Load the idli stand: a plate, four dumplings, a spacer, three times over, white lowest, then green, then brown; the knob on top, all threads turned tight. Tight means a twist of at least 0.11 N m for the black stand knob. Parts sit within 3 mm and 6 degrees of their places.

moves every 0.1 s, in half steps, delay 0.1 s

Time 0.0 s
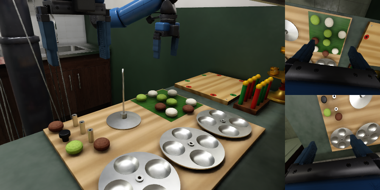C524 R470522342500600500575500567094e400478379 L523540445500600500575500567094e451504471

hold
B499504500
B498513500
B497525500
B496535500
B495539500
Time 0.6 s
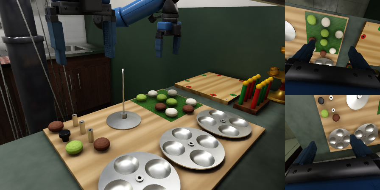C524 R473522347501600501575499567094e403478383 L526539449500600501575499567094e454504475

B494538501
B495530501
L494496495 B497519500
R488500489
hold
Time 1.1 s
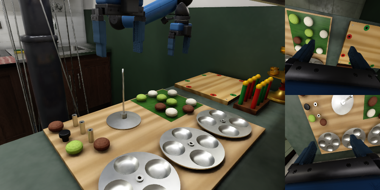C524 R487522363499600499574501567094e416478397 L540540465499600499574501567094e466504490

hold
hold
hold
hold
hold
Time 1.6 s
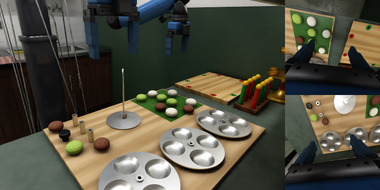C524 R484522359500600500575500567094e415478396 L537539462500600500575500567094e466504489

hold
hold
hold
R499502496503514501500 L500500492503490501500
R502504499506530505500 L507504487503480501500
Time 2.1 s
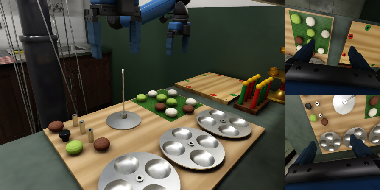C524 R485522360500600500575500566094e415478397 L538539462500600500574500567094e466504489

R504506499510544505500 L512508479504464505500
R505508496513556507500 L516512470505448509500
R505510494516562505500 L517512461507440510500
R502508493516564503500 L513510454505438511500
R500508492516564503500 L512506450504438513500
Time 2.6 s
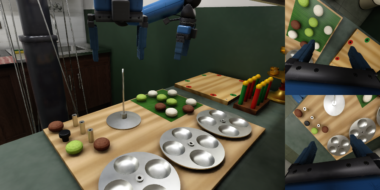C524 R486525359498599513598500522094e418472392 L541542454491600504538500593094e473500484

R500510494517562501500 L512502450503438516460
R502508493516562497500 L514502450501436516460
R506510492515562495500 L515502447497438518460
R510514486517562493500 L516500443495438518500
R517520480518562490460 L516500443493438519500
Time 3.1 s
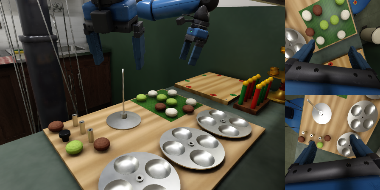C524 R487528357511596526593500462094e415471387 L545544440475597495479500598087e486490477

R518522476517562488460 L516500443491442518466
R519520473517560486460 L514498445490446516500
R518520471514560485500 L510498459491458511500
R519518467513562481460 L507498477494474506500
R520518458510560478465 L503498491497488503500
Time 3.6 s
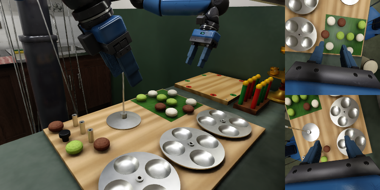C524 R492534349539588526555500417058e408476384 L549544426468591474436500577046e495481474

R522518449509560476500
R522518443507560475500
R523518438502560474500
R523518438501560475500
R520518443499556475500
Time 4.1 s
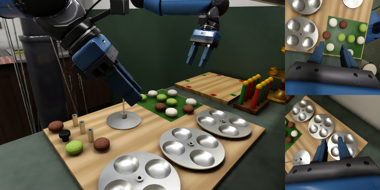C524 R498539334567574501500501400031e400485386 L549544425469591472434500575046e495481474

R517512455495546478500
R511508469495534485500
R508504485496518493500
hold
R500500500
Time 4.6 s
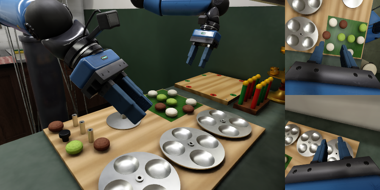C524 R502541325573564476469501405031e399488389 L549544425469591472434500575046e495481474

hold
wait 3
L499498503
R501500502
hold
R500498500
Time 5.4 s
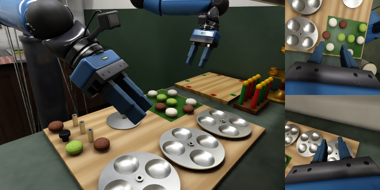C524 R502542325573564476469500405031e399488390 L549543425469591472434500575046e495481474

hold
R500502500 L501502502
R500514500e500514500 L501512502e500514500
R500526500e500530500 L500526500e500530500
R500540500e500540500 L500540500e500540500
R500548500e502540499 L500550500e502540499
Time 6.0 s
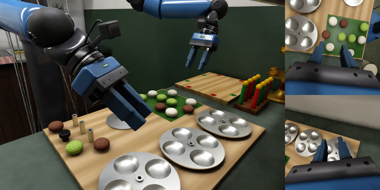C524 R502546325573564476469500405031e399491389 L549548426469591472434500575046e495484474

R500552500e502538499 L500552500e502540499
R500542500e502538499 L500544500e500540500
R498538501e500540500 L500538500e500540500
R498536501e500540500 L500536500e500540500
R498540501e500540500 L500538500e500540500
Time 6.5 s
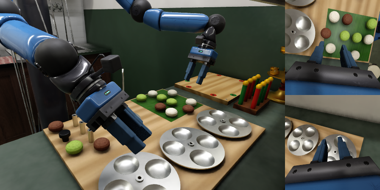C524 R502559325573564476469500405031e400502389 L549561425469591472434500575046e495495474

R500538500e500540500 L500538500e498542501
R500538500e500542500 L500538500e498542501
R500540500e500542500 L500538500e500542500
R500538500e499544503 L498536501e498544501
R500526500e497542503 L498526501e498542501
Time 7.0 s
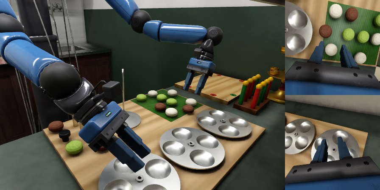C524 R502570325573564476469500405031e400513389 L549572425469591472434500575046e495507474

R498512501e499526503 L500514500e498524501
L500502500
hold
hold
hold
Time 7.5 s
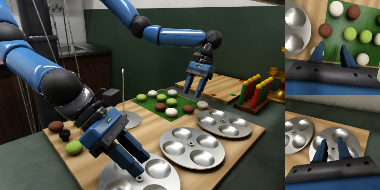C524 R502573325573564476469500405031e399519389 L549575425469591472434500575046e495512474

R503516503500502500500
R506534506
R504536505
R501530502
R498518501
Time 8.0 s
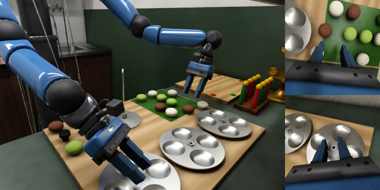C524 R503579326573564476468500405031e401517389 L549575425469591472434500575046e495512474

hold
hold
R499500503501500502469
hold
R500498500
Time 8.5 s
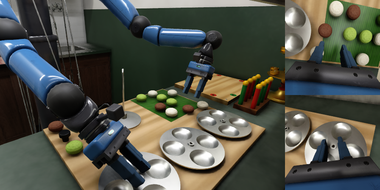C524 R503581326572565476468500405031e402516388 L549575425469591472434500575046e495512474

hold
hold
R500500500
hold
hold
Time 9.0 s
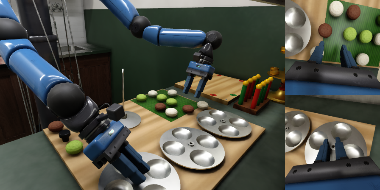C524 R503581326572565476468500405017e402516388 L549575425469591472434500575046e495512474

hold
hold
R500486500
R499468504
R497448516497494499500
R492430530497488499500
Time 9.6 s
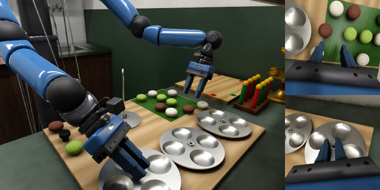C524 R503576326572565476469500405017e401518389 L549575425468591472434500575046e495512474

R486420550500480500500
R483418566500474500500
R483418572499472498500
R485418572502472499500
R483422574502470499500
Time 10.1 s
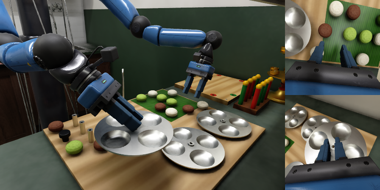C524 R498555342576564491489499401017e393527397 L549575425468591472434500575046e495512474

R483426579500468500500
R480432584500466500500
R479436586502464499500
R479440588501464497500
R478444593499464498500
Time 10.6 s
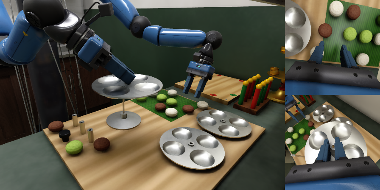C524 R493536364575564515520500402017e390529400 L549575425468591472434500575046e495512474

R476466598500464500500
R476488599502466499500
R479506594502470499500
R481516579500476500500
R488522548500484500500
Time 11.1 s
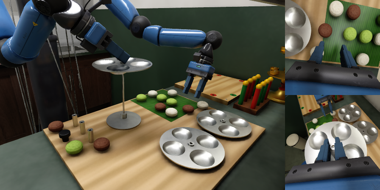C524 R486531390567564536548499412017e389532406 L549575425469591472434500575046e495512474

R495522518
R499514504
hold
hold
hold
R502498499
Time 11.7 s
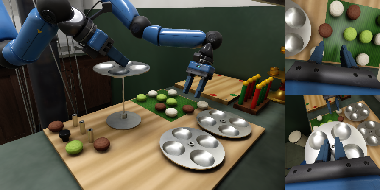C524 R485535394566564539552500414017e386534408 L549575425469591472434500575046e495512474

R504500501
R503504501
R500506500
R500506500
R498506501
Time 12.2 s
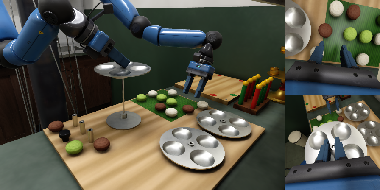C524 R486536394566564539552500414017e386534409 L549575425469591472434500575046e495512474

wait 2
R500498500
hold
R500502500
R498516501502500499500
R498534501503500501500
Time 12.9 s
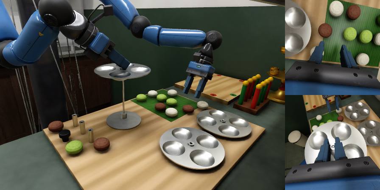C524 R486537394566564539552500414017e386534409 L549575425469591472434500575046e495512474

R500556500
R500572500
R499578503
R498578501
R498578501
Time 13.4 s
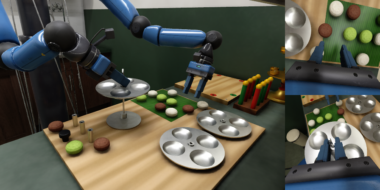C524 R486554395565564540552501415017e382536411 L549575425469591472434500575046e495512474

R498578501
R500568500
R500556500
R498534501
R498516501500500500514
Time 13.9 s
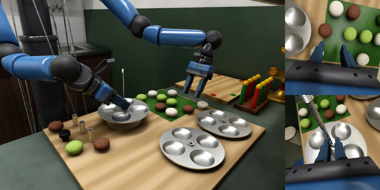C524 R486574395565564540552501415017e380537413 L549575425469591472434500575046e495512474

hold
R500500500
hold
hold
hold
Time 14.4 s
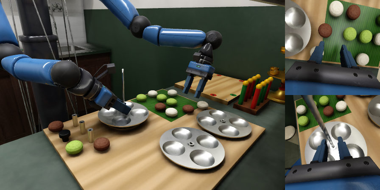C524 R486576395565564540552501415031e380537413 L549575425469591472434500575046e495512474

hold
hold
R492492496 L504500499500494500500
R482482491497500499500 L509500495500486500500
R469472482497502499500 L516500491500476500500
R461464476500504500500 L521500487500468500500
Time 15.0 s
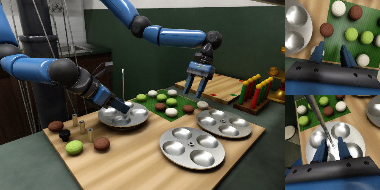C524 R484574394566564540552500414031e378538413 L550575425470591471430500571046e495512474

R461468470502512499500 L525500486500464500500
R467480466502520499500 L531500484499464498500
R474492464500528500500 L531500486499464498500
R478500463500534500500 L530500489498466501500
R482502462500538500500 L522500491498474501500
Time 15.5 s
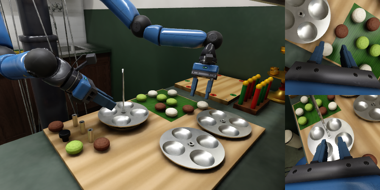C524 R475568385571564529538500408031e370540416 L558575421481591463411500545046e496512474

R483502459500538500500 L515500493500484500500
R483504457499536498500 L507500496500492500500
R483506457500536500500
R483504457500538500500
R483504457498538501500
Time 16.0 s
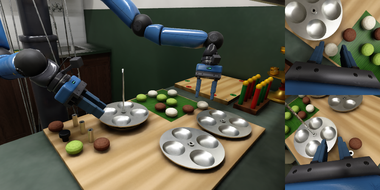C524 R470569373577564503504500400031e363542421 L561575419486591460405500531046e497511474

R483504457498536501500
R485502459500534500500
R489502470500526500500
R492502481500516500500
hold
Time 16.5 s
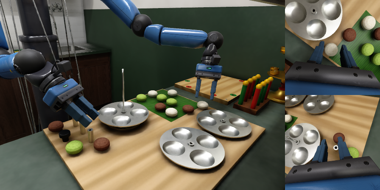C524 R466570362574564478472500404031e360542424 L561575419486591460405500531046e497511474

R499500498
hold
hold
L499516503
L499532503
L501534502
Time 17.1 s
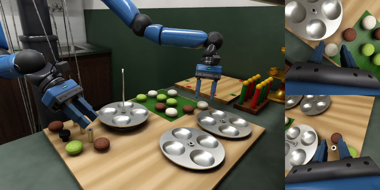C524 R465570361573564476469500405031e360542424 L561577420486591460405500532046e497511474

L502528499499500498500
L500516500
hold
hold
L498500501500500500497
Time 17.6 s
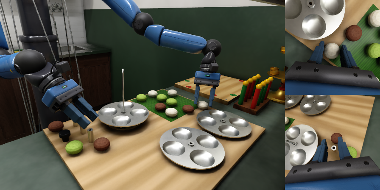C524 R465570361573564476469500405031e360542424 L561583420487591460405500531046e498509474

L498500501500500500497
hold
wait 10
L500500500500500500497
hold
hold
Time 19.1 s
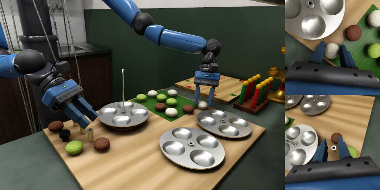C524 R465570361573564476469500405031e360542424 L561583420487591460405500531043e498509474

hold
hold
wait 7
L500498500
L500488500
L497476499
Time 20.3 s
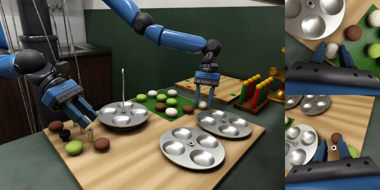C524 R465570361573564476469500405031e360542424 L561583420487591460405500532040e498509474

L481466493
L462458485
L437462473
L415470462
L403478457
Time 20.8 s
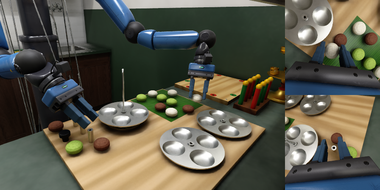C524 R465570361573564476469500405031e360542424 L551573415487591460405501531040e489518474

L401482457
L403486457
L402490455
L400492454
L402494455
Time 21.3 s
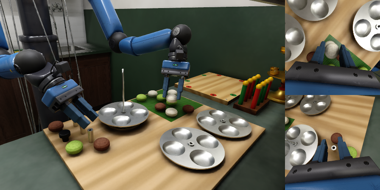C524 R465570361573564476469500405031e360542424 L524569403487591460405501531040e470530474

L403496457
L405500458
L422508465
L444516474
L468520485
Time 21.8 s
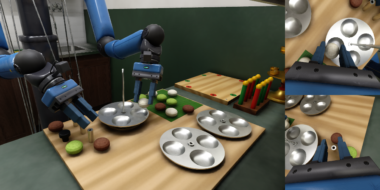C524 R465570361573564476469500405031e360542424 L499570392487591460405501531040e457535474

L490518495
L500510500
hold
hold
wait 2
L499498498
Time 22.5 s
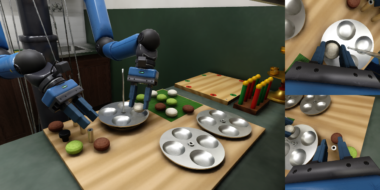C524 R465570361573564476469500405031e360542424 L497573391487591460405500531040e455536475

hold
hold
hold
L498510501
L499520503
L499520503
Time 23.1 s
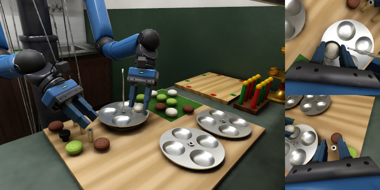C524 R465570361573564476469500405031e360542424 L497574390487591460405500531040e455536475

L501516502501500502512
hold
L500502500
hold
hold
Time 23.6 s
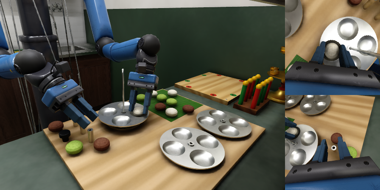C524 R465570361573564476469500405031e360542424 L497577391486591460405500532041e454536475

hold
hold
hold
hold
hold
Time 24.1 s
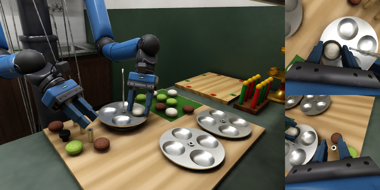C524 R465570361573564476469500405031e360542424 L496577391486591460405500532052e454536475

hold
L501488502
L502476508499498498500
L506472527496496499500
L512474553490492503500
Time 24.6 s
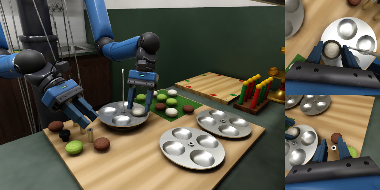C524 R465570361573564476469500405031e360542424 L497575391487591459405500531052e454536475

L519482576487490504500
L523492593483486505500
L525500601480484504500
L527506601478482505494
L528508598476482503500
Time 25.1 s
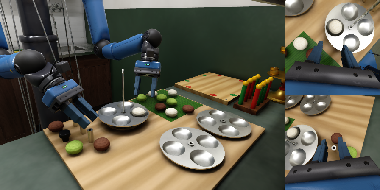C524 R465570361573564476469500405031e360542424 L502571413489583446402500520052e446541491

L528508598476480503500
L528508596477480501500
L526510590477480501500
L519508569482484502500
L514504544489490499500
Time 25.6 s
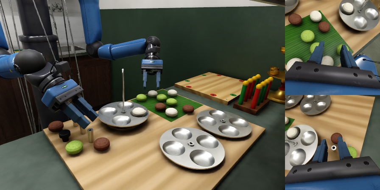C524 R465570361573564476469500405031e360542424 L510573440499568427400500501046e433543501

L507502521496496499500
L501502504
hold
hold
L500516500
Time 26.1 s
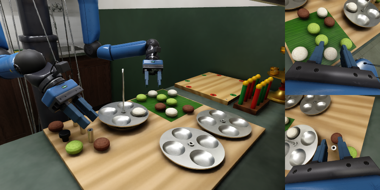C524 R465570361573564476469500405031e360542424 L512574446503564423400500497046e431543501

L500532500
L499536498
L499530498
L500516500
hold
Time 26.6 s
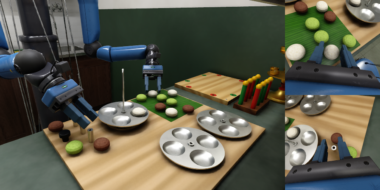C524 R465570361573564476469500405031e360542424 L512581445503564423400500497046e431543502

hold
L500500500500502500497
hold
hold
hold
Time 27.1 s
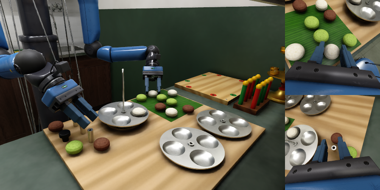C524 R465570361573564476469500405031e360542424 L512582445502564423400500498044e431543501

hold
hold
hold
hold
hold
hold
hold
hold
hold
L500498500500500500497
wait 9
L498500501
hold
L500498500
L502496499
L500488500
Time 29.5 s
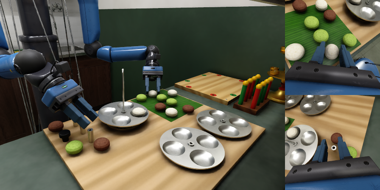C524 R465570361573564476469500405031e360542424 L512581445502564423400500498041e431543501

L497476497
L487464485
L472460471
L455464449
L441472432
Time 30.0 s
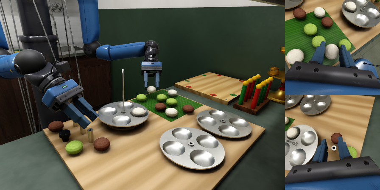C524 R465570361573564476469500405031e360542424 L509574442502564424400500498041e429543502

L433478425
L432480423
L432484423
L432486423
L433488420
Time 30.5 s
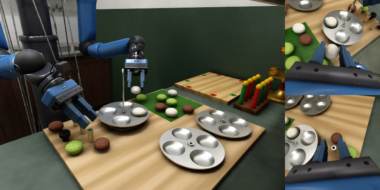C524 R465570361573564476469500405031e360542424 L491568422502565424400500497041e422542508

L435488418
L440490414
L449496415
L463506428
L475516447
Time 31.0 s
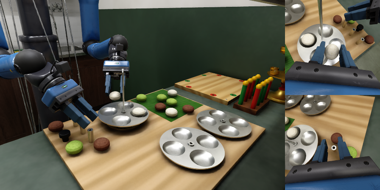C524 R465570361573564476469500405031e360542424 L474566399502564424400500497041e428542508

L487518473
L498514492
L500508500
hold
hold
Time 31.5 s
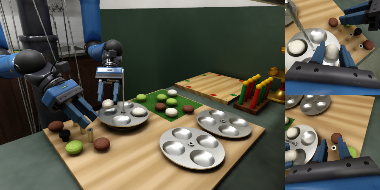C524 R465570361573564476469500405031e360542424 L470569391502564423400500497041e430543505

L500502500500498500500
L500508500
L500516500
L500520500
L500522500
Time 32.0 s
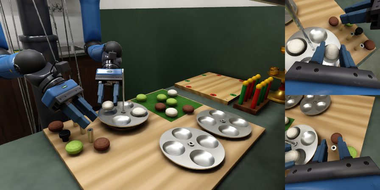C524 R465570361573564476469500405031e360542424 L470572391503564423400500497041e430543506

L500518500
L500514500500500500511
hold
hold
hold
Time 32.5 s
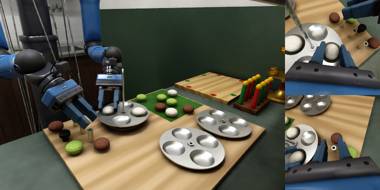C524 R465570361573564476469500405031e360542424 L470576391503564423400500497041e430543506

hold
hold
L500500500
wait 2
L501488502
L502476506
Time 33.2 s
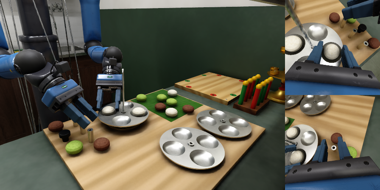C524 R465570361573564476469500405031e360542424 L470576391503564423400500497052e430543506

L505460522501500502500
L510446539
L524450557503500501500
L539464572506502500500
L559484574510502499500
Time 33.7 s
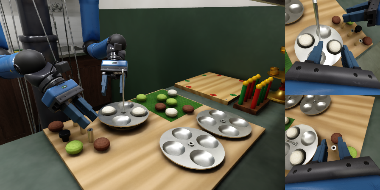C524 R465570361573564476469500405031e360542424 L475564402502565424400499497052e428542509

L574502569515502500500
L583512564517504501500
L587514565517504501494
L585516566516504499500
L585518566518502498500
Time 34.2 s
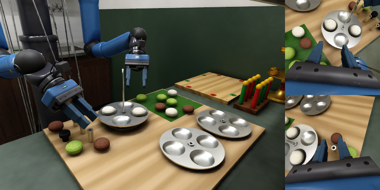C524 R465570361573564476469500405031e360542424 L496565421499575434400499500052e431543503

L587520563518500498500
L589522563519498500500
L588522561519498500500
L587524559518498498500
L585524557518496498500
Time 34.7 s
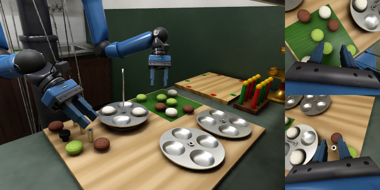C524 R465570361573564476469500405031e360542424 L520571438499585447400499500046e446542496

L578520555518496498500
L557514541515498500500
L535508525508498500500
L516504512
L503500503502500499500
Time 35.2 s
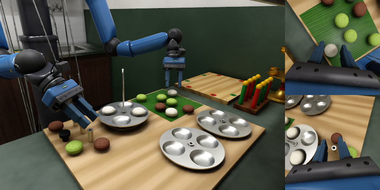C524 R465570361573564476469500405031e360542424 L535575449501590457400499497046e459539494

hold
hold
L498516501
L496532501499498498500
L496534501
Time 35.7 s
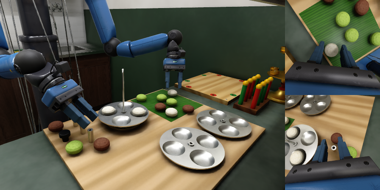C524 R465570361573564476469500405031e360542424 L535578449501591458400500497046e459539494

L498528501
L500516500
hold
hold
L500500500500500500497
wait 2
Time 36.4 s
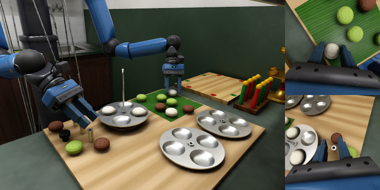C524 R465570361573564476469500405031e360542424 L535583450502591458400500497046e457539495

hold
hold
hold
hold
hold
hold
hold
hold
hold
hold
L500498500500500500497
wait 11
L500488500
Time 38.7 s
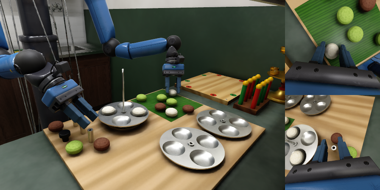C524 R465570361573564476469500405031e360542424 L535583449502591458400500497040e457539495

L497476499
L486464490
L471458475
L453466456
L435478440
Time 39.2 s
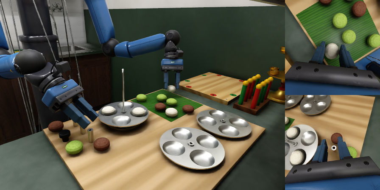C524 R465570361573564476469500405031e360542424 L532576447502591458400500497040e456540494

L426486431
L424486429
L424488429
L424488429
L424488429
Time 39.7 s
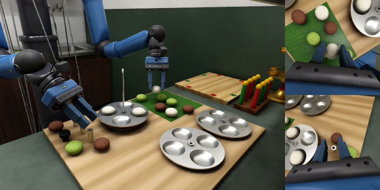C524 R465570361573564476469500405031e360542424 L512571428502591458400501497040e446541493

L422490430
L422492432
L425496435
L438506448
L453514464
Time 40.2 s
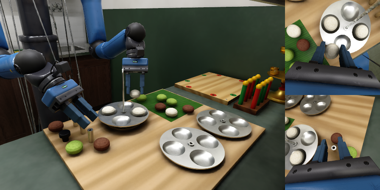C524 R465570361573564476469500405031e360542424 L491569409502591458400501497040e441542491

L475516481
L492516494
L498510501
hold
hold
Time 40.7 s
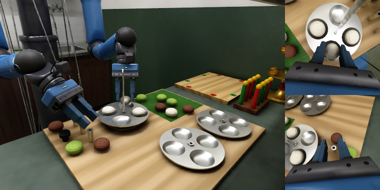C524 R465570361573564476469500405031e360542424 L484573404502591458400500497040e439542492

L500508500
L500518500
L500520500
L502516499500500500511
hold
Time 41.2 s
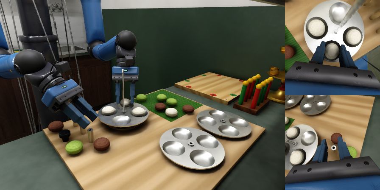C524 R465570361573564476469500405031e360542424 L484576404502591458400500497040e439542492

hold
hold
hold
hold
hold
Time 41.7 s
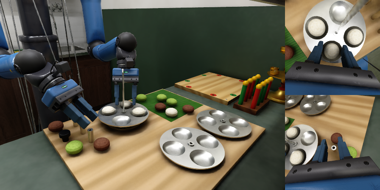C524 R465570361573564476469500405031e360542424 L484577404502591458400500497051e439542492

hold
L500484500
L503468501501500502500
L518450503507502502500
L537442505515502500500
L567464506521502500500
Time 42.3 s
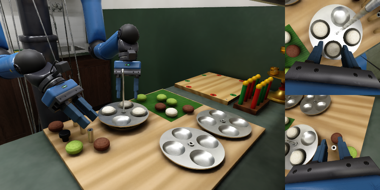C524 R465570361573564476469500405031e360542424 L487569404501592461400500498051e441542489

L590496508525502501494
L602518506528502502500
L603526501528500502500
L600534498529498499500
L594538494527498498500
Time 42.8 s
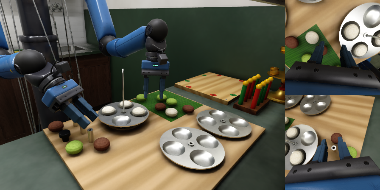C524 R465570361573564476469500405031e360542424 L513570405499599485400499498045e459534473

L575530493520498498500
L551520497515498500500
L525512499508500500500
hold
hold
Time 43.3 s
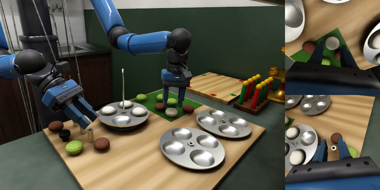C524 R465570361573564476469500405031e360542424 L528577404499600500400499497045e472523461

hold
hold
hold
L501500497
hold
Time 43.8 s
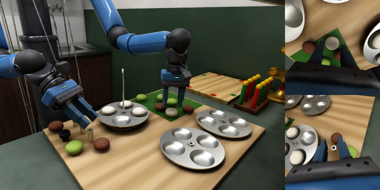C524 R465570361573564476469500405031e360542424 L528577404499600500400499497045e472523461

L500500500
hold
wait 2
L499514503499500498500
L497530505
L497534505
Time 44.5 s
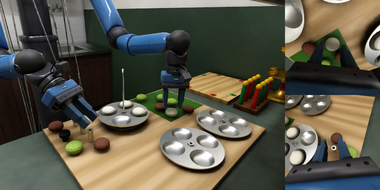C524 R465570361573564476469500405031e360542424 L528579405500600500400500497045e472524461

L501526502
L500514500
hold
L500500500500498500500
L500498500500498500497
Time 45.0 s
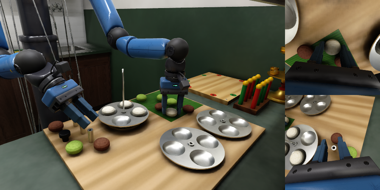C524 R465570361573564476469500405031e360542424 L528584405500600500400500497045e471524462

hold
hold
L500500500
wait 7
L500500500500500500497
hold
hold
hold
hold
hold
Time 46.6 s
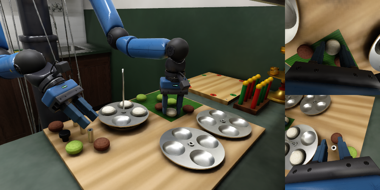C524 R465570361573564476469500405031e360542424 L528584405500600500400500496041e471524462

hold
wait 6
L500488500
L497474497
L485458486500506500500
L470450470500514500500
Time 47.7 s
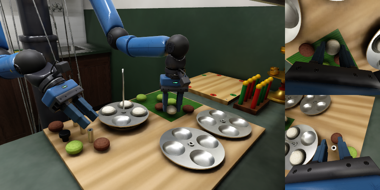C524 R465570361573564476469500405031e360542424 L527580404500600500400500497040e471524462

L449454451500522500500
L432462437500530500500
L424472431500534500500
L420480433500534500500
L418486438501536502500
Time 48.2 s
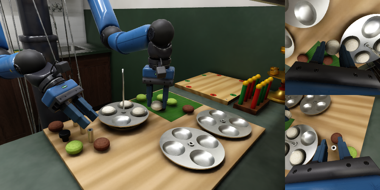C524 R465570361573564476469500405031e360542424 L510570389500600500403500523040e466523455

L418490444501538502500
L420494464500536500500
L424498486500536500500
L438506503500530500500
L453514510498524501500
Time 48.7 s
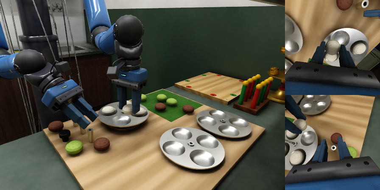C524 R465570361573564476469500405031e360542424 L488568378500600500416500555040e457523450

L473520508
L490520503501504502500
hold
hold
hold
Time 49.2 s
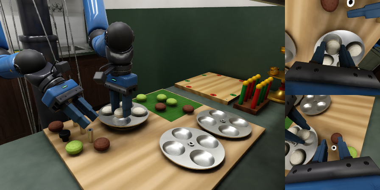C524 R465570361573564476469500405031e360542424 L483572380500600500421500562040e453526453

hold
hold
hold
hold
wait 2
L501506502
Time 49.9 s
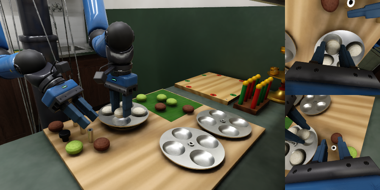C524 R465570361573564476469500405031e360542424 L484572380500600500421500562040e453526453

R500502500 L501516502499500498500
R500520500 L501522502
R501538502 L501522502
R501542502 L501518502
R500534500 L500514500
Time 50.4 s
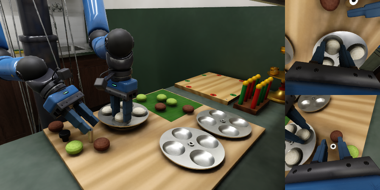C524 R465575361573564476469500405031e359542424 L484577380500600500421500562040e453527453

R500518500
hold
hold
R498498501501502502469 L500500500500500500512
L500500500
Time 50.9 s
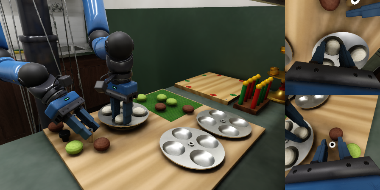C524 R465579361573564476469500405031e359542424 L484579380500600500421500562040e453527454

R500500500500500500500
hold
hold
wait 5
R499498498
hold
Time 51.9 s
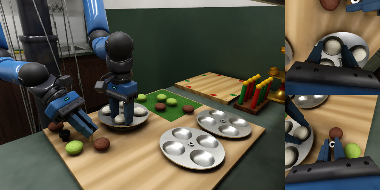C524 R465579361573564476468500405015e359542424 L484579380500600500421500562052e453527454

hold
R500488500 L500486500
R498472501498500501500 L499468496499498503500
R499450503 L500444485490488507500
R500432506500498500500 L504428474481476512500
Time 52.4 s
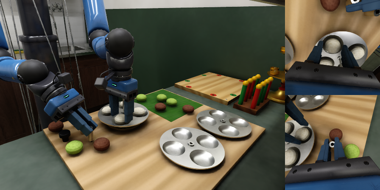C524 R465576361573565476469500405015e359542424 L484575380500600499421500561052e453526453

R500418521500492500500 L524438463470466518500
R502414535500488500500 L546462459462460520500
R507412548500484500500 L567488458460456519500
R510414560500480500500 L579506459457454516479
R516418571500478500500 L588516458455456510500
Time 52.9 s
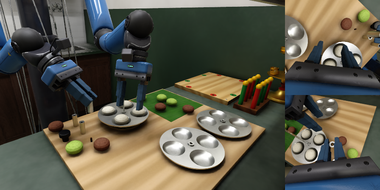C524 R466554368574564482476499403015e361542423 L493563370489594469405500532052e460526455

R521422575500476500500 L591518461458458505500
R528430575502476499500 L594522467463464503500
R533438572502476499500 L598526472468470499500
R528456556500482500500 L601528473472472496500
R520472538500488500500 L597526474474474496500
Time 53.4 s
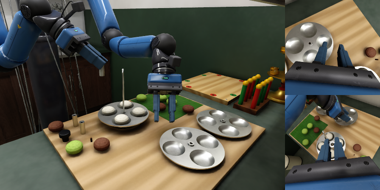C524 R472534388576564498498499400015e369541421 L519568360502576435400499496031e467525460

R510486518 L576520483480480496500
L550514491488486495500
R498498501 L524508495
L506500498497498499500
hold
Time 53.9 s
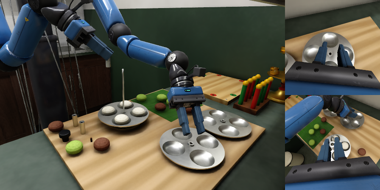C524 R475530393576564502503499400015e372540420 L536573355515565425402500480031e474520457

hold
R513500500
R527500500502500499500
R540500500
R544500501
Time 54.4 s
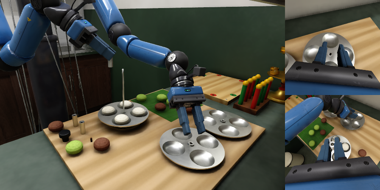C524 R477530393576564502503500400015e374540419 L536573355515564425402500480031e474520457

R538502501 L500500500
R527504500
R513506500
R503506501
R498506501
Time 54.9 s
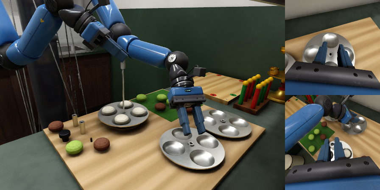C524 R486531393577564502503500400015e380538418 L536573355515564425402500480031e474520457

R498506501
hold
hold
hold
R500526500
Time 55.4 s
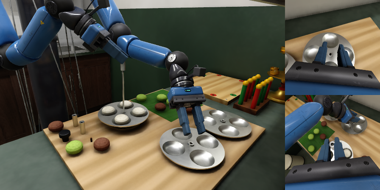C524 R486532393577564502503500400015e379538418 L536573355515564425402500480031e474520457

R498552501
R498572501
R500582500
R500588500
R498588501498500501500 L500502500
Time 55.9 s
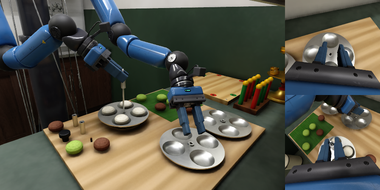C524 R486550393577564502503500400015e373540421 L536573355515564425402500480031e474520457

R498584501 L500518500
R498574501 L499532503
R497550499 L499536503
R497526499 L500530500
L500516500
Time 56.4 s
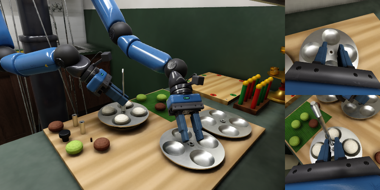C524 R486569393577564502503500400015e368541423 L536580355515564425402500480031e475519456

L500504500502500499500
R500500500
R500500500501500502516 L500498500500500500469
L498500501
R498500501500500500500
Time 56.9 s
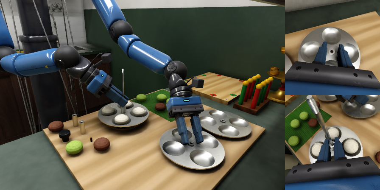C524 R486570393576565502503500400015e368541423 L536581355515564425402500480031e476517455

L500500500
hold
hold
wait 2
R492494500 L500488500
R480488498 L498474501
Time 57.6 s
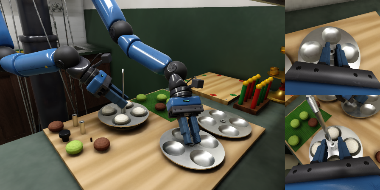C524 R486570393576565502503500400031e368541423 L536581355515564425402500480017e476517455

R463482495 L491454505500502500500
R448478489501498502500 L481436512
R444486467500496508500 L466422525500506500500
R447498445498494515500 L452416534500510500500
R453510424498492521500 L446414536498510501500
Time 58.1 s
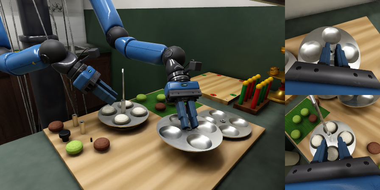C524 R475566389574567504505500400031e362542424 L532567358514565425402500482017e470525461

R458520412498490526515 L444414536498510501500
R461524407498490528500 L444416536500512500500
R463524409496490528500 L442418537500512500500
R464524413494490529500 L435424541500512500500
R467524420496490526500 L428430545498514501500
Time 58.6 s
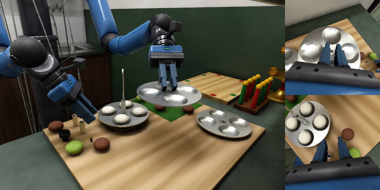C524 R463571366556582508514500401036e371539413 L517544369507565424400501491017e462532469

R473518441496492520500 L425440548498516501500
R482510464496494514500 L422452552501518502500
R493504483 L419472555501518502500
R499500496499500503500 L417492555500518500500
L427510548500516500500
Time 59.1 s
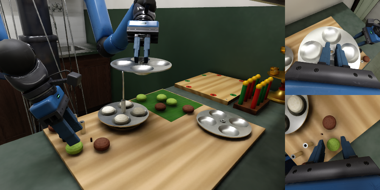C524 R458575352542590509521500402046e378535403 L496529383496565424400500505017e454537477

L444522536498512501500
L469524520498508501500
L490520507
L498512501
hold
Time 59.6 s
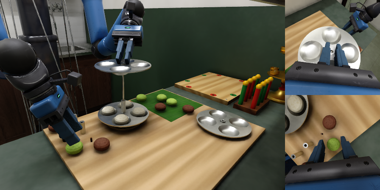C524 R457575352541591508521500402046e378535403 L484534392489564424401501514017e446541486

hold
hold
L497500499501500502500
L499502496
L499504496
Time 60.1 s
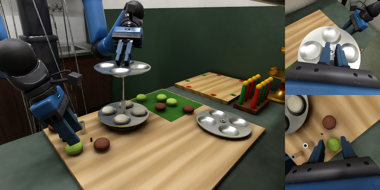C524 R458575352541591508521500402046e378535403 L483535391489564424401500514017e446541486

L499508498
L498508501
L499506503
hold
L500500500
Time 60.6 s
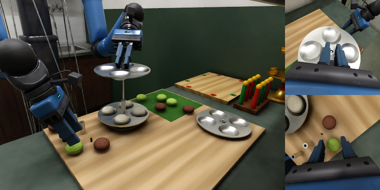C524 R458575352541591508521500402046e378535403 L483537391489564424401500514017e445541487

L500500500
hold
L500502500
L500522500
L498548501499500498500
L499568503
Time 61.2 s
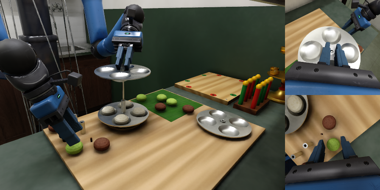C524 R458575352541591509520500402046e378535403 L484539391489564424401499514017e445541488

R500502500 L501580502
R500516500 L501582502500502500500
R500532500 L500574500
R499536503 L500550500
R499530503 L499524503
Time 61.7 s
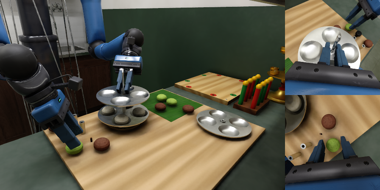C524 R458579352541591509521500402046e378535403 L484560391488564424401500516017e439542494

R498516501
L500500500
hold
R500498500500500500497 L500500500500500500514
hold
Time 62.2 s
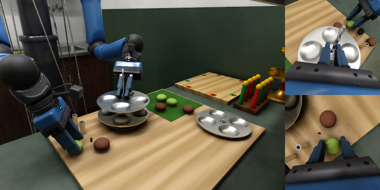C524 R457583352541591509521500402046e377536404 L484564391488564424401500515017e439542494

hold
hold
hold
hold
hold
hold
hold
hold
R500500500
hold
hold
hold
hold
R500500500500500500497
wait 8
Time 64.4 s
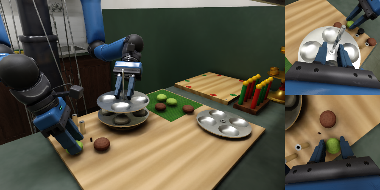C524 R457583352541591509521500402040e377536404 L484564391488564424401500515031e439542494

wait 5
R500490500 L502490512
R501476502 L504478526
R510456512 L509468541
R524444522 L517464553
R539440538 L535484565500496500500
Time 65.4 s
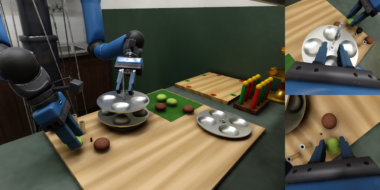C524 R458578353541591509521500402040e378535404 L485560396488564424401500515031e438543496

R555442554 L553510569501494502500
R563446562 L566524572499494503500
R566452563 L572532570500492500515
R566458565 L574540569502490499500
R564462566 L575542567502488499500
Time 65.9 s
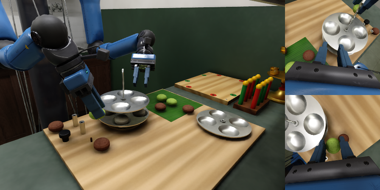C524 R473563367541591508520500402040e386533406 L499562415492564423400500510031e437543499

R551480555 L575540567500486500500
R538500541 L573538565500486500500
R522512523 L556532552501490497500
R508512506 L538522534501492497500
R500508500 L520512517
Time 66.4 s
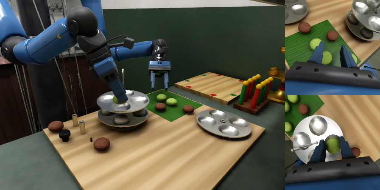C524 R486559380541591508521500402040e393530409 L519572433500564423400500499046e442542499

hold
hold
hold
R498508501 L498516501
R498518501 L496532501502500499500
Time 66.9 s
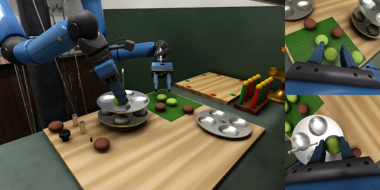C524 R486560380541591509521500402040e393531409 L521574435502564423400500497046e443542499

R498520501 L498534501
R500518500 L498528501
R500510500 L500514500
hold
hold
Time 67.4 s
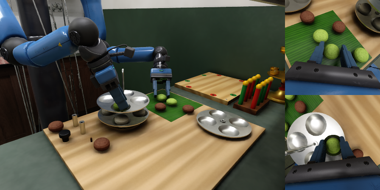C524 R486565380541591509521500402040e392531410 L521581435502565424400500497046e442542499

R500498500500500500512 L498500501500500500497
hold
hold
R498500501
hold
hold
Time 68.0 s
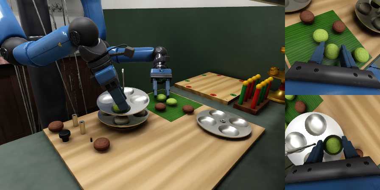C524 R486565380541591509521500402052e392531410 L521582435502565424400500497044e442542499

hold
hold
hold
hold
hold
hold
hold
hold
hold
L500498500500500500497
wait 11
R498484501 L500484500
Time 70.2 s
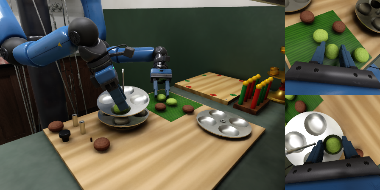C524 R486565380541591509521500402052e392531410 L521581435502565424400500497040e442542499

R492470496 L497466497
R473460481 L481450485
R451458465500502500500 L462440472
R433470445 L445438456
R424488431500498500494 L432442444
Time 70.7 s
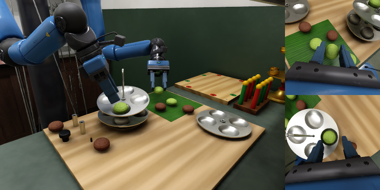C524 R478556375542591508520500402052e390532408 L516570431503565424400500497040e439543499

R422502426 L426448437
R426508429 L425454435
R440508443 L425458435
R461506462 L426462437
R481504481 L432476444
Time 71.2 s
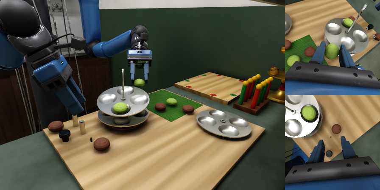C524 R459557357542590509521500402046e381534403 L495556413503565424400501497040e432543502

R494500495 L443494453
L466510473
L487518492
L497512499
L500504500
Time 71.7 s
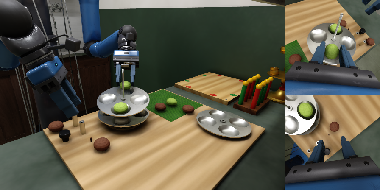C524 R458557355541591509521500402046e380534402 L484557404503565424400500497040e430543504

hold
hold
L500508500
L502516499499500503500
L503518501
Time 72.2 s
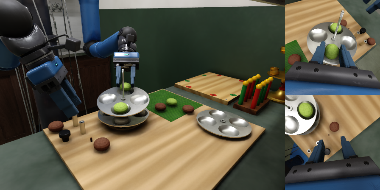C524 R458557355541591508521500402046e380534402 L484559404502565424400500497040e430543504

L501518502500500500500
L498518501
L498514501500500500512
L500506500
hold
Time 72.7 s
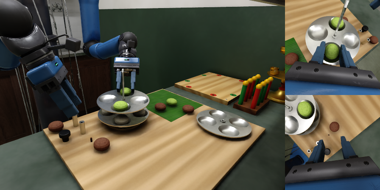C524 R458557355541591508521500402046e380534402 L485563404502564423400499497040e429543505

L500500500
hold
hold
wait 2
R513498508 L501488502
R529494518 L502478506499500498500
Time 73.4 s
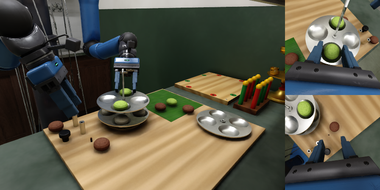C524 R458557355541591508521500402046e380534402 L485563404502564423400499497052e429543505

R552490534500498500500 L510470520
R574486548501496502500 L523470535502502499500
R584482556501496502500 L549488543
R589482558500496500500 L573510546
R591482558500494500500 L586524542
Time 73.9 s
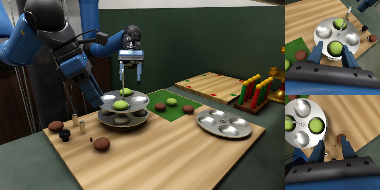C524 R473554365540591510523500403046e390531403 L490557411502565424400500498052e430543504

R589482558500494500500 L593530536500498500494
R582486562500496500500 L596536531
R576488569500494500500 L597540529
R565492580498492501500 L594542525
R553500588499492503500 L584540520
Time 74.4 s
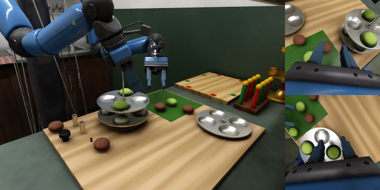C524 R497550383539591512528500404046e405522406 L516566421502564424400500498046e443542497

R535516592501492502500 L561530515
R520528590500494500500 L538518509
R501544590501496497500 L518508505
R488552590501496496500
R484556589
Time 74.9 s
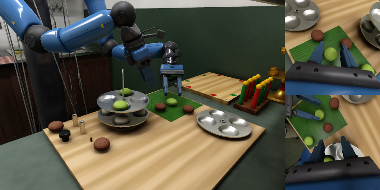C524 R506556408537592514534500406046e408522417 L531574425502565424400500497046e454540494

R486556588501498497500
R487556586501498497500
R487552579501498497500
R491538557501498497500
R494524535
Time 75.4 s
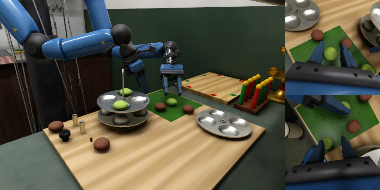C524 R502572432539591515536500407046e400529427 L531574425502565424400500497046e454540494

R495512518
hold
hold
hold
hold
R500516500500498500500
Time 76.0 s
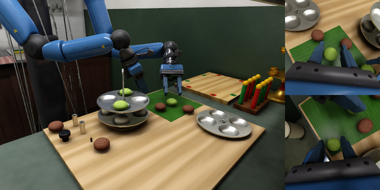C524 R501575437539591515537500407046e398530429 L531574425502565424400500497046e454540494

R502532499
R499534498
R500526500
R500516500
hold
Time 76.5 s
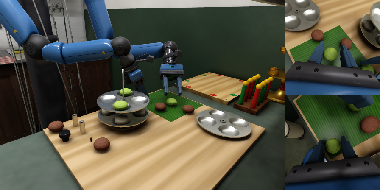C524 R501582437539591516537500407046e398530429 L531574425502565424400500497046e454540494

hold
R498498501500500500497
R498500501
R500500500
hold
hold
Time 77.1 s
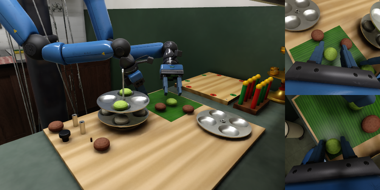C524 R501583437539591516537500407044e398530429 L531574425502565424400500497046e454540494

hold
hold
hold
hold
hold
hold
hold
hold
hold
R500500500500500500497
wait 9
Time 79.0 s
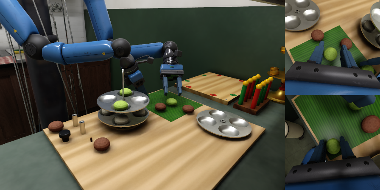C524 R501583437539591516537500407041e398530429 L531574425502565424400500497046e454540494

hold
R500488500
R497474499
R489454491500504500500
R476438478500508500500
R462430464500514500500
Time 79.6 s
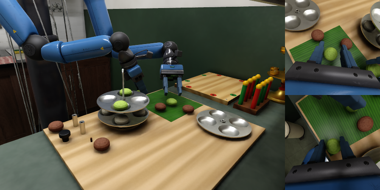C524 R500575435540591515535500406041e397531428 L531574425502565424400500497046e454540494

R448428453500518500500
R443432444500522500500
R442438436501522502500
R445454425501520502500
R451472415500520500500
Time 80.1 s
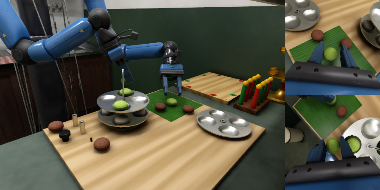C524 R485556420542590508518500402041e389535425 L531574425502565424400500497046e454540494

R454490407500518500500
R456502405501516502500
R464516419499512503500
R477526440498506501500
R488526468
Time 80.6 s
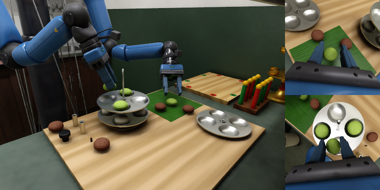C524 R474557397542591502504500400041e382537420 L531574425502565424400500497046e454540494

R495518489500502500500
hold
R500502500
hold
hold
R501510502 L498516501
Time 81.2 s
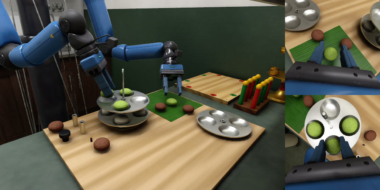C524 R473560394542591501503500400041e380538419 L531574425502565424400500497046e454540494

R501520504 L498532501
R501520502 L498536501
R500516500 L500528500
L500516500
R500502500
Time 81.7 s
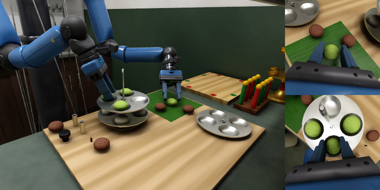C524 R473564394542591501503500400041e378539420 L531581425502565424400500497046e454540494

hold
R500498500500500500511 L501500502498500501497
hold
L500498500
R500500500 L500498500502500499497
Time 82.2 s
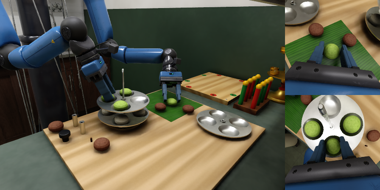C524 R473565394542591501503500400041e378539420 L531582425502564423400500497046e454540494

hold
hold
hold
hold
hold
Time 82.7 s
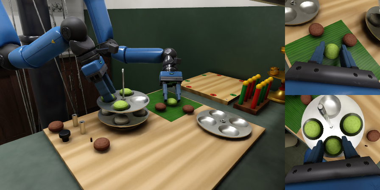C524 R473565394542591501503500400052e378539420 L531581425502565424400500497043e454540494

hold
hold
hold
hold
hold
hold
L500500500500500500497
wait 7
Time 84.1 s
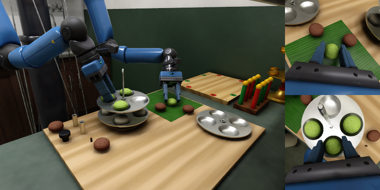C524 R473565394542591501503500400052e378539420 L531581425502565424400500497041e454540494

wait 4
R498488501 L500484500
R496478499499502498500 L497466497
R486472494500506492500 L483450484
R470472491500512485500 L465440467
R457484482500518479500 L447438450
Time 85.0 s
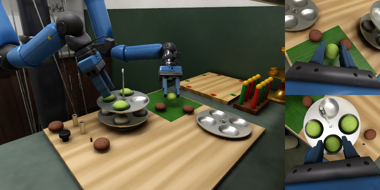C524 R471560393546589499499500400052e377539420 L529573422502565424400500497041e453540494

R449500472498522473479 L435442439
R452514454497522471500 L431448433
R459526442496522472500 L432454431
R469540434494522473500 L431458427
R477546432492522473500 L431464427
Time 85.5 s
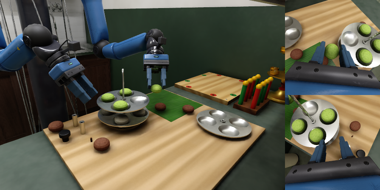C524 R459563382565574486479500402032e357543427 L511559404503565424400500497041e446541493

R483536447493516479500 L438478435498500501500
R489524466496510487500 L447492445
R495512485 L467508468
L488516489
L499512498
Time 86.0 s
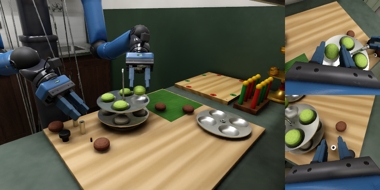C524 R456570371573564476469500405031e349543432 L497556391503565424400500497041e443542490

hold
L501500502
hold
hold
L500508500
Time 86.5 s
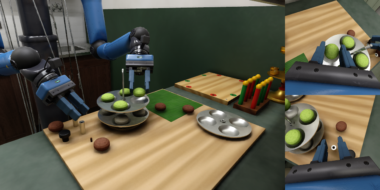C524 R456570371573564476469500405031e349543432 L497557391502564423400500497041e443542491

R502502499 L500516500
R502520499 L500522500
R500538500499502498500 L500522500
R500540500 L500518500
R500534500500500500500 L498512501
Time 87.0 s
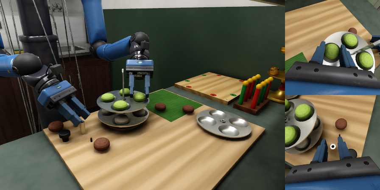C524 R456576371573564476468500405031e349543432 L497562390502564423400500497041e442542492

R498518501 L498506501
L500502500
R500500500
R500500500500500500469 L500500500500500500511
hold
hold
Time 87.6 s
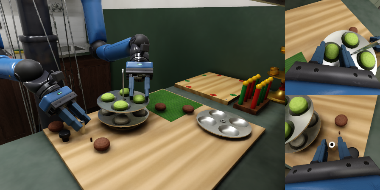C524 R456579371573564476468500405031e348543432 L497564390502564423400500497041e442542492

hold
hold
L500498500
hold
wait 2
R500488500 L500488500
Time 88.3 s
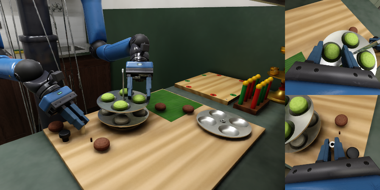C524 R456579371573564476468500405015e348543432 L497563390502564423400500497052e442542492

R500474500 L504476501500498500500
R501456502 L516458499500492500500
R503438503 L535448498503484501500
R512426513500496500500 L561462496503476501500
R522420524500490500500 L586484492503470501500
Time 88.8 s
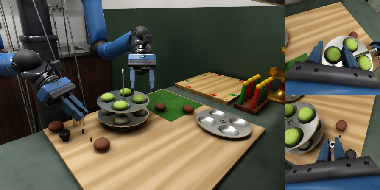C524 R456570372573564476468500405015e349543432 L501555390507565424400500491052e444541489

R533416534500486500500 L600502492504466501500
R541416544500482500500 L605514493504466501500
R543416550500478500500 L605522495502468499500
R543418552500474500500 L604528497502472499479
R543422552500474500500 L601534500499476498500
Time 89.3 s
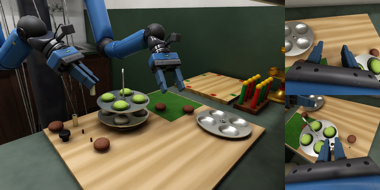C524 R465547382576564486482500402015e358543426 L528556388528567431408499461052e455538481

R540430548500474500500 L601538502497478499500
R530448535501480502500 L602542504497478499500
R519468521502488499500 L599542503497478497500
R509484510502494499500 L595540502499478496500
R501494504500498500500 L587534502499480496500
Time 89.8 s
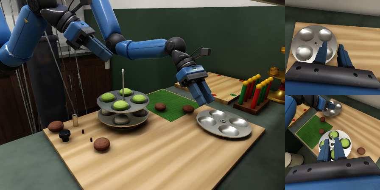C524 R475531393576564501502500400015e372540420 L556567388543566438418499443031e468531474

L564526503499486498500
L539518503499492498500
L520508502
L505502503500498500500
hold
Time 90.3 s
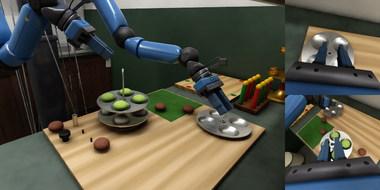C524 R475530393576565502503500400015e372540420 L572573388551564443425500434031e478524469

hold
hold
hold
R513500500
R527500500
R540500500
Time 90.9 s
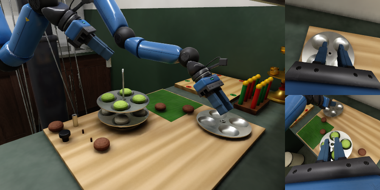C524 R476530393576565502503500400015e373540419 L572573389551564443425500433031e478524469

R544502501
R536502501
R525502501
R511506501
R503508501
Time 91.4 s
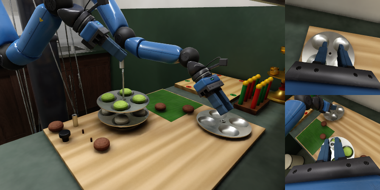C524 R486531393576565502503500400015e380538418 L572573389551564443425500433031e478524469

R498506501
R498506501
hold
hold
R500500500
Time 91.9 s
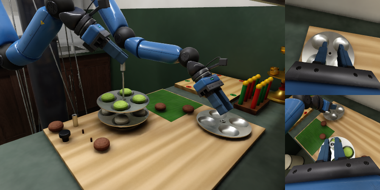C524 R486533393576564502503500400015e379538418 L572573389551564443425500433031e478524469

hold
R500502500
R498518501
R498540501
R500564500
R500580500 L500502500
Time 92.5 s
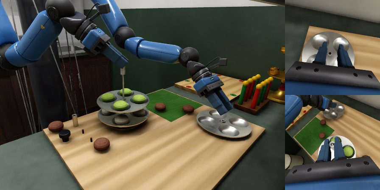C524 R486537393576565502503500400015e377539419 L572573389551564443425500433031e478524469

R498580501 L502516499
R498568501 L504530499
R500544500 L504534501
R500522500 L503530501
L500516500
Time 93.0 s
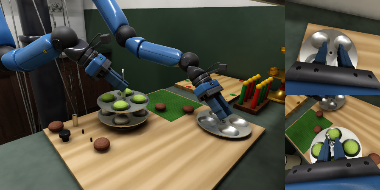C524 R486556393576564502503500400015e370541422 L572579388551565443425500433031e479522468

R498500501 L498504501
hold
R500500500500500500517 L498500501500500500469
R500500500
hold
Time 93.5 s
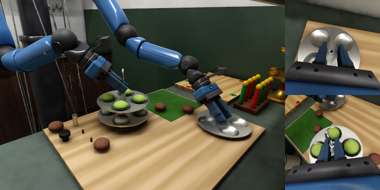C524 R486557393577564502503500400015e370541422 L572581388551564443425500433031e480522467

hold
hold
L500498500
hold
hold
R490492501 L500488500
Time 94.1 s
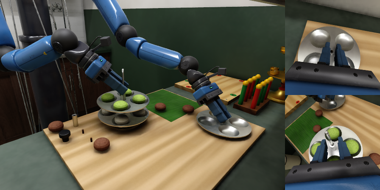C524 R486557393576564502503500400032e370541422 L572581388551564443425500433017e480522467

R477486499 L498476501
R459478496 L492462500500506500500
R440472489 L479450500500512500500
R428468472 L459450502499520498500
R424470457500500500514 L440456502499530498500
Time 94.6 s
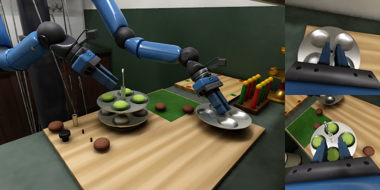C524 R475552391577564502503500400032e365542423 L569572389547565440421500438017e478524469

R421476441 L428464504498534501500
R422480432 L427472502498536501500
R426482429 L442490501500530500500
R433484433 L458506500500522500500
R450488448 L477514501500512500500
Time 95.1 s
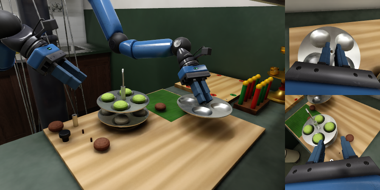C524 R454546374577564502503500400046e358543424 L552565389528564429407500464017e470531476

R468492466 L492516500
R485496484
hold
hold
hold
R500492500e502492499 L500492500e502492499
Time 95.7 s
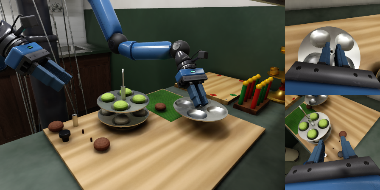C524 R448544368577564502503500400046e358542422 L550568389526564428406500467017e469532477

R500478500e502478499 L500478500e502478499
R498464501e500464500 L500464500e502464499
R498454501e501458497 L499452503e502458499
R498446501e505458494 L499444503e502458499
R498452501e503460497 L499450503e502460499
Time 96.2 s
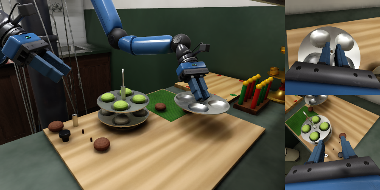C524 R448537368576564502503500400046e358536422 L550561389526564428406500467017e469525477

R500460500e502460499 L500458500e502460499
R500462500e500460500 L500462500e502460499
R500462500e500460500 L500462500e502460499
R500460500e500460500 L500460500e502460499
R499460503e500460500 L500458500e502460499
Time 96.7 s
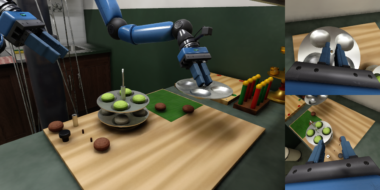C524 R448525368576564502503500400046e359524421 L550549389526564428406500467017e469514477

R499460503e500460500 L498458501e502460499
R500462500e500460500 L498462501e500460500
R500468500e499460503 L498468501e500460500
R500482500e497470503 L500480500e500470500
hold
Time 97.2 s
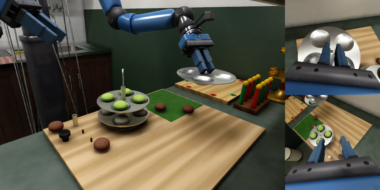C524 R448514368576564502503500400046e359513422 L550538389526564428406500467017e469503477

hold
R498498501
hold
hold
R497514503501500502500 L487494500498508501500
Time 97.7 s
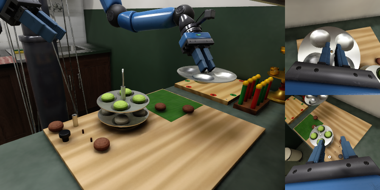C524 R448514368576564502503500400046e358512422 L550538389526564428406500467017e469501477

R491532505502500506500 L473492500498516501500
R486558509500500508500 L456488499500526500500
R481580512500500513500 L442484495500534500500
R478592515500500515500 L432484496500538500500
R477596513499500517500 L425486500500538500500
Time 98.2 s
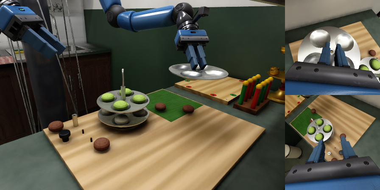C524 R445526370572569503503501400046e355512426 L541535389512564424401500485017e468502478

R477598513498500521500 L421486502501538502500
R475598514498500521500 L419486502501538502500
R474598512500500521500 L417486503500538500500
R474598512501500523500 L415488503498538501500
R475594514499500523500 L415488501498538501500
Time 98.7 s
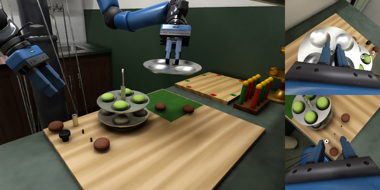C524 R439554373558582502503501400046e351512431 L519532389484564425402500521017e464504479

R477586513498500521500 L415488503500538500500
R482564510498500515500 L418488505500538500500
R489538505499500511500 L420492506501538502500
R495518504 L425496507501538502500
L434502510500538500500
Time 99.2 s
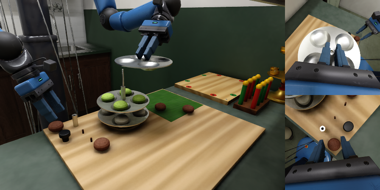C524 R434575376543590502503501400046e351512430 L497529390459564435416500554017e460505478

L442510510500534500500
L454516508500526500500
L472520504500516500500
L490522503
hold
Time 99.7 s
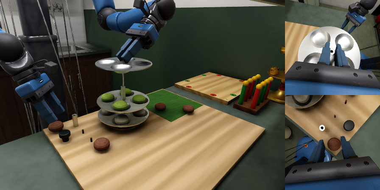C524 R434575376542591502503501400046e351512430 L483533392443564449434500575017e459505477

L501504502500500500500
hold
L500498500
hold
hold
L497500497
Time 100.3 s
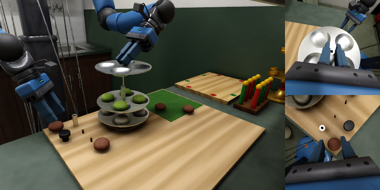C524 R434575376542591502503500400046e351512430 L483534392442564449434500575017e459505477

L496502495
L497504497
L497506499
L498508501
L500508500
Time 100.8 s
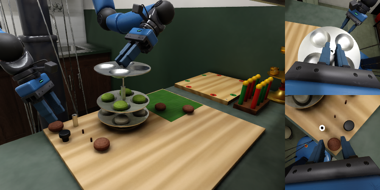C524 R434575376542591502503501400046e351512430 L482536391442564449434500575017e458505477

L500506500
hold
hold
hold
L499518503
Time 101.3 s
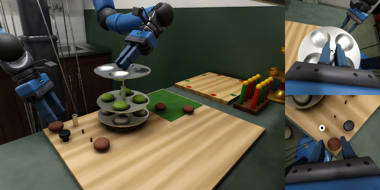C524 R434575376542591502503500400046e351512430 L482537391442564449434500575017e458505477

R500502500 L499538503
R499516498 L500554500
R501530497 L500558500
R502534499 L500542500500498500500
R500530500 L500520500
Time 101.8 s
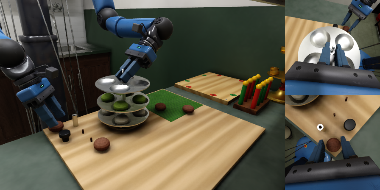C524 R434580376542591502503501400046e352512430 L482549392442564449434500575017e458505477

R498516501 L501506502
hold
hold
R498500501498500501497 L498500501500500500514
hold
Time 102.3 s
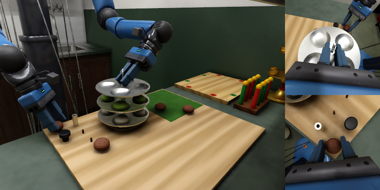C524 R434583376542591502503500400046e353512429 L482551392443564449433500575017e458505477

hold
hold
hold
L500498500
hold
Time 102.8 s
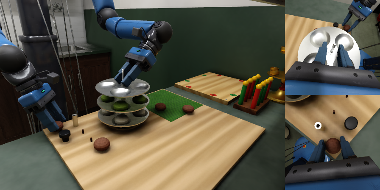C524 R434583376542591501503500400043e352512429 L482551392443564449433500575031e458505477

hold
hold
L500500500
hold
hold
hold
hold
hold
hold
hold
hold
R500500500500500500497
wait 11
R500490500 L506492506
R501476502 L514484512
R510456505 L525472521
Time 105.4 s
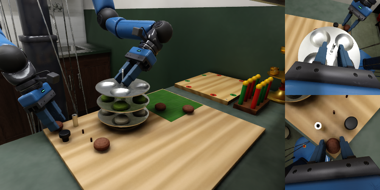C524 R434582376542591501503500400040e352512429 L482550392443564449433500575031e458505477

R522438510 L536466529502496499500
R539428517 L546474528503490497500
R553424523 L553490523505482494500
R563424527 L560506517508474491500
R565428528 L562518510512468490500
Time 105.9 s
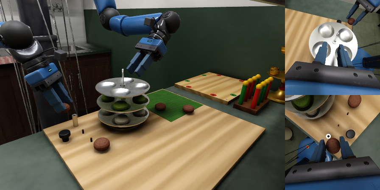C524 R442565379542591501503499400040e354512428 L493544399448566446428500569031e461505480

R568434531 L563524508512466492500
R573440534 L562526510512466492515
R578448536 L562530510512466492500
R578460536 L562534510513466494500
R566480532 L562536510515466493500
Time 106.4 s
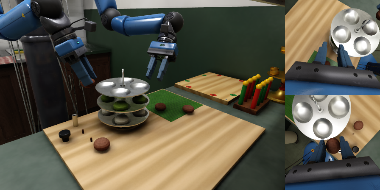C524 R462548388542591501503499400040e367511422 L511551401472576441410500543031e461505481

R549500523 L562538510515466493500
R524510511 L562540512513466496500
R508512504 L564542516514466498500
R500508500 L562544516514466498500
L564544516514466498500
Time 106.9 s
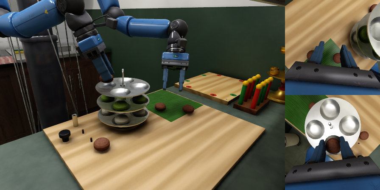C524 R473547394542591501503500400040e375509421 L529562405493584447401499512046e466503480

L564544518515466500500
L558542518513470500500
L543532512510478499500
L528518508506486500500
L512506505502492499500
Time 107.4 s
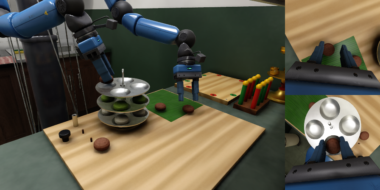C524 R473548394542591501503500400040e375509421 L544574409507590457401500483046e475497475

hold
hold
hold
hold
R501510502 L498518501
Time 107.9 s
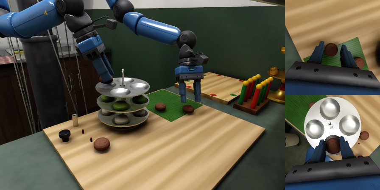C524 R473548394542591501503500400040e375509421 L546575410509590458402500479046e476496474

R501520502 L496534501503502501500
R501520502 L496536501
R500516500502500499500 L500528500500500500500
L500516500
R498502501 L500504500
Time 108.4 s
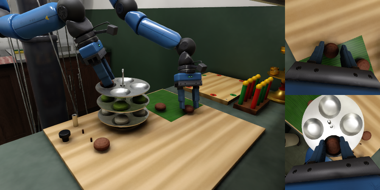C524 R473552394542591502503500400040e374509421 L545582410508591459402500480046e480493472

hold
R500498500500500500512 L499500503500500500497
R500498500
L500498500
hold
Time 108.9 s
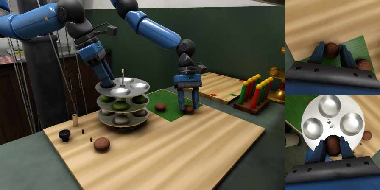C524 R473552394542591502503501400040e374509421 L546583410508591459402500480043e480493471

hold
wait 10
L500500500500500500497
hold
hold
hold
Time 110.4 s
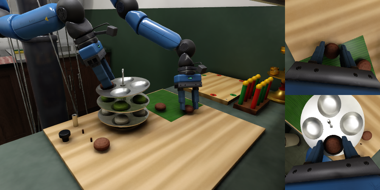C524 R473552394542591502503501400052e374509421 L546583410508591459402500480043e480493471

hold
hold
hold
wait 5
R499484498 L500486500
R496468495 L497470499
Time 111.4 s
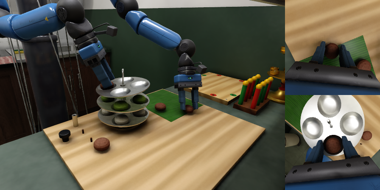C524 R473552394542591502503501400052e374509421 L546582410508591459402500480040e481493471

R487456477 L484448495
R476456455498500501500 L465432488
R470484432 L447424479
R469518415500502500500 L432424471
R473538408 L425426469
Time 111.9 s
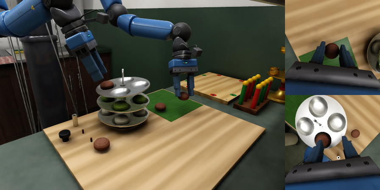C524 R468545382542591501503500400052e374509418 L537566406509591459402500480040e469501476

R483548411500502500494 L425428469
R505562427 L421432468
R526574444 L416438465
R539584457498498501500 L413450464498500501500
R541584464 L411462463
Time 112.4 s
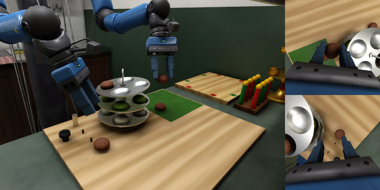C524 R468562361542591501502501400046e379506410 L515547397509591459402500480040e456506478

R535568472 L418480465
R526546482499500498500 L434496470
R514522491 L459510483
R504506499 L486516494
L496510501
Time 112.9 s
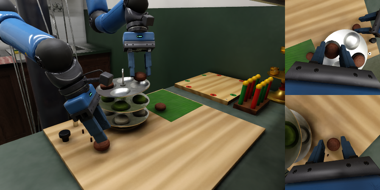C524 R475575355542591502503500400046e389499401 L498545390509591459402500480040e448508479

hold
hold
hold
L501508497
R500502500 L501518497
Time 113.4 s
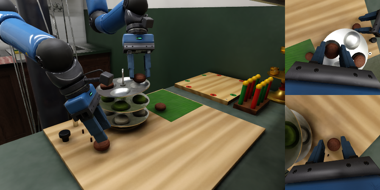C524 R475575356542591501503500400046e389500401 L498546390509591459402500480040e448508479

R500516500 L500520500
R501530502 L501520502
R501532502 L501518502
R500526500 L500514500
R499516498 L498508501
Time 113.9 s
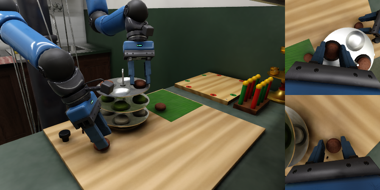C524 R476581356542591501503500400046e391498400 L498552390508591459402500480040e448508479

hold
hold
R498498501500500500497 L500498500500500500512
hold
hold
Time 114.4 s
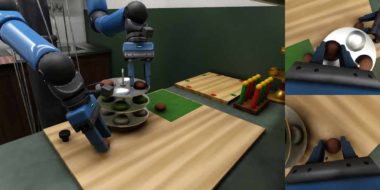C524 R475583356542591501503500400046e392497399 L498552390509591459402500480040e448508480

hold
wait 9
R501498502500500500497
hold
R500500500
hold
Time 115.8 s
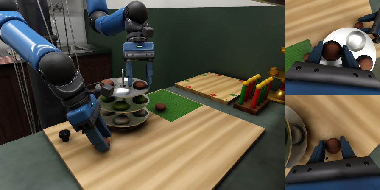C524 R475583356542591501503500400043e392497399 L498552390508591459402500480052e448508480

hold
hold
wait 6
R500488500 L501490502
R501472502 L501478504
R502448506 L503464518500504500500
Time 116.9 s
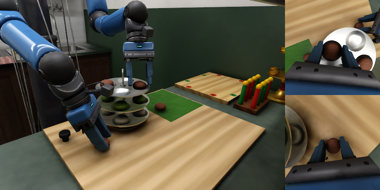C524 R476582356542591501503500400041e392498399 L498551390508591459402500480052e448508480

R507426508 L511460536500508500500
R512406513 L531478553500508500500
R517398520 L549502562500508500500
R520402530 L559526561500508500500
R523412541 L558546553502506499494
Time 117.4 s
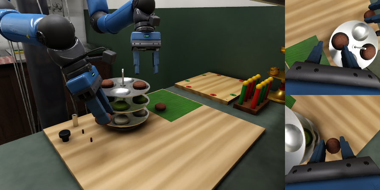C524 R478560358543591501503500400041e388501404 L505545401506591458401500486052e449509484

R525430561 L545568538502506499500
R528452577 L533582525500508500500
R523482574 L522588518500510500500
R517506562 L517586514500508500500
R511516534 L513564508499506498500
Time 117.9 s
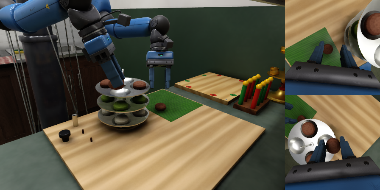C524 R485545375542591501503500400041e389502411 L516565411502591458400500494046e453509485

R504516511 L508540506499504498500
R501510502 L503518503
L500504500
hold
hold
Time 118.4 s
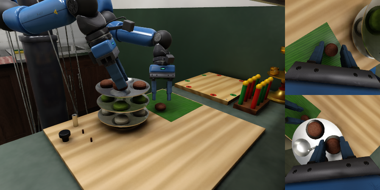C524 R486548380542591501503500400041e389503412 L518575412501591458400500497046e455508485

hold
R500508500 L499516503
R500518500 L499530503
R500520500 L500532500
R500516500 L500528500
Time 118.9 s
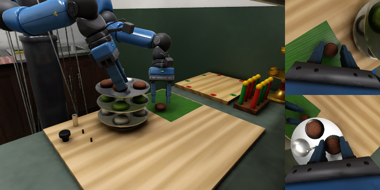C524 R486550380542591501503500400041e389503412 L518579413501591458400500497046e455508484

hold
R498502501 L499504503
hold
R498498501498500501511 L498500501500500500497
R500498500
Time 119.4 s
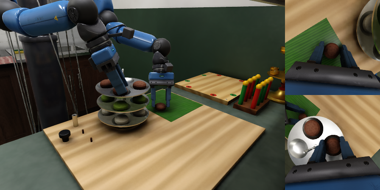C524 R486552380542591501503500400041e389503413 L518583413501591458400500497046e456508484

hold
hold
hold
hold
hold
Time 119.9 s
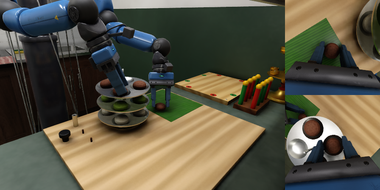C524 R486552380542591501503499400052e389503413 L518582413501591458400500497044e456508484

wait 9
L500500500500500500497
hold
hold
hold
hold
hold
hold
hold
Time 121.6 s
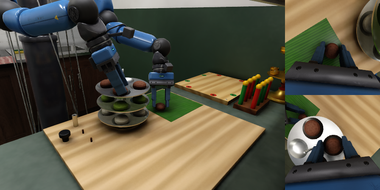C524 R486552380542591501503499400052e389503413 L518583413501591458400500497041e456507484

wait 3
R498490501 L500482500
R494478500 L498462501
R477472494500502494500 L490438503
R457470490500504487500 L479416507
R433482487500506481500 L466404506
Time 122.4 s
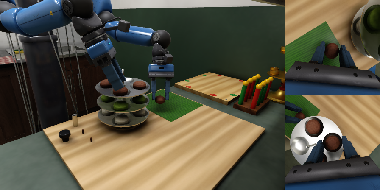C524 R483547379545589500502500400052e386504413 L517572413501591458400500497041e453508486

R414500485501508477500 L458402505
R411522490500510473500 L444410496
R418538498499512471479 L433420485
R429556507499510475500 L423436474
R440568515497510478500 L417452467
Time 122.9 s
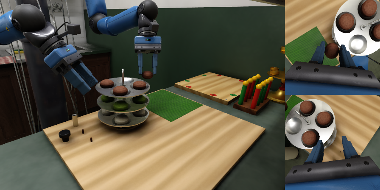C524 R460552377565576496493500400050e360512424 L502548412502591458400501497041e445511490

R445572519498510480500 L418474465
R450568520497508484500 L429492468
R462552514498506488500 L456508480
R475534508500504492500 L483518493
R489516504 L497514499
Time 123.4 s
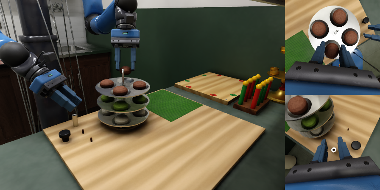C524 R447569381575565489486500401031e344512436 L484544404502591458400500497041e439512492

hold
hold
L500500500
hold
hold
L500508500
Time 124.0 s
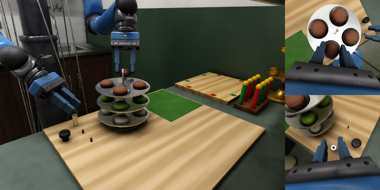C524 R447570382576565489485500401031e343511437 L484546404501591458400500497041e439512493

R501502502 L502516499
R503520501 L500520500
R503538501499500498500 L500522500
R501540502 L500520500
R499532503 L500514500
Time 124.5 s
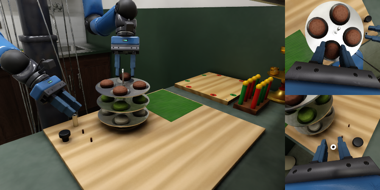C524 R447574382576564489486500401031e344512436 L484550404501591458400500497041e438512493

R498518501
hold
hold
R500498500500500500469 L500500500500500500511
hold
R500500500
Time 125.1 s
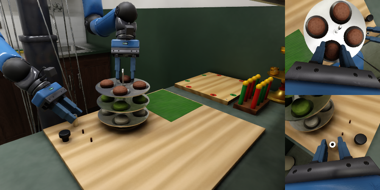C524 R447579382576564489486500401031e345512436 L484552404501591458400500497041e438512493

hold
hold
hold
hold
hold
R500488500 L499488503
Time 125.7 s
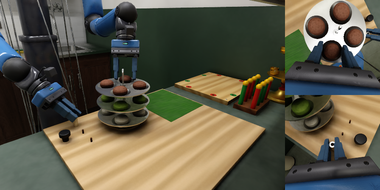C524 R447579382576564489486500401015e345512436 L484552404501591458400500497052e438512493

R500474500 L496478508
R501456502 L489476526
R505440503500496500500 L484482549
R514432504500488500500 L476500572
R524428503500480500500 L469522589
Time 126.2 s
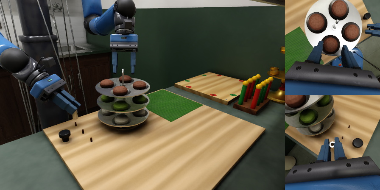C524 R447570382576564490487500401015e343511437 L482548410501591458400500497052e435512498

R535428506500472500500 L468534594
R542432506500466500500 L470538585
R548432506500462500500 L477532562
R553434509500462500500 L487520538
R556436512501464502500 L493510517
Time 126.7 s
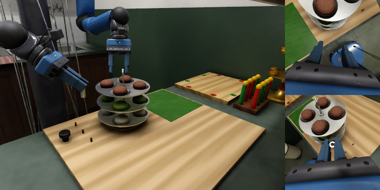C524 R457550384576564511514500401015e352512430 L474555433501590457400500497052e419510515

R559436513501464502500
R559438515502464499500
R555444514502466499500
R540458513500476500500
R524472509500486500500
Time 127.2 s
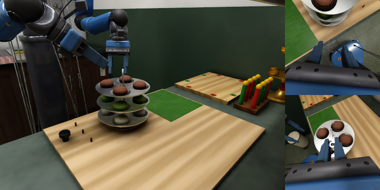C524 R473533387567564536547500412015e371509415 L474557435501591458400500497052e418510517

R510488505500494500500
hold
hold
hold
R512500505
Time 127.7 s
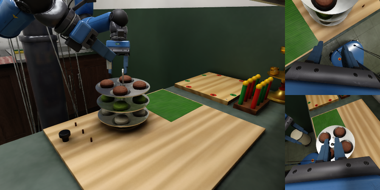C524 R476530389565565540553500415015e375508412 L473557435501591458400500497052e418510517

R523500514
R534500521
R539500524 L501500502
R531502518499500498500
R519504513
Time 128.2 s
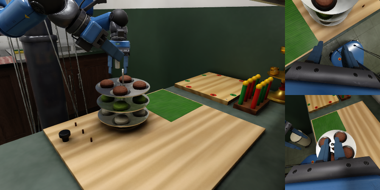C524 R483530393565565540553500415015e379506412 L474557435501591458400500497052e418510517

R508504506
R503506501
R500508500
R500508500
hold
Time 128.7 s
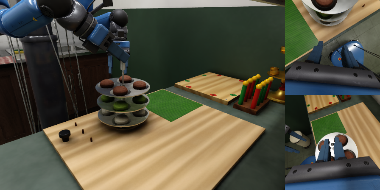C524 R486532394565564540552500415015e380506412 L474557435501591458400500497052e418510517

hold
hold
R498516501
R498534501
R498548501501500502500
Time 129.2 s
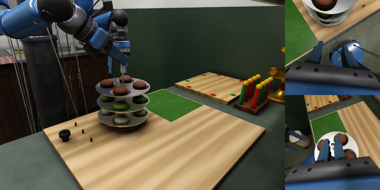C524 R486535394565564540553500415015e380506412 L474557435501591458400500497052e418510517

R498550501
R500536500
R500518500500500500516
hold
R498500501
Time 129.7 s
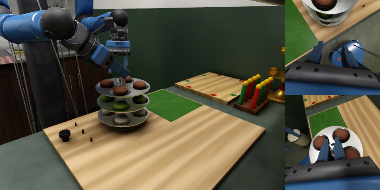C524 R486544394565564540553500415015e380506413 L474557435501591458400500497052e418510517

hold
hold
hold
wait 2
R490494495
R480488489498500501500
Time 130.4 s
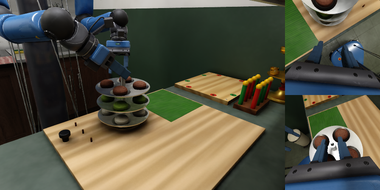C524 R486544394565565540553500415031e379506413 L474557435501591458400500497052e418510517

R467482481499496503500
R454482472497490505500
R445494471491478511500
R441512472484464517500
R443528472479452521500
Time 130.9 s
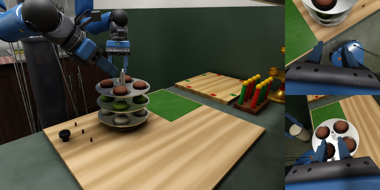C524 R475541389558569543560500420031e377507411 L474557435501591458400500497052e418510517

R443538472476446522500
R443540472473444521500
R445542471470444520511
R448544468469444516500
R449546465470444511500
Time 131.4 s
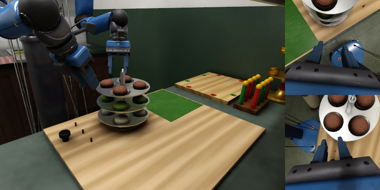C524 R459551381521587544591499458031e384503404 L474557435501591458400500497052e418510517

R457546463468444506500
R463548463470442503500
R470552463471442501500
R475554462470442497500
R480552462472444492500
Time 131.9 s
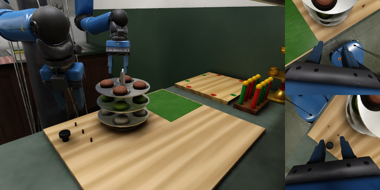C524 R448565370497598521599500512042e385503405 L474557435501591458400500497052e418510517

R481548466476448491500
R486536475481462493500
R491522486488476495500
R496508493495488497500
R499502498
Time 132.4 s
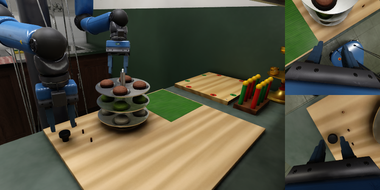C524 R444576363499600500586501551042e380505409 L474557435501591458400500497052e418510517

hold
hold
R501518504499500498500
R504538505
R501542504
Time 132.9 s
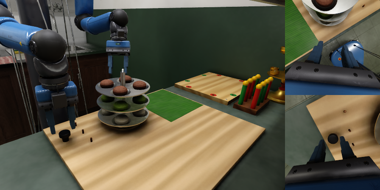C524 R444578362500600500585500553042e380505409 L474557435501591458400500497052e418510517

R502532499
R502518499
hold
hold
R498498501500500500460
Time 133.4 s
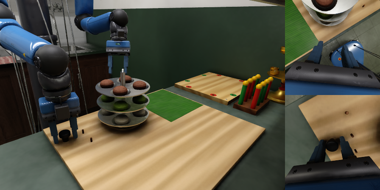C524 R444586363500600500585500553042e382505408 L474557435501591458400500497052e418510517

R498500501500500500460
R500500500500500500460
R500500500500500500466
hold
hold
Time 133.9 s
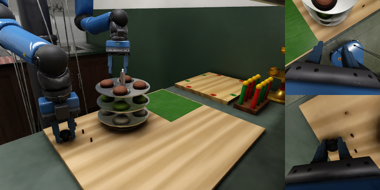C524 R444586363500600500585500553030e382505408 L474557435501591458400500497052e418510517

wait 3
R500488500
R501476502
R506458505500494500500
R511442509500488500500
R520436517500478500500
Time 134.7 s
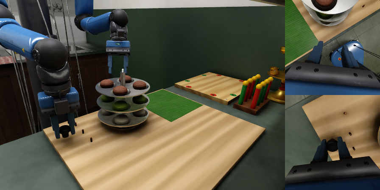C524 R445580363500600499584500554030e381505409 L474557435501591458400500497052e418510517

R528436523502470499500
R532436523502466499500
R535436525500464500500
R536436527500464500500
R536438529501466502500
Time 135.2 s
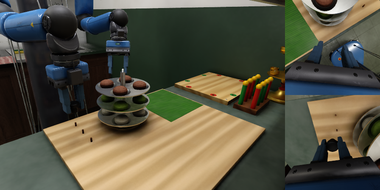C524 R452562369501600500566500575030e383505411 L474557435501591458400500497052e418510517

R542442533501466502500
R549444535500464500500
R552446538500464500500
R554448540500466500500
R557450541500466500500
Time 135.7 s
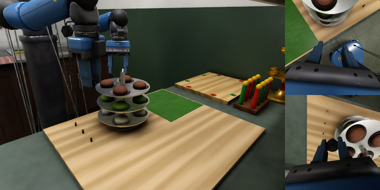C524 R464546378500600500536500593030e393501411 L474557435501591458400500497052e418510517

R560452544502464499500
R562458544502466499500
R559462540500468500500
R544470533500476500500
R527480521500486500500
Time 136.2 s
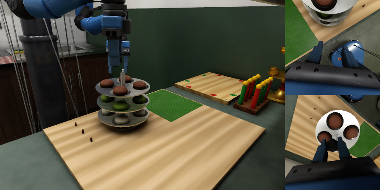C524 R481534390500600500504500600030e406493413 L474557435501591458400500497052e418510517

R513490508
R503498501499498498500
hold
hold
R496514501
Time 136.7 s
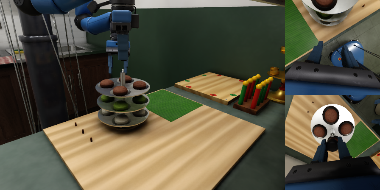C524 R485531393501600500497500600030e409490414 L474557435501591458400500497052e418510517

R494530502
R496530501
R497522499
R497516499
R498514501
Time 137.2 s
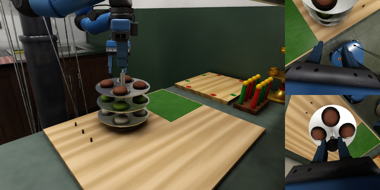C524 R484537393500600500497500600030e408492414 L474557435501591458400500497052e418510517

R501512502
R500512500
R500504500
hold
hold
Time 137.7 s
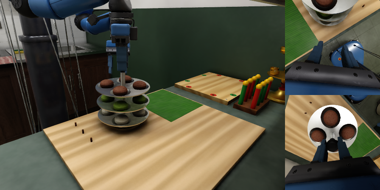C524 R484540393501600500497500600030e407492414 L474557435501591458400500497052e418510517

R500504500503542501500
R500504500501584502500
R500504500501598502500
R500504500503598501500
R500504500500600500500
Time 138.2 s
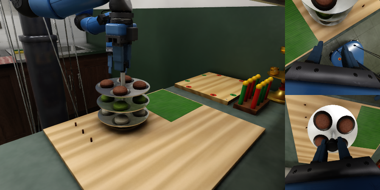C524 R484540393500600500554500584030e408492414 L473557435501591458400500497052e418510517

R500504500500600500500
R500504500500598500500
R500504500500598500500
R500504500500600500500
R499504498500600500500
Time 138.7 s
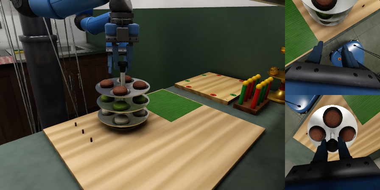C524 R484540393500600500600500507030e408492414 L474557435501591458400500497052e418510517

R499502498500600500500
R499502498500600500500
R499502498500600500500
R499502498500598500500
R499502498500598500500
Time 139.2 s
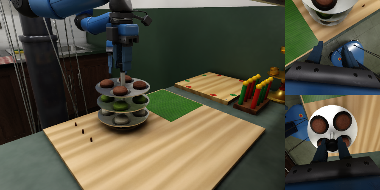C524 R484540393500600500564500423030e408492414 L474557435501591458400500497052e418510517

R499502498500594500500
R499502498500558500500
R499502498500520500500
hold
hold
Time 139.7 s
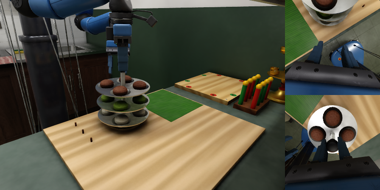C524 R484540393500600500515500401030e408492414 L474557435501591458400500497052e418510517

R499502498500500500512
hold
hold
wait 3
R500500500500492500500
R501498502500456500500
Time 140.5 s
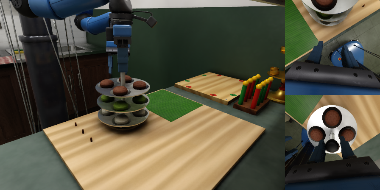C524 R484540393500600500515500401042e408492414 L474557435501591458400500497052e418510517

R499498503500416500500
R498498501500398500500
R500500500500396500500
R500500500500396500500
R500500500500396500500
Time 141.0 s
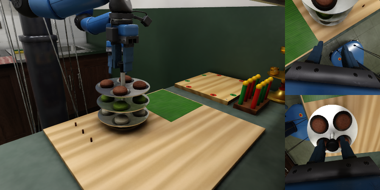C524 R484540393500600500578500437042e408492414 L474557435501591458400500497052e418510517

R500500500500396500500
R500498500502396499500
R500498500502396499500
R500500500500394500500
R500500500500394500500
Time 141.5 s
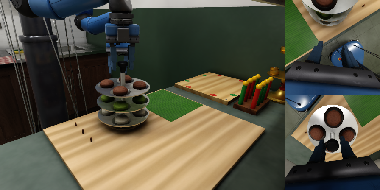C524 R484540393500600501595500532042e408492414 L474557435501591458400500497052e418510517

R500498500500396500500
R500498500500396500500
R500500500500396500500
R498500501500396500500
R498498501500396500500
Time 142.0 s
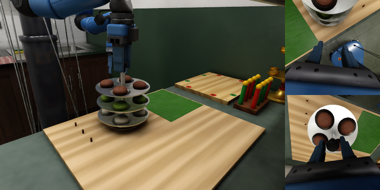C524 R484540393499600500524500597042e408492414 L474557435501591458400500497052e418510517

R500498500502394499500
R500500500502394499500
R500500500499396498500
R500500500499396498500
R500500500500396500500
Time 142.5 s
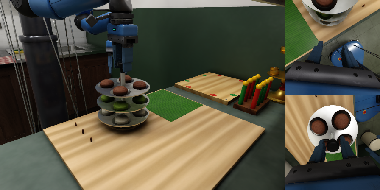C524 R484540393500600501431499572042e408492414 L474557435501591458400500497052e418510517

R500498500500396500500
R500498500500396500500
R500500500500394500500
R500500500500394500500
R500498500500396500500
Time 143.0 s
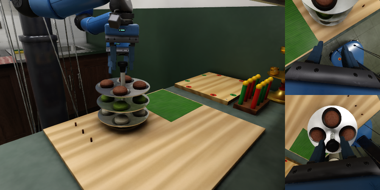C524 R484540393499600500402499480042e408492414 L474557435501591458400500497052e418510517

R498498501502396499500
R498500501502402499500
R500500500499440498500
hold
R500500500500498500500
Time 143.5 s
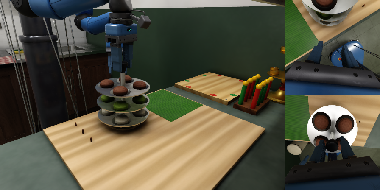C524 R484540393500600500451500413042e408492414 L474557435501591458400500497052e418510517

R500500500500500500460
R500500500500500500460
R498500501500500500460
hold
hold
R500498500500500500490
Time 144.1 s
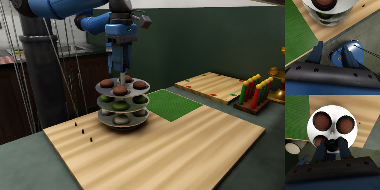C524 R484540393500600500453500412031e408492414 L474557435501591458400500497052e418510517

R500498500500508500490
R500498500500546500490
R500498500500584500500
R499498498500600500500
R499500498500604500500
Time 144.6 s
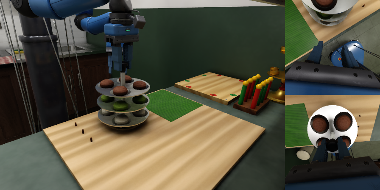C524 R484540393500600500426500433030e408492414 L474557435501591458400500497052e418510517

R500500500500606500500
R500500500500606500500
R499500498500604500500
R499500498500604500500
R500500500501604502500
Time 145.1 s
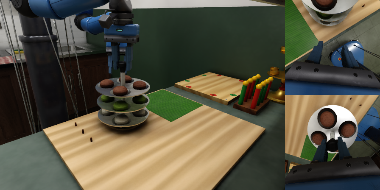C524 R484540393500600500404500526030e408492414 L474557435501591458400500497052e418510517

R500500500501606502500
R499500498500604500500
R499500498501604502500
R499500498501606502500
R500500500500606500500
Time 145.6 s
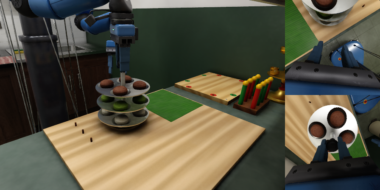C524 R484540393500600500470500595030e408492414 L474557435501591458400500497052e418510517

R500500500500606500500
R499500498500604500500
R499500498500604500500
R499500498500606500500
R499500498500604500500
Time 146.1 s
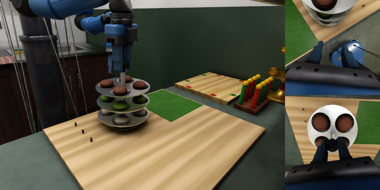C524 R484540393500600500565500576030e408492414 L474557435501591458400500497052e418510517

R499500498500604500500
R500500500501604502500
R500500500501606502500
R499500498500606500500
R499500498501604502500
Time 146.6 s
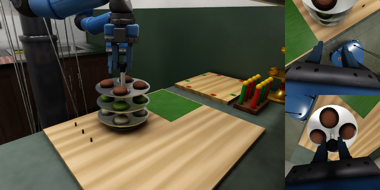C524 R484540393500600500599500486030e408492414 L474557435501591458400500497052e418510517

R499500498501604502500
R500500500500606500500
R500500500501606502500
R499500498501598502500
R500500500501560502500
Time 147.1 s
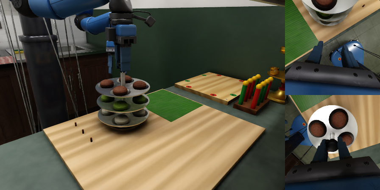C524 R484540393500600500540500409030e408492414 L474557435501591458400500497052e418510517

hold
hold
hold
R499500498500500500512
hold
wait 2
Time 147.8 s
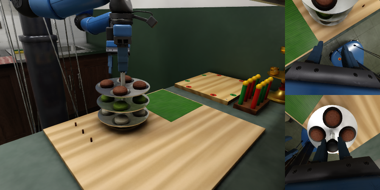C524 R484540393500600500515500401030e408492414 L474557435501591458400500497052e418510517

hold
hold
R501498502500476500500
R499498503502434499500
R499500503502404499500
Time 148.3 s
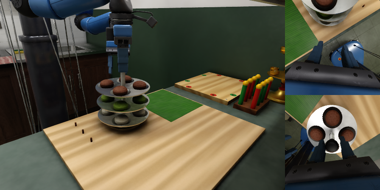C524 R484540393500600500522500403042e408492414 L474557435501591458400500497052e418510517

R500500500500396500500
R500500500500396500500
R500500500500396500500
R500500500500394500500
R500500500500394500500
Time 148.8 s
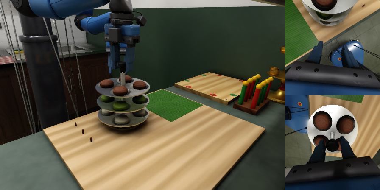C524 R484540393499600500593501463042e408492414 L474557435501591458400500497052e418510517

R500498500502396499500
R500498500502396499500
R500500500499396498500
R500500500499396498500
R498500501500396500500
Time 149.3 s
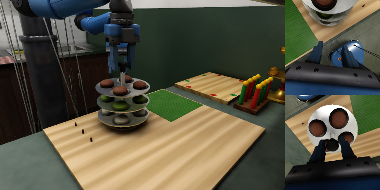C524 R484540393500600500581500559042e408492414 L474557435501591458400500497052e418510517

R498498501500396500500
R500500500500394500500
R500500500500394500500
R500500500500396500500
R500500500500396500500
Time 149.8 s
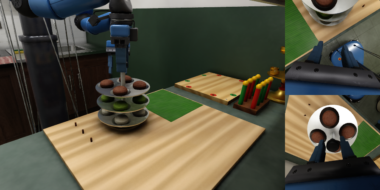C524 R484540393500600500494500600042e408492414 L474557435501591458400500497052e418510517

R500498500500396500500
R500498500500396500500
R500500500500394500500
R500500500500396500500
R500498500500396500500
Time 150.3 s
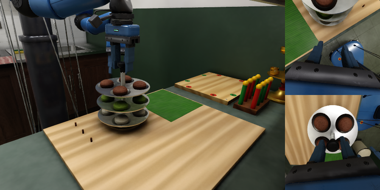C524 R484540393499600500412499548042e408492414 L474557435501591458400500497052e418510517

R498498501502396499500
R498500501502396499500
R500500500499396498500
R500500500499396498500
R500500500500394500500
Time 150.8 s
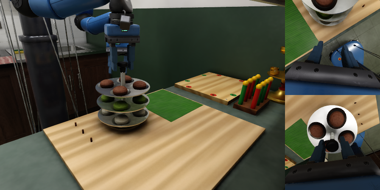C524 R484540393500600500412500452042e408492414 L474557435501591458400500497052e418510517

R500500500500418500500
R500498500500462500500
hold
hold
R500500500500502500460
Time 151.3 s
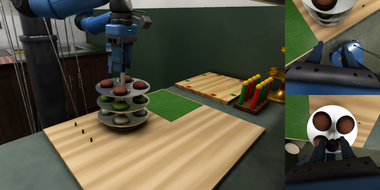C524 R484540393499600500453500412042e408492414 L474557435501591458400500497052e418510517

R500500500500500500460
R500500500500500500460
hold
hold
R498498501500500500468
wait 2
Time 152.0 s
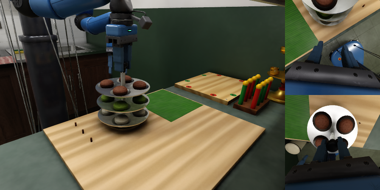C524 R484540393499600500452500412030e408492414 L474557435501591458400500497052e418510517

R498498501500524500500
R500498500500566500500
R500498500500596500500
R498498501500604500500
R500498500500604500500
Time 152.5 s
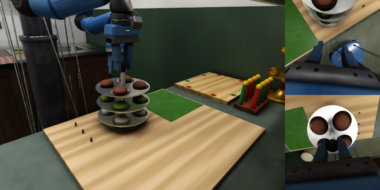C524 R484540393499600500420500441030e408492414 L474557435501591458400500497052e418510517

R500500500500604500500
R500500500500604500500
R500500500500604500500
R500500500498606501500
R500500500499606503500
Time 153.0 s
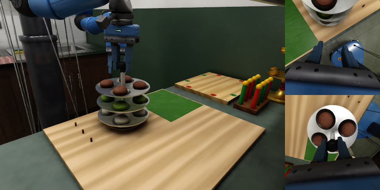C524 R484540393500600501407500535030e408492414 L474557435501591458400500497052e418510517

R500500500500604500500
R500500500500604500500
R500500500500604500500
R500500500500604500500
R500500500501606502500
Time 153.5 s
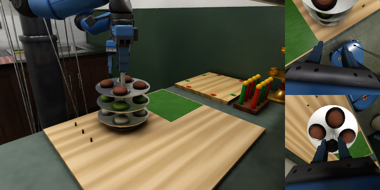C524 R484540393500600500480500598030e407492414 L474557435501591458400500497052e418510517

R500500500501606502500
R500500500500604500500
R499500498500604500500
R499500498500604500500
R499500498500606500500
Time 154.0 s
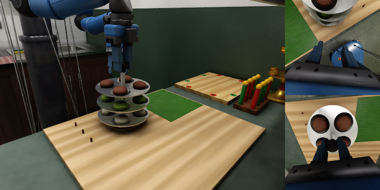C524 R484540393500600501572500569030e408492414 L474557435501591458400500497052e418510517

R499500498500606500500
R499500498501604502500
R499500498501604502500
R499500498499606503500
R499500498499604503500
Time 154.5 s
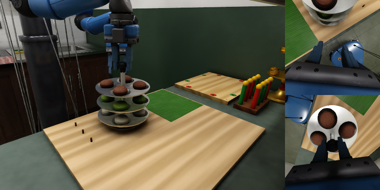C524 R484540393500600501597500476030e407492414 L474557435501591458400500497052e418510517

R499500498501604502500
R499500498501606502500
R497500499501606502500
R497500499501580502500
R497500499501538502500
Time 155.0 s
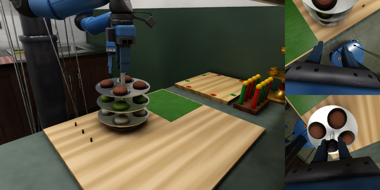C524 R484540393500600500531500405030e407492414 L474557435501591458400500497052e418510517

hold
hold
R497500499501500502512
hold
hold
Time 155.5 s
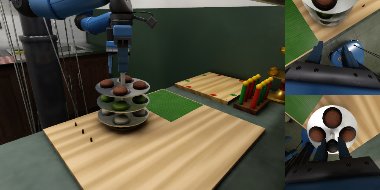C524 R484540393500600500515500401032e408492414 L474557435501591458400500497052e418510517

hold
R501498502500492500500
R501498502500454500500
R501500502502414499500
R500500500502398499500
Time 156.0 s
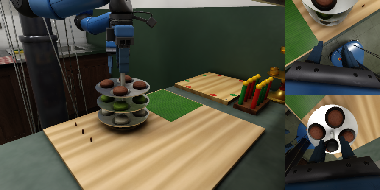C524 R484540393499600500538500408042e408492414 L474557435501591458400500497052e418510517

R500500500499396498500
R500498500499396498500
R500500500500396500500
R500500500500396500500
R500500500500396500500
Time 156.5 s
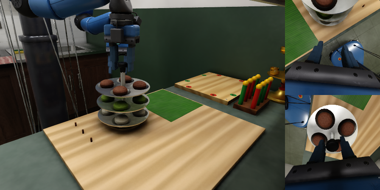C524 R484541393500600500598500482042e408492414 L474557435501591458400500497052e418510517

R500498500500396500500
R498498501500396500500
R498500501500394500500
R500500500500394500500
R500500500500396500500
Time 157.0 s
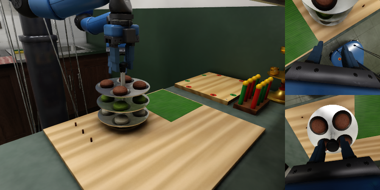C524 R484540393500600500567500574042e407492414 L474557435501591458400500497052e418510517

R500500500500396500500
R500500500500396500500
R500498500500396500500
R500498500500394500500
R500500500500394500500
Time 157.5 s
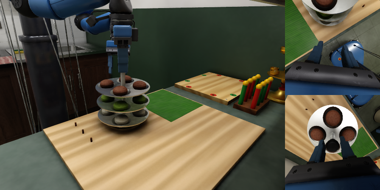C524 R484540393500600500474500597042e408492414 L474557435501591458400500497052e418510517

R498500501500396500500
R500500500500396500500
R500500500500396500500
R500498500500396500500
R500498500500396500500
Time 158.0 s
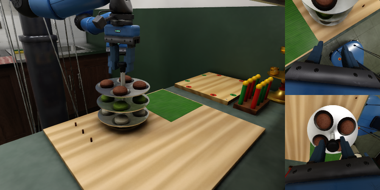C524 R484540393500600500405500530042e408492414 L474557435501591458400500497052e418510517

R500500500500394500500
R500500500502396499500
R500498500502396499500
R500498500499396498500
R498500501499402498500
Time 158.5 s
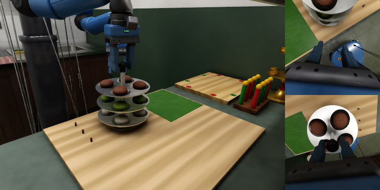C524 R484540393499600501424500435042e408492414 L474557435501591458400500497052e418510517

R498500501500440500500
R500500500500480500500
hold
R500500500500500500460
R500500500500502500460
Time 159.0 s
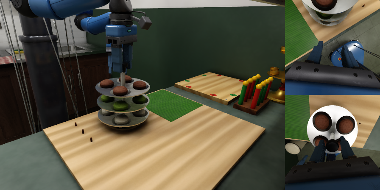C524 R484540393500600500453500412042e408492414 L474557435501591458400500497052e418510517

R500498500500502500460
R498498501500500500463
hold
hold
R498498501500508500500
R498498501500544500500
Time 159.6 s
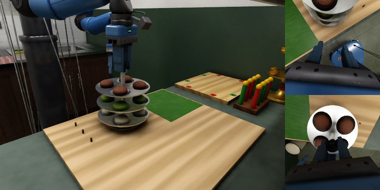C524 R484541393500600500452500412030e408492414 L474557435501591458400500497052e418510517

R498498501500584500500
R498498501500602500500
R498498501500604500500
R498498501501604502500
R500498500501606502500
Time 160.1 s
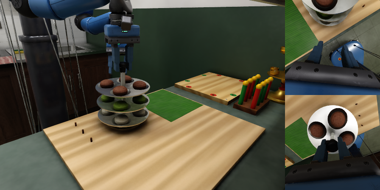C524 R484541393500600500406500467030e407492414 L474557435501591458400500497052e418510517

R500498500501604502500
R500498500501604502500
R500498500501606502500
R500500500501606502500
R500500500501604502500
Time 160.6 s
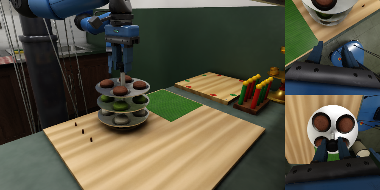C524 R484541393500600500422500562030e407492414 L474557435501591458400500497052e418510517

R500500500501604502500
R500500500501604502500
R500500500501606502500
R500500500501606502500
R500500500500604500500
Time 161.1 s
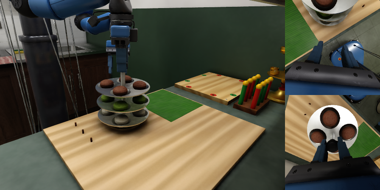C524 R484541393500600500511500599030e407492414 L474557435501591458400500497052e418510517

R500500500500604500500
R499500498500604500500
R499500498500606500500
R499500498500606500500
R499500498500604500500
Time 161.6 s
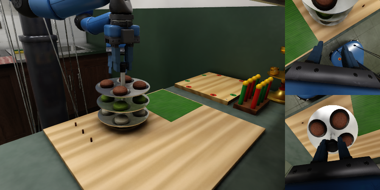C524 R484541393500600500590500544030e408492414 L474557435501591458400500497052e418510517

R499500498500604500500
R499500498500604500500
R499500498500604500500
R499500498501606502500
R499500498501606502500
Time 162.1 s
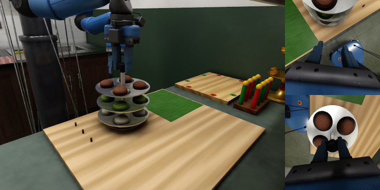C524 R484541393500600500586500448030e407492414 L474557435501591458400500497052e418510517

R497500499501604502500
R497500499501596502500
R497500499501560502500
hold
hold
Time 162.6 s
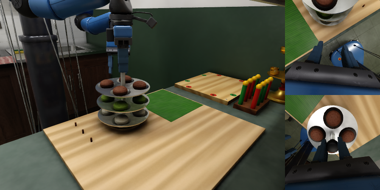C524 R484541393500600500516500401030e407492414 L474557435501591458400500497052e418510517

R497500499501500502500
hold
R497500499501500502512
hold
hold
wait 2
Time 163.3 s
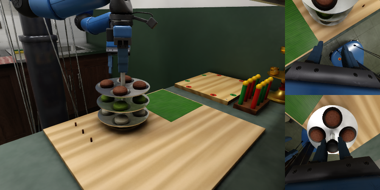C524 R484541393500600500514500401038e408492414 L474557435501591458400500497052e418510517

hold
R501498502500492500500
R501498502500454500500
R501500502500414500500
R500500500502398499500
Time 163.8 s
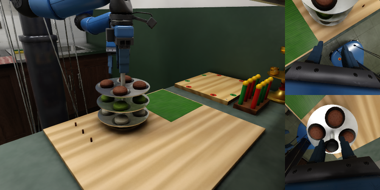C524 R484541393499600500538500408042e408492414 L474557435501591458400500497052e418510517

R500500500502396499500
R500498500499396498500
R500498500499396498500
R500500500500396500500
R500500500500396500500
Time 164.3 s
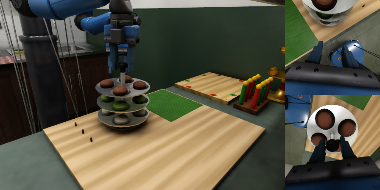C524 R484541393500600500598500482042e407492414 L474557435501591458400500497052e418510517

R500500500500394500500
R498500501500396500500
R498500501500396500500
R500500500500394500500
R500500500500396500500
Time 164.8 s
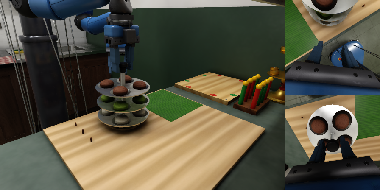C524 R484541393500600500568500574042e407492414 L474557435501591458400500497052e418510517

R500498500500396500500
R500498500500396500500
R500500500500394500500
R500500500500396500500
R498498501500396500500
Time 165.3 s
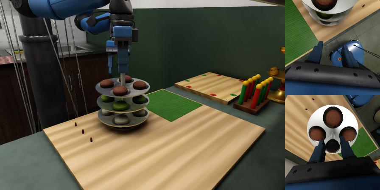C524 R484541393500600500474500596042e408492414 L474557435501591458400500497052e418510517

R498498501500396500500
R500500500500396500500
R500500500500394500500
R500500500500394500500
R500500500500396500500
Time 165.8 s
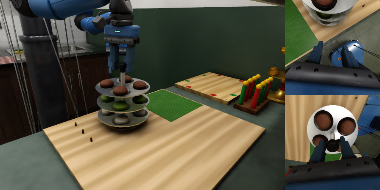C524 R484541393500600500404500529042e408492414 L474557435501591458400500497052e418510517

R500500500500396500500
R500498500502396499500
R500498500502396499500
R500500500499394498500
R500500500499402498500
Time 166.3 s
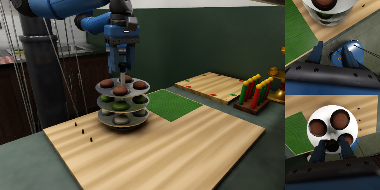C524 R484541393500600501424500435042e408492414 L474557435501591458400500497052e418510517

R498500501500440500500
hold
R500500500500498500500
R500498500500500500460
R500498500500500500460
R500500500500500500460
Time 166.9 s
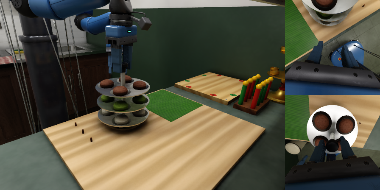C524 R484541393500600500452500412042e408492414 L474557435501591458400500497052e418510517

hold
R500498500500500500460
R500498500
R500498500500508500500
R500498500500546500500
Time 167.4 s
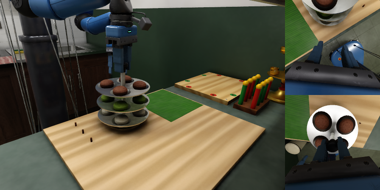C524 R484541393500600500452500412030e408492414 L474557435501591458400500497052e418510517

R500500500500584500500
R500500500500600500500
R500500500500604500500
R500500500500606500500
R500500500500604500500
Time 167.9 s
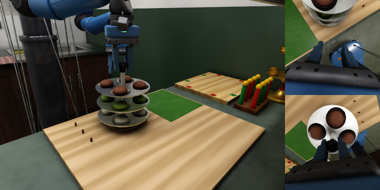C524 R484541393500600501403500477030e408492414 L474557435501591458400500497052e418510517

R500500500501604502500
R500500500501606502500
R500500500501604502500
R500500500501604502500
R500502500501604502500
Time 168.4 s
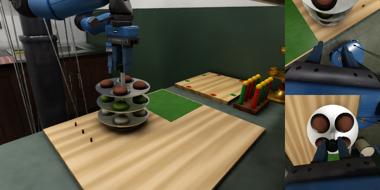C524 R484541393500600500428500569030e407492414 L474557435501591458400500497052e418510517

R500502500501606502500
R500502500501606502500
R500502500501604502500
R500502500501604502500
R500502500500604500500
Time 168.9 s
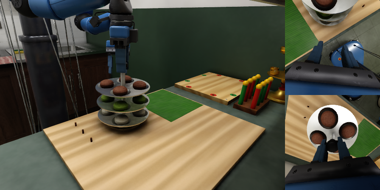C524 R484541393500600500520500598030e408492414 L474557435501591458400500497052e418510517

R500502500500606500500
R500502500500606500500
R500504500500604500500
R500504500500604500500
R499504498500604500500
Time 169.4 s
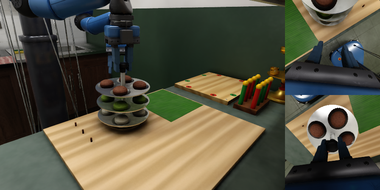C524 R484541393500600500594500535030e408492414 L474557435501591458400500497052e418510517

R499504498500604500500
R500504500500606500500
R500504500500606500500
R500504500501604502500
R499504498501604502500
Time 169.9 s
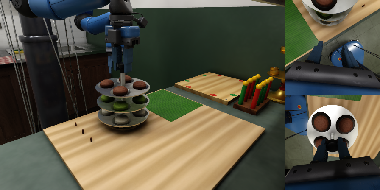C524 R484541393500600500580500440030e408492414 L474557435501591458400500497052e418510517

R500506500500604500500
R500506500500598500500
R499506498501562502500
R499506498501522502500
hold
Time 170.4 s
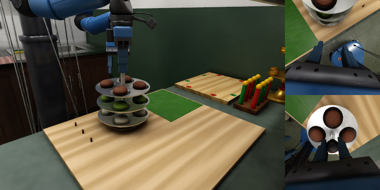C524 R484541393500600500516500401030e408492414 L473557435501591458400500497052e418510517

hold
R500506500500502500520
hold
hold
hold
R500498500
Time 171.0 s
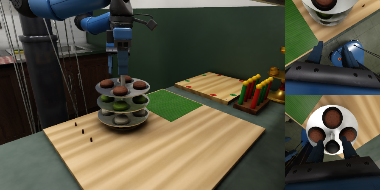C524 R484542393500600500515500401050e408492414 L474557435501591458400500497052e418510517

R498498501
R498492501
R498482501
R492472500500498500500
R480470498
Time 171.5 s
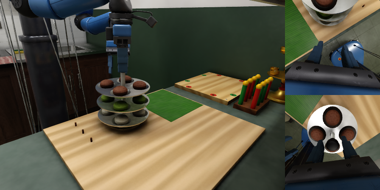C524 R484539393500600500515500401050e408492414 L474557435501591458400500497052e418510517

R457486490
R431512482
R422528464
R423532442
R433528427
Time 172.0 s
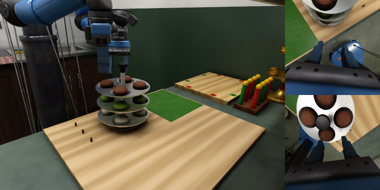C524 R468540387500600500516500401050e397499414 L474557435501591458400500497052e418510517

R445522419
R461514428
R474510449
R485504471
R493500490
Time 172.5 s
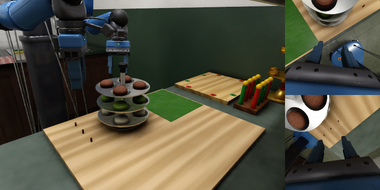C524 R456545369500600501516501401050e389502408 L474557435501591458400500497052e418510517

hold
hold
hold
hold
hold
hold
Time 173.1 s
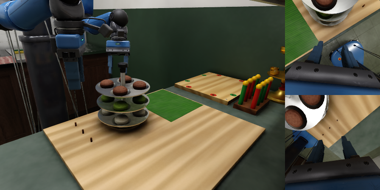C524 R456545368500600500516500401050e388502408 L474557435501591458400500497052e418510517

hold
hold
hold
hold
hold
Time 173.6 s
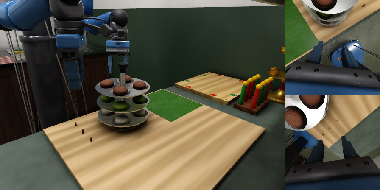C524 R456545368500600500516500401050e388502408 L474557435501591458400500497052e418510517

hold
hold
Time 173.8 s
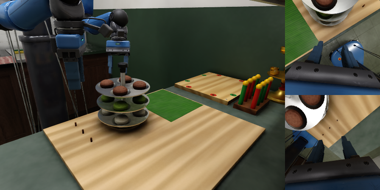C524 R456545368500600500516500401050e388502408 L474557435501591458400500497052e418510517

R500500500
done
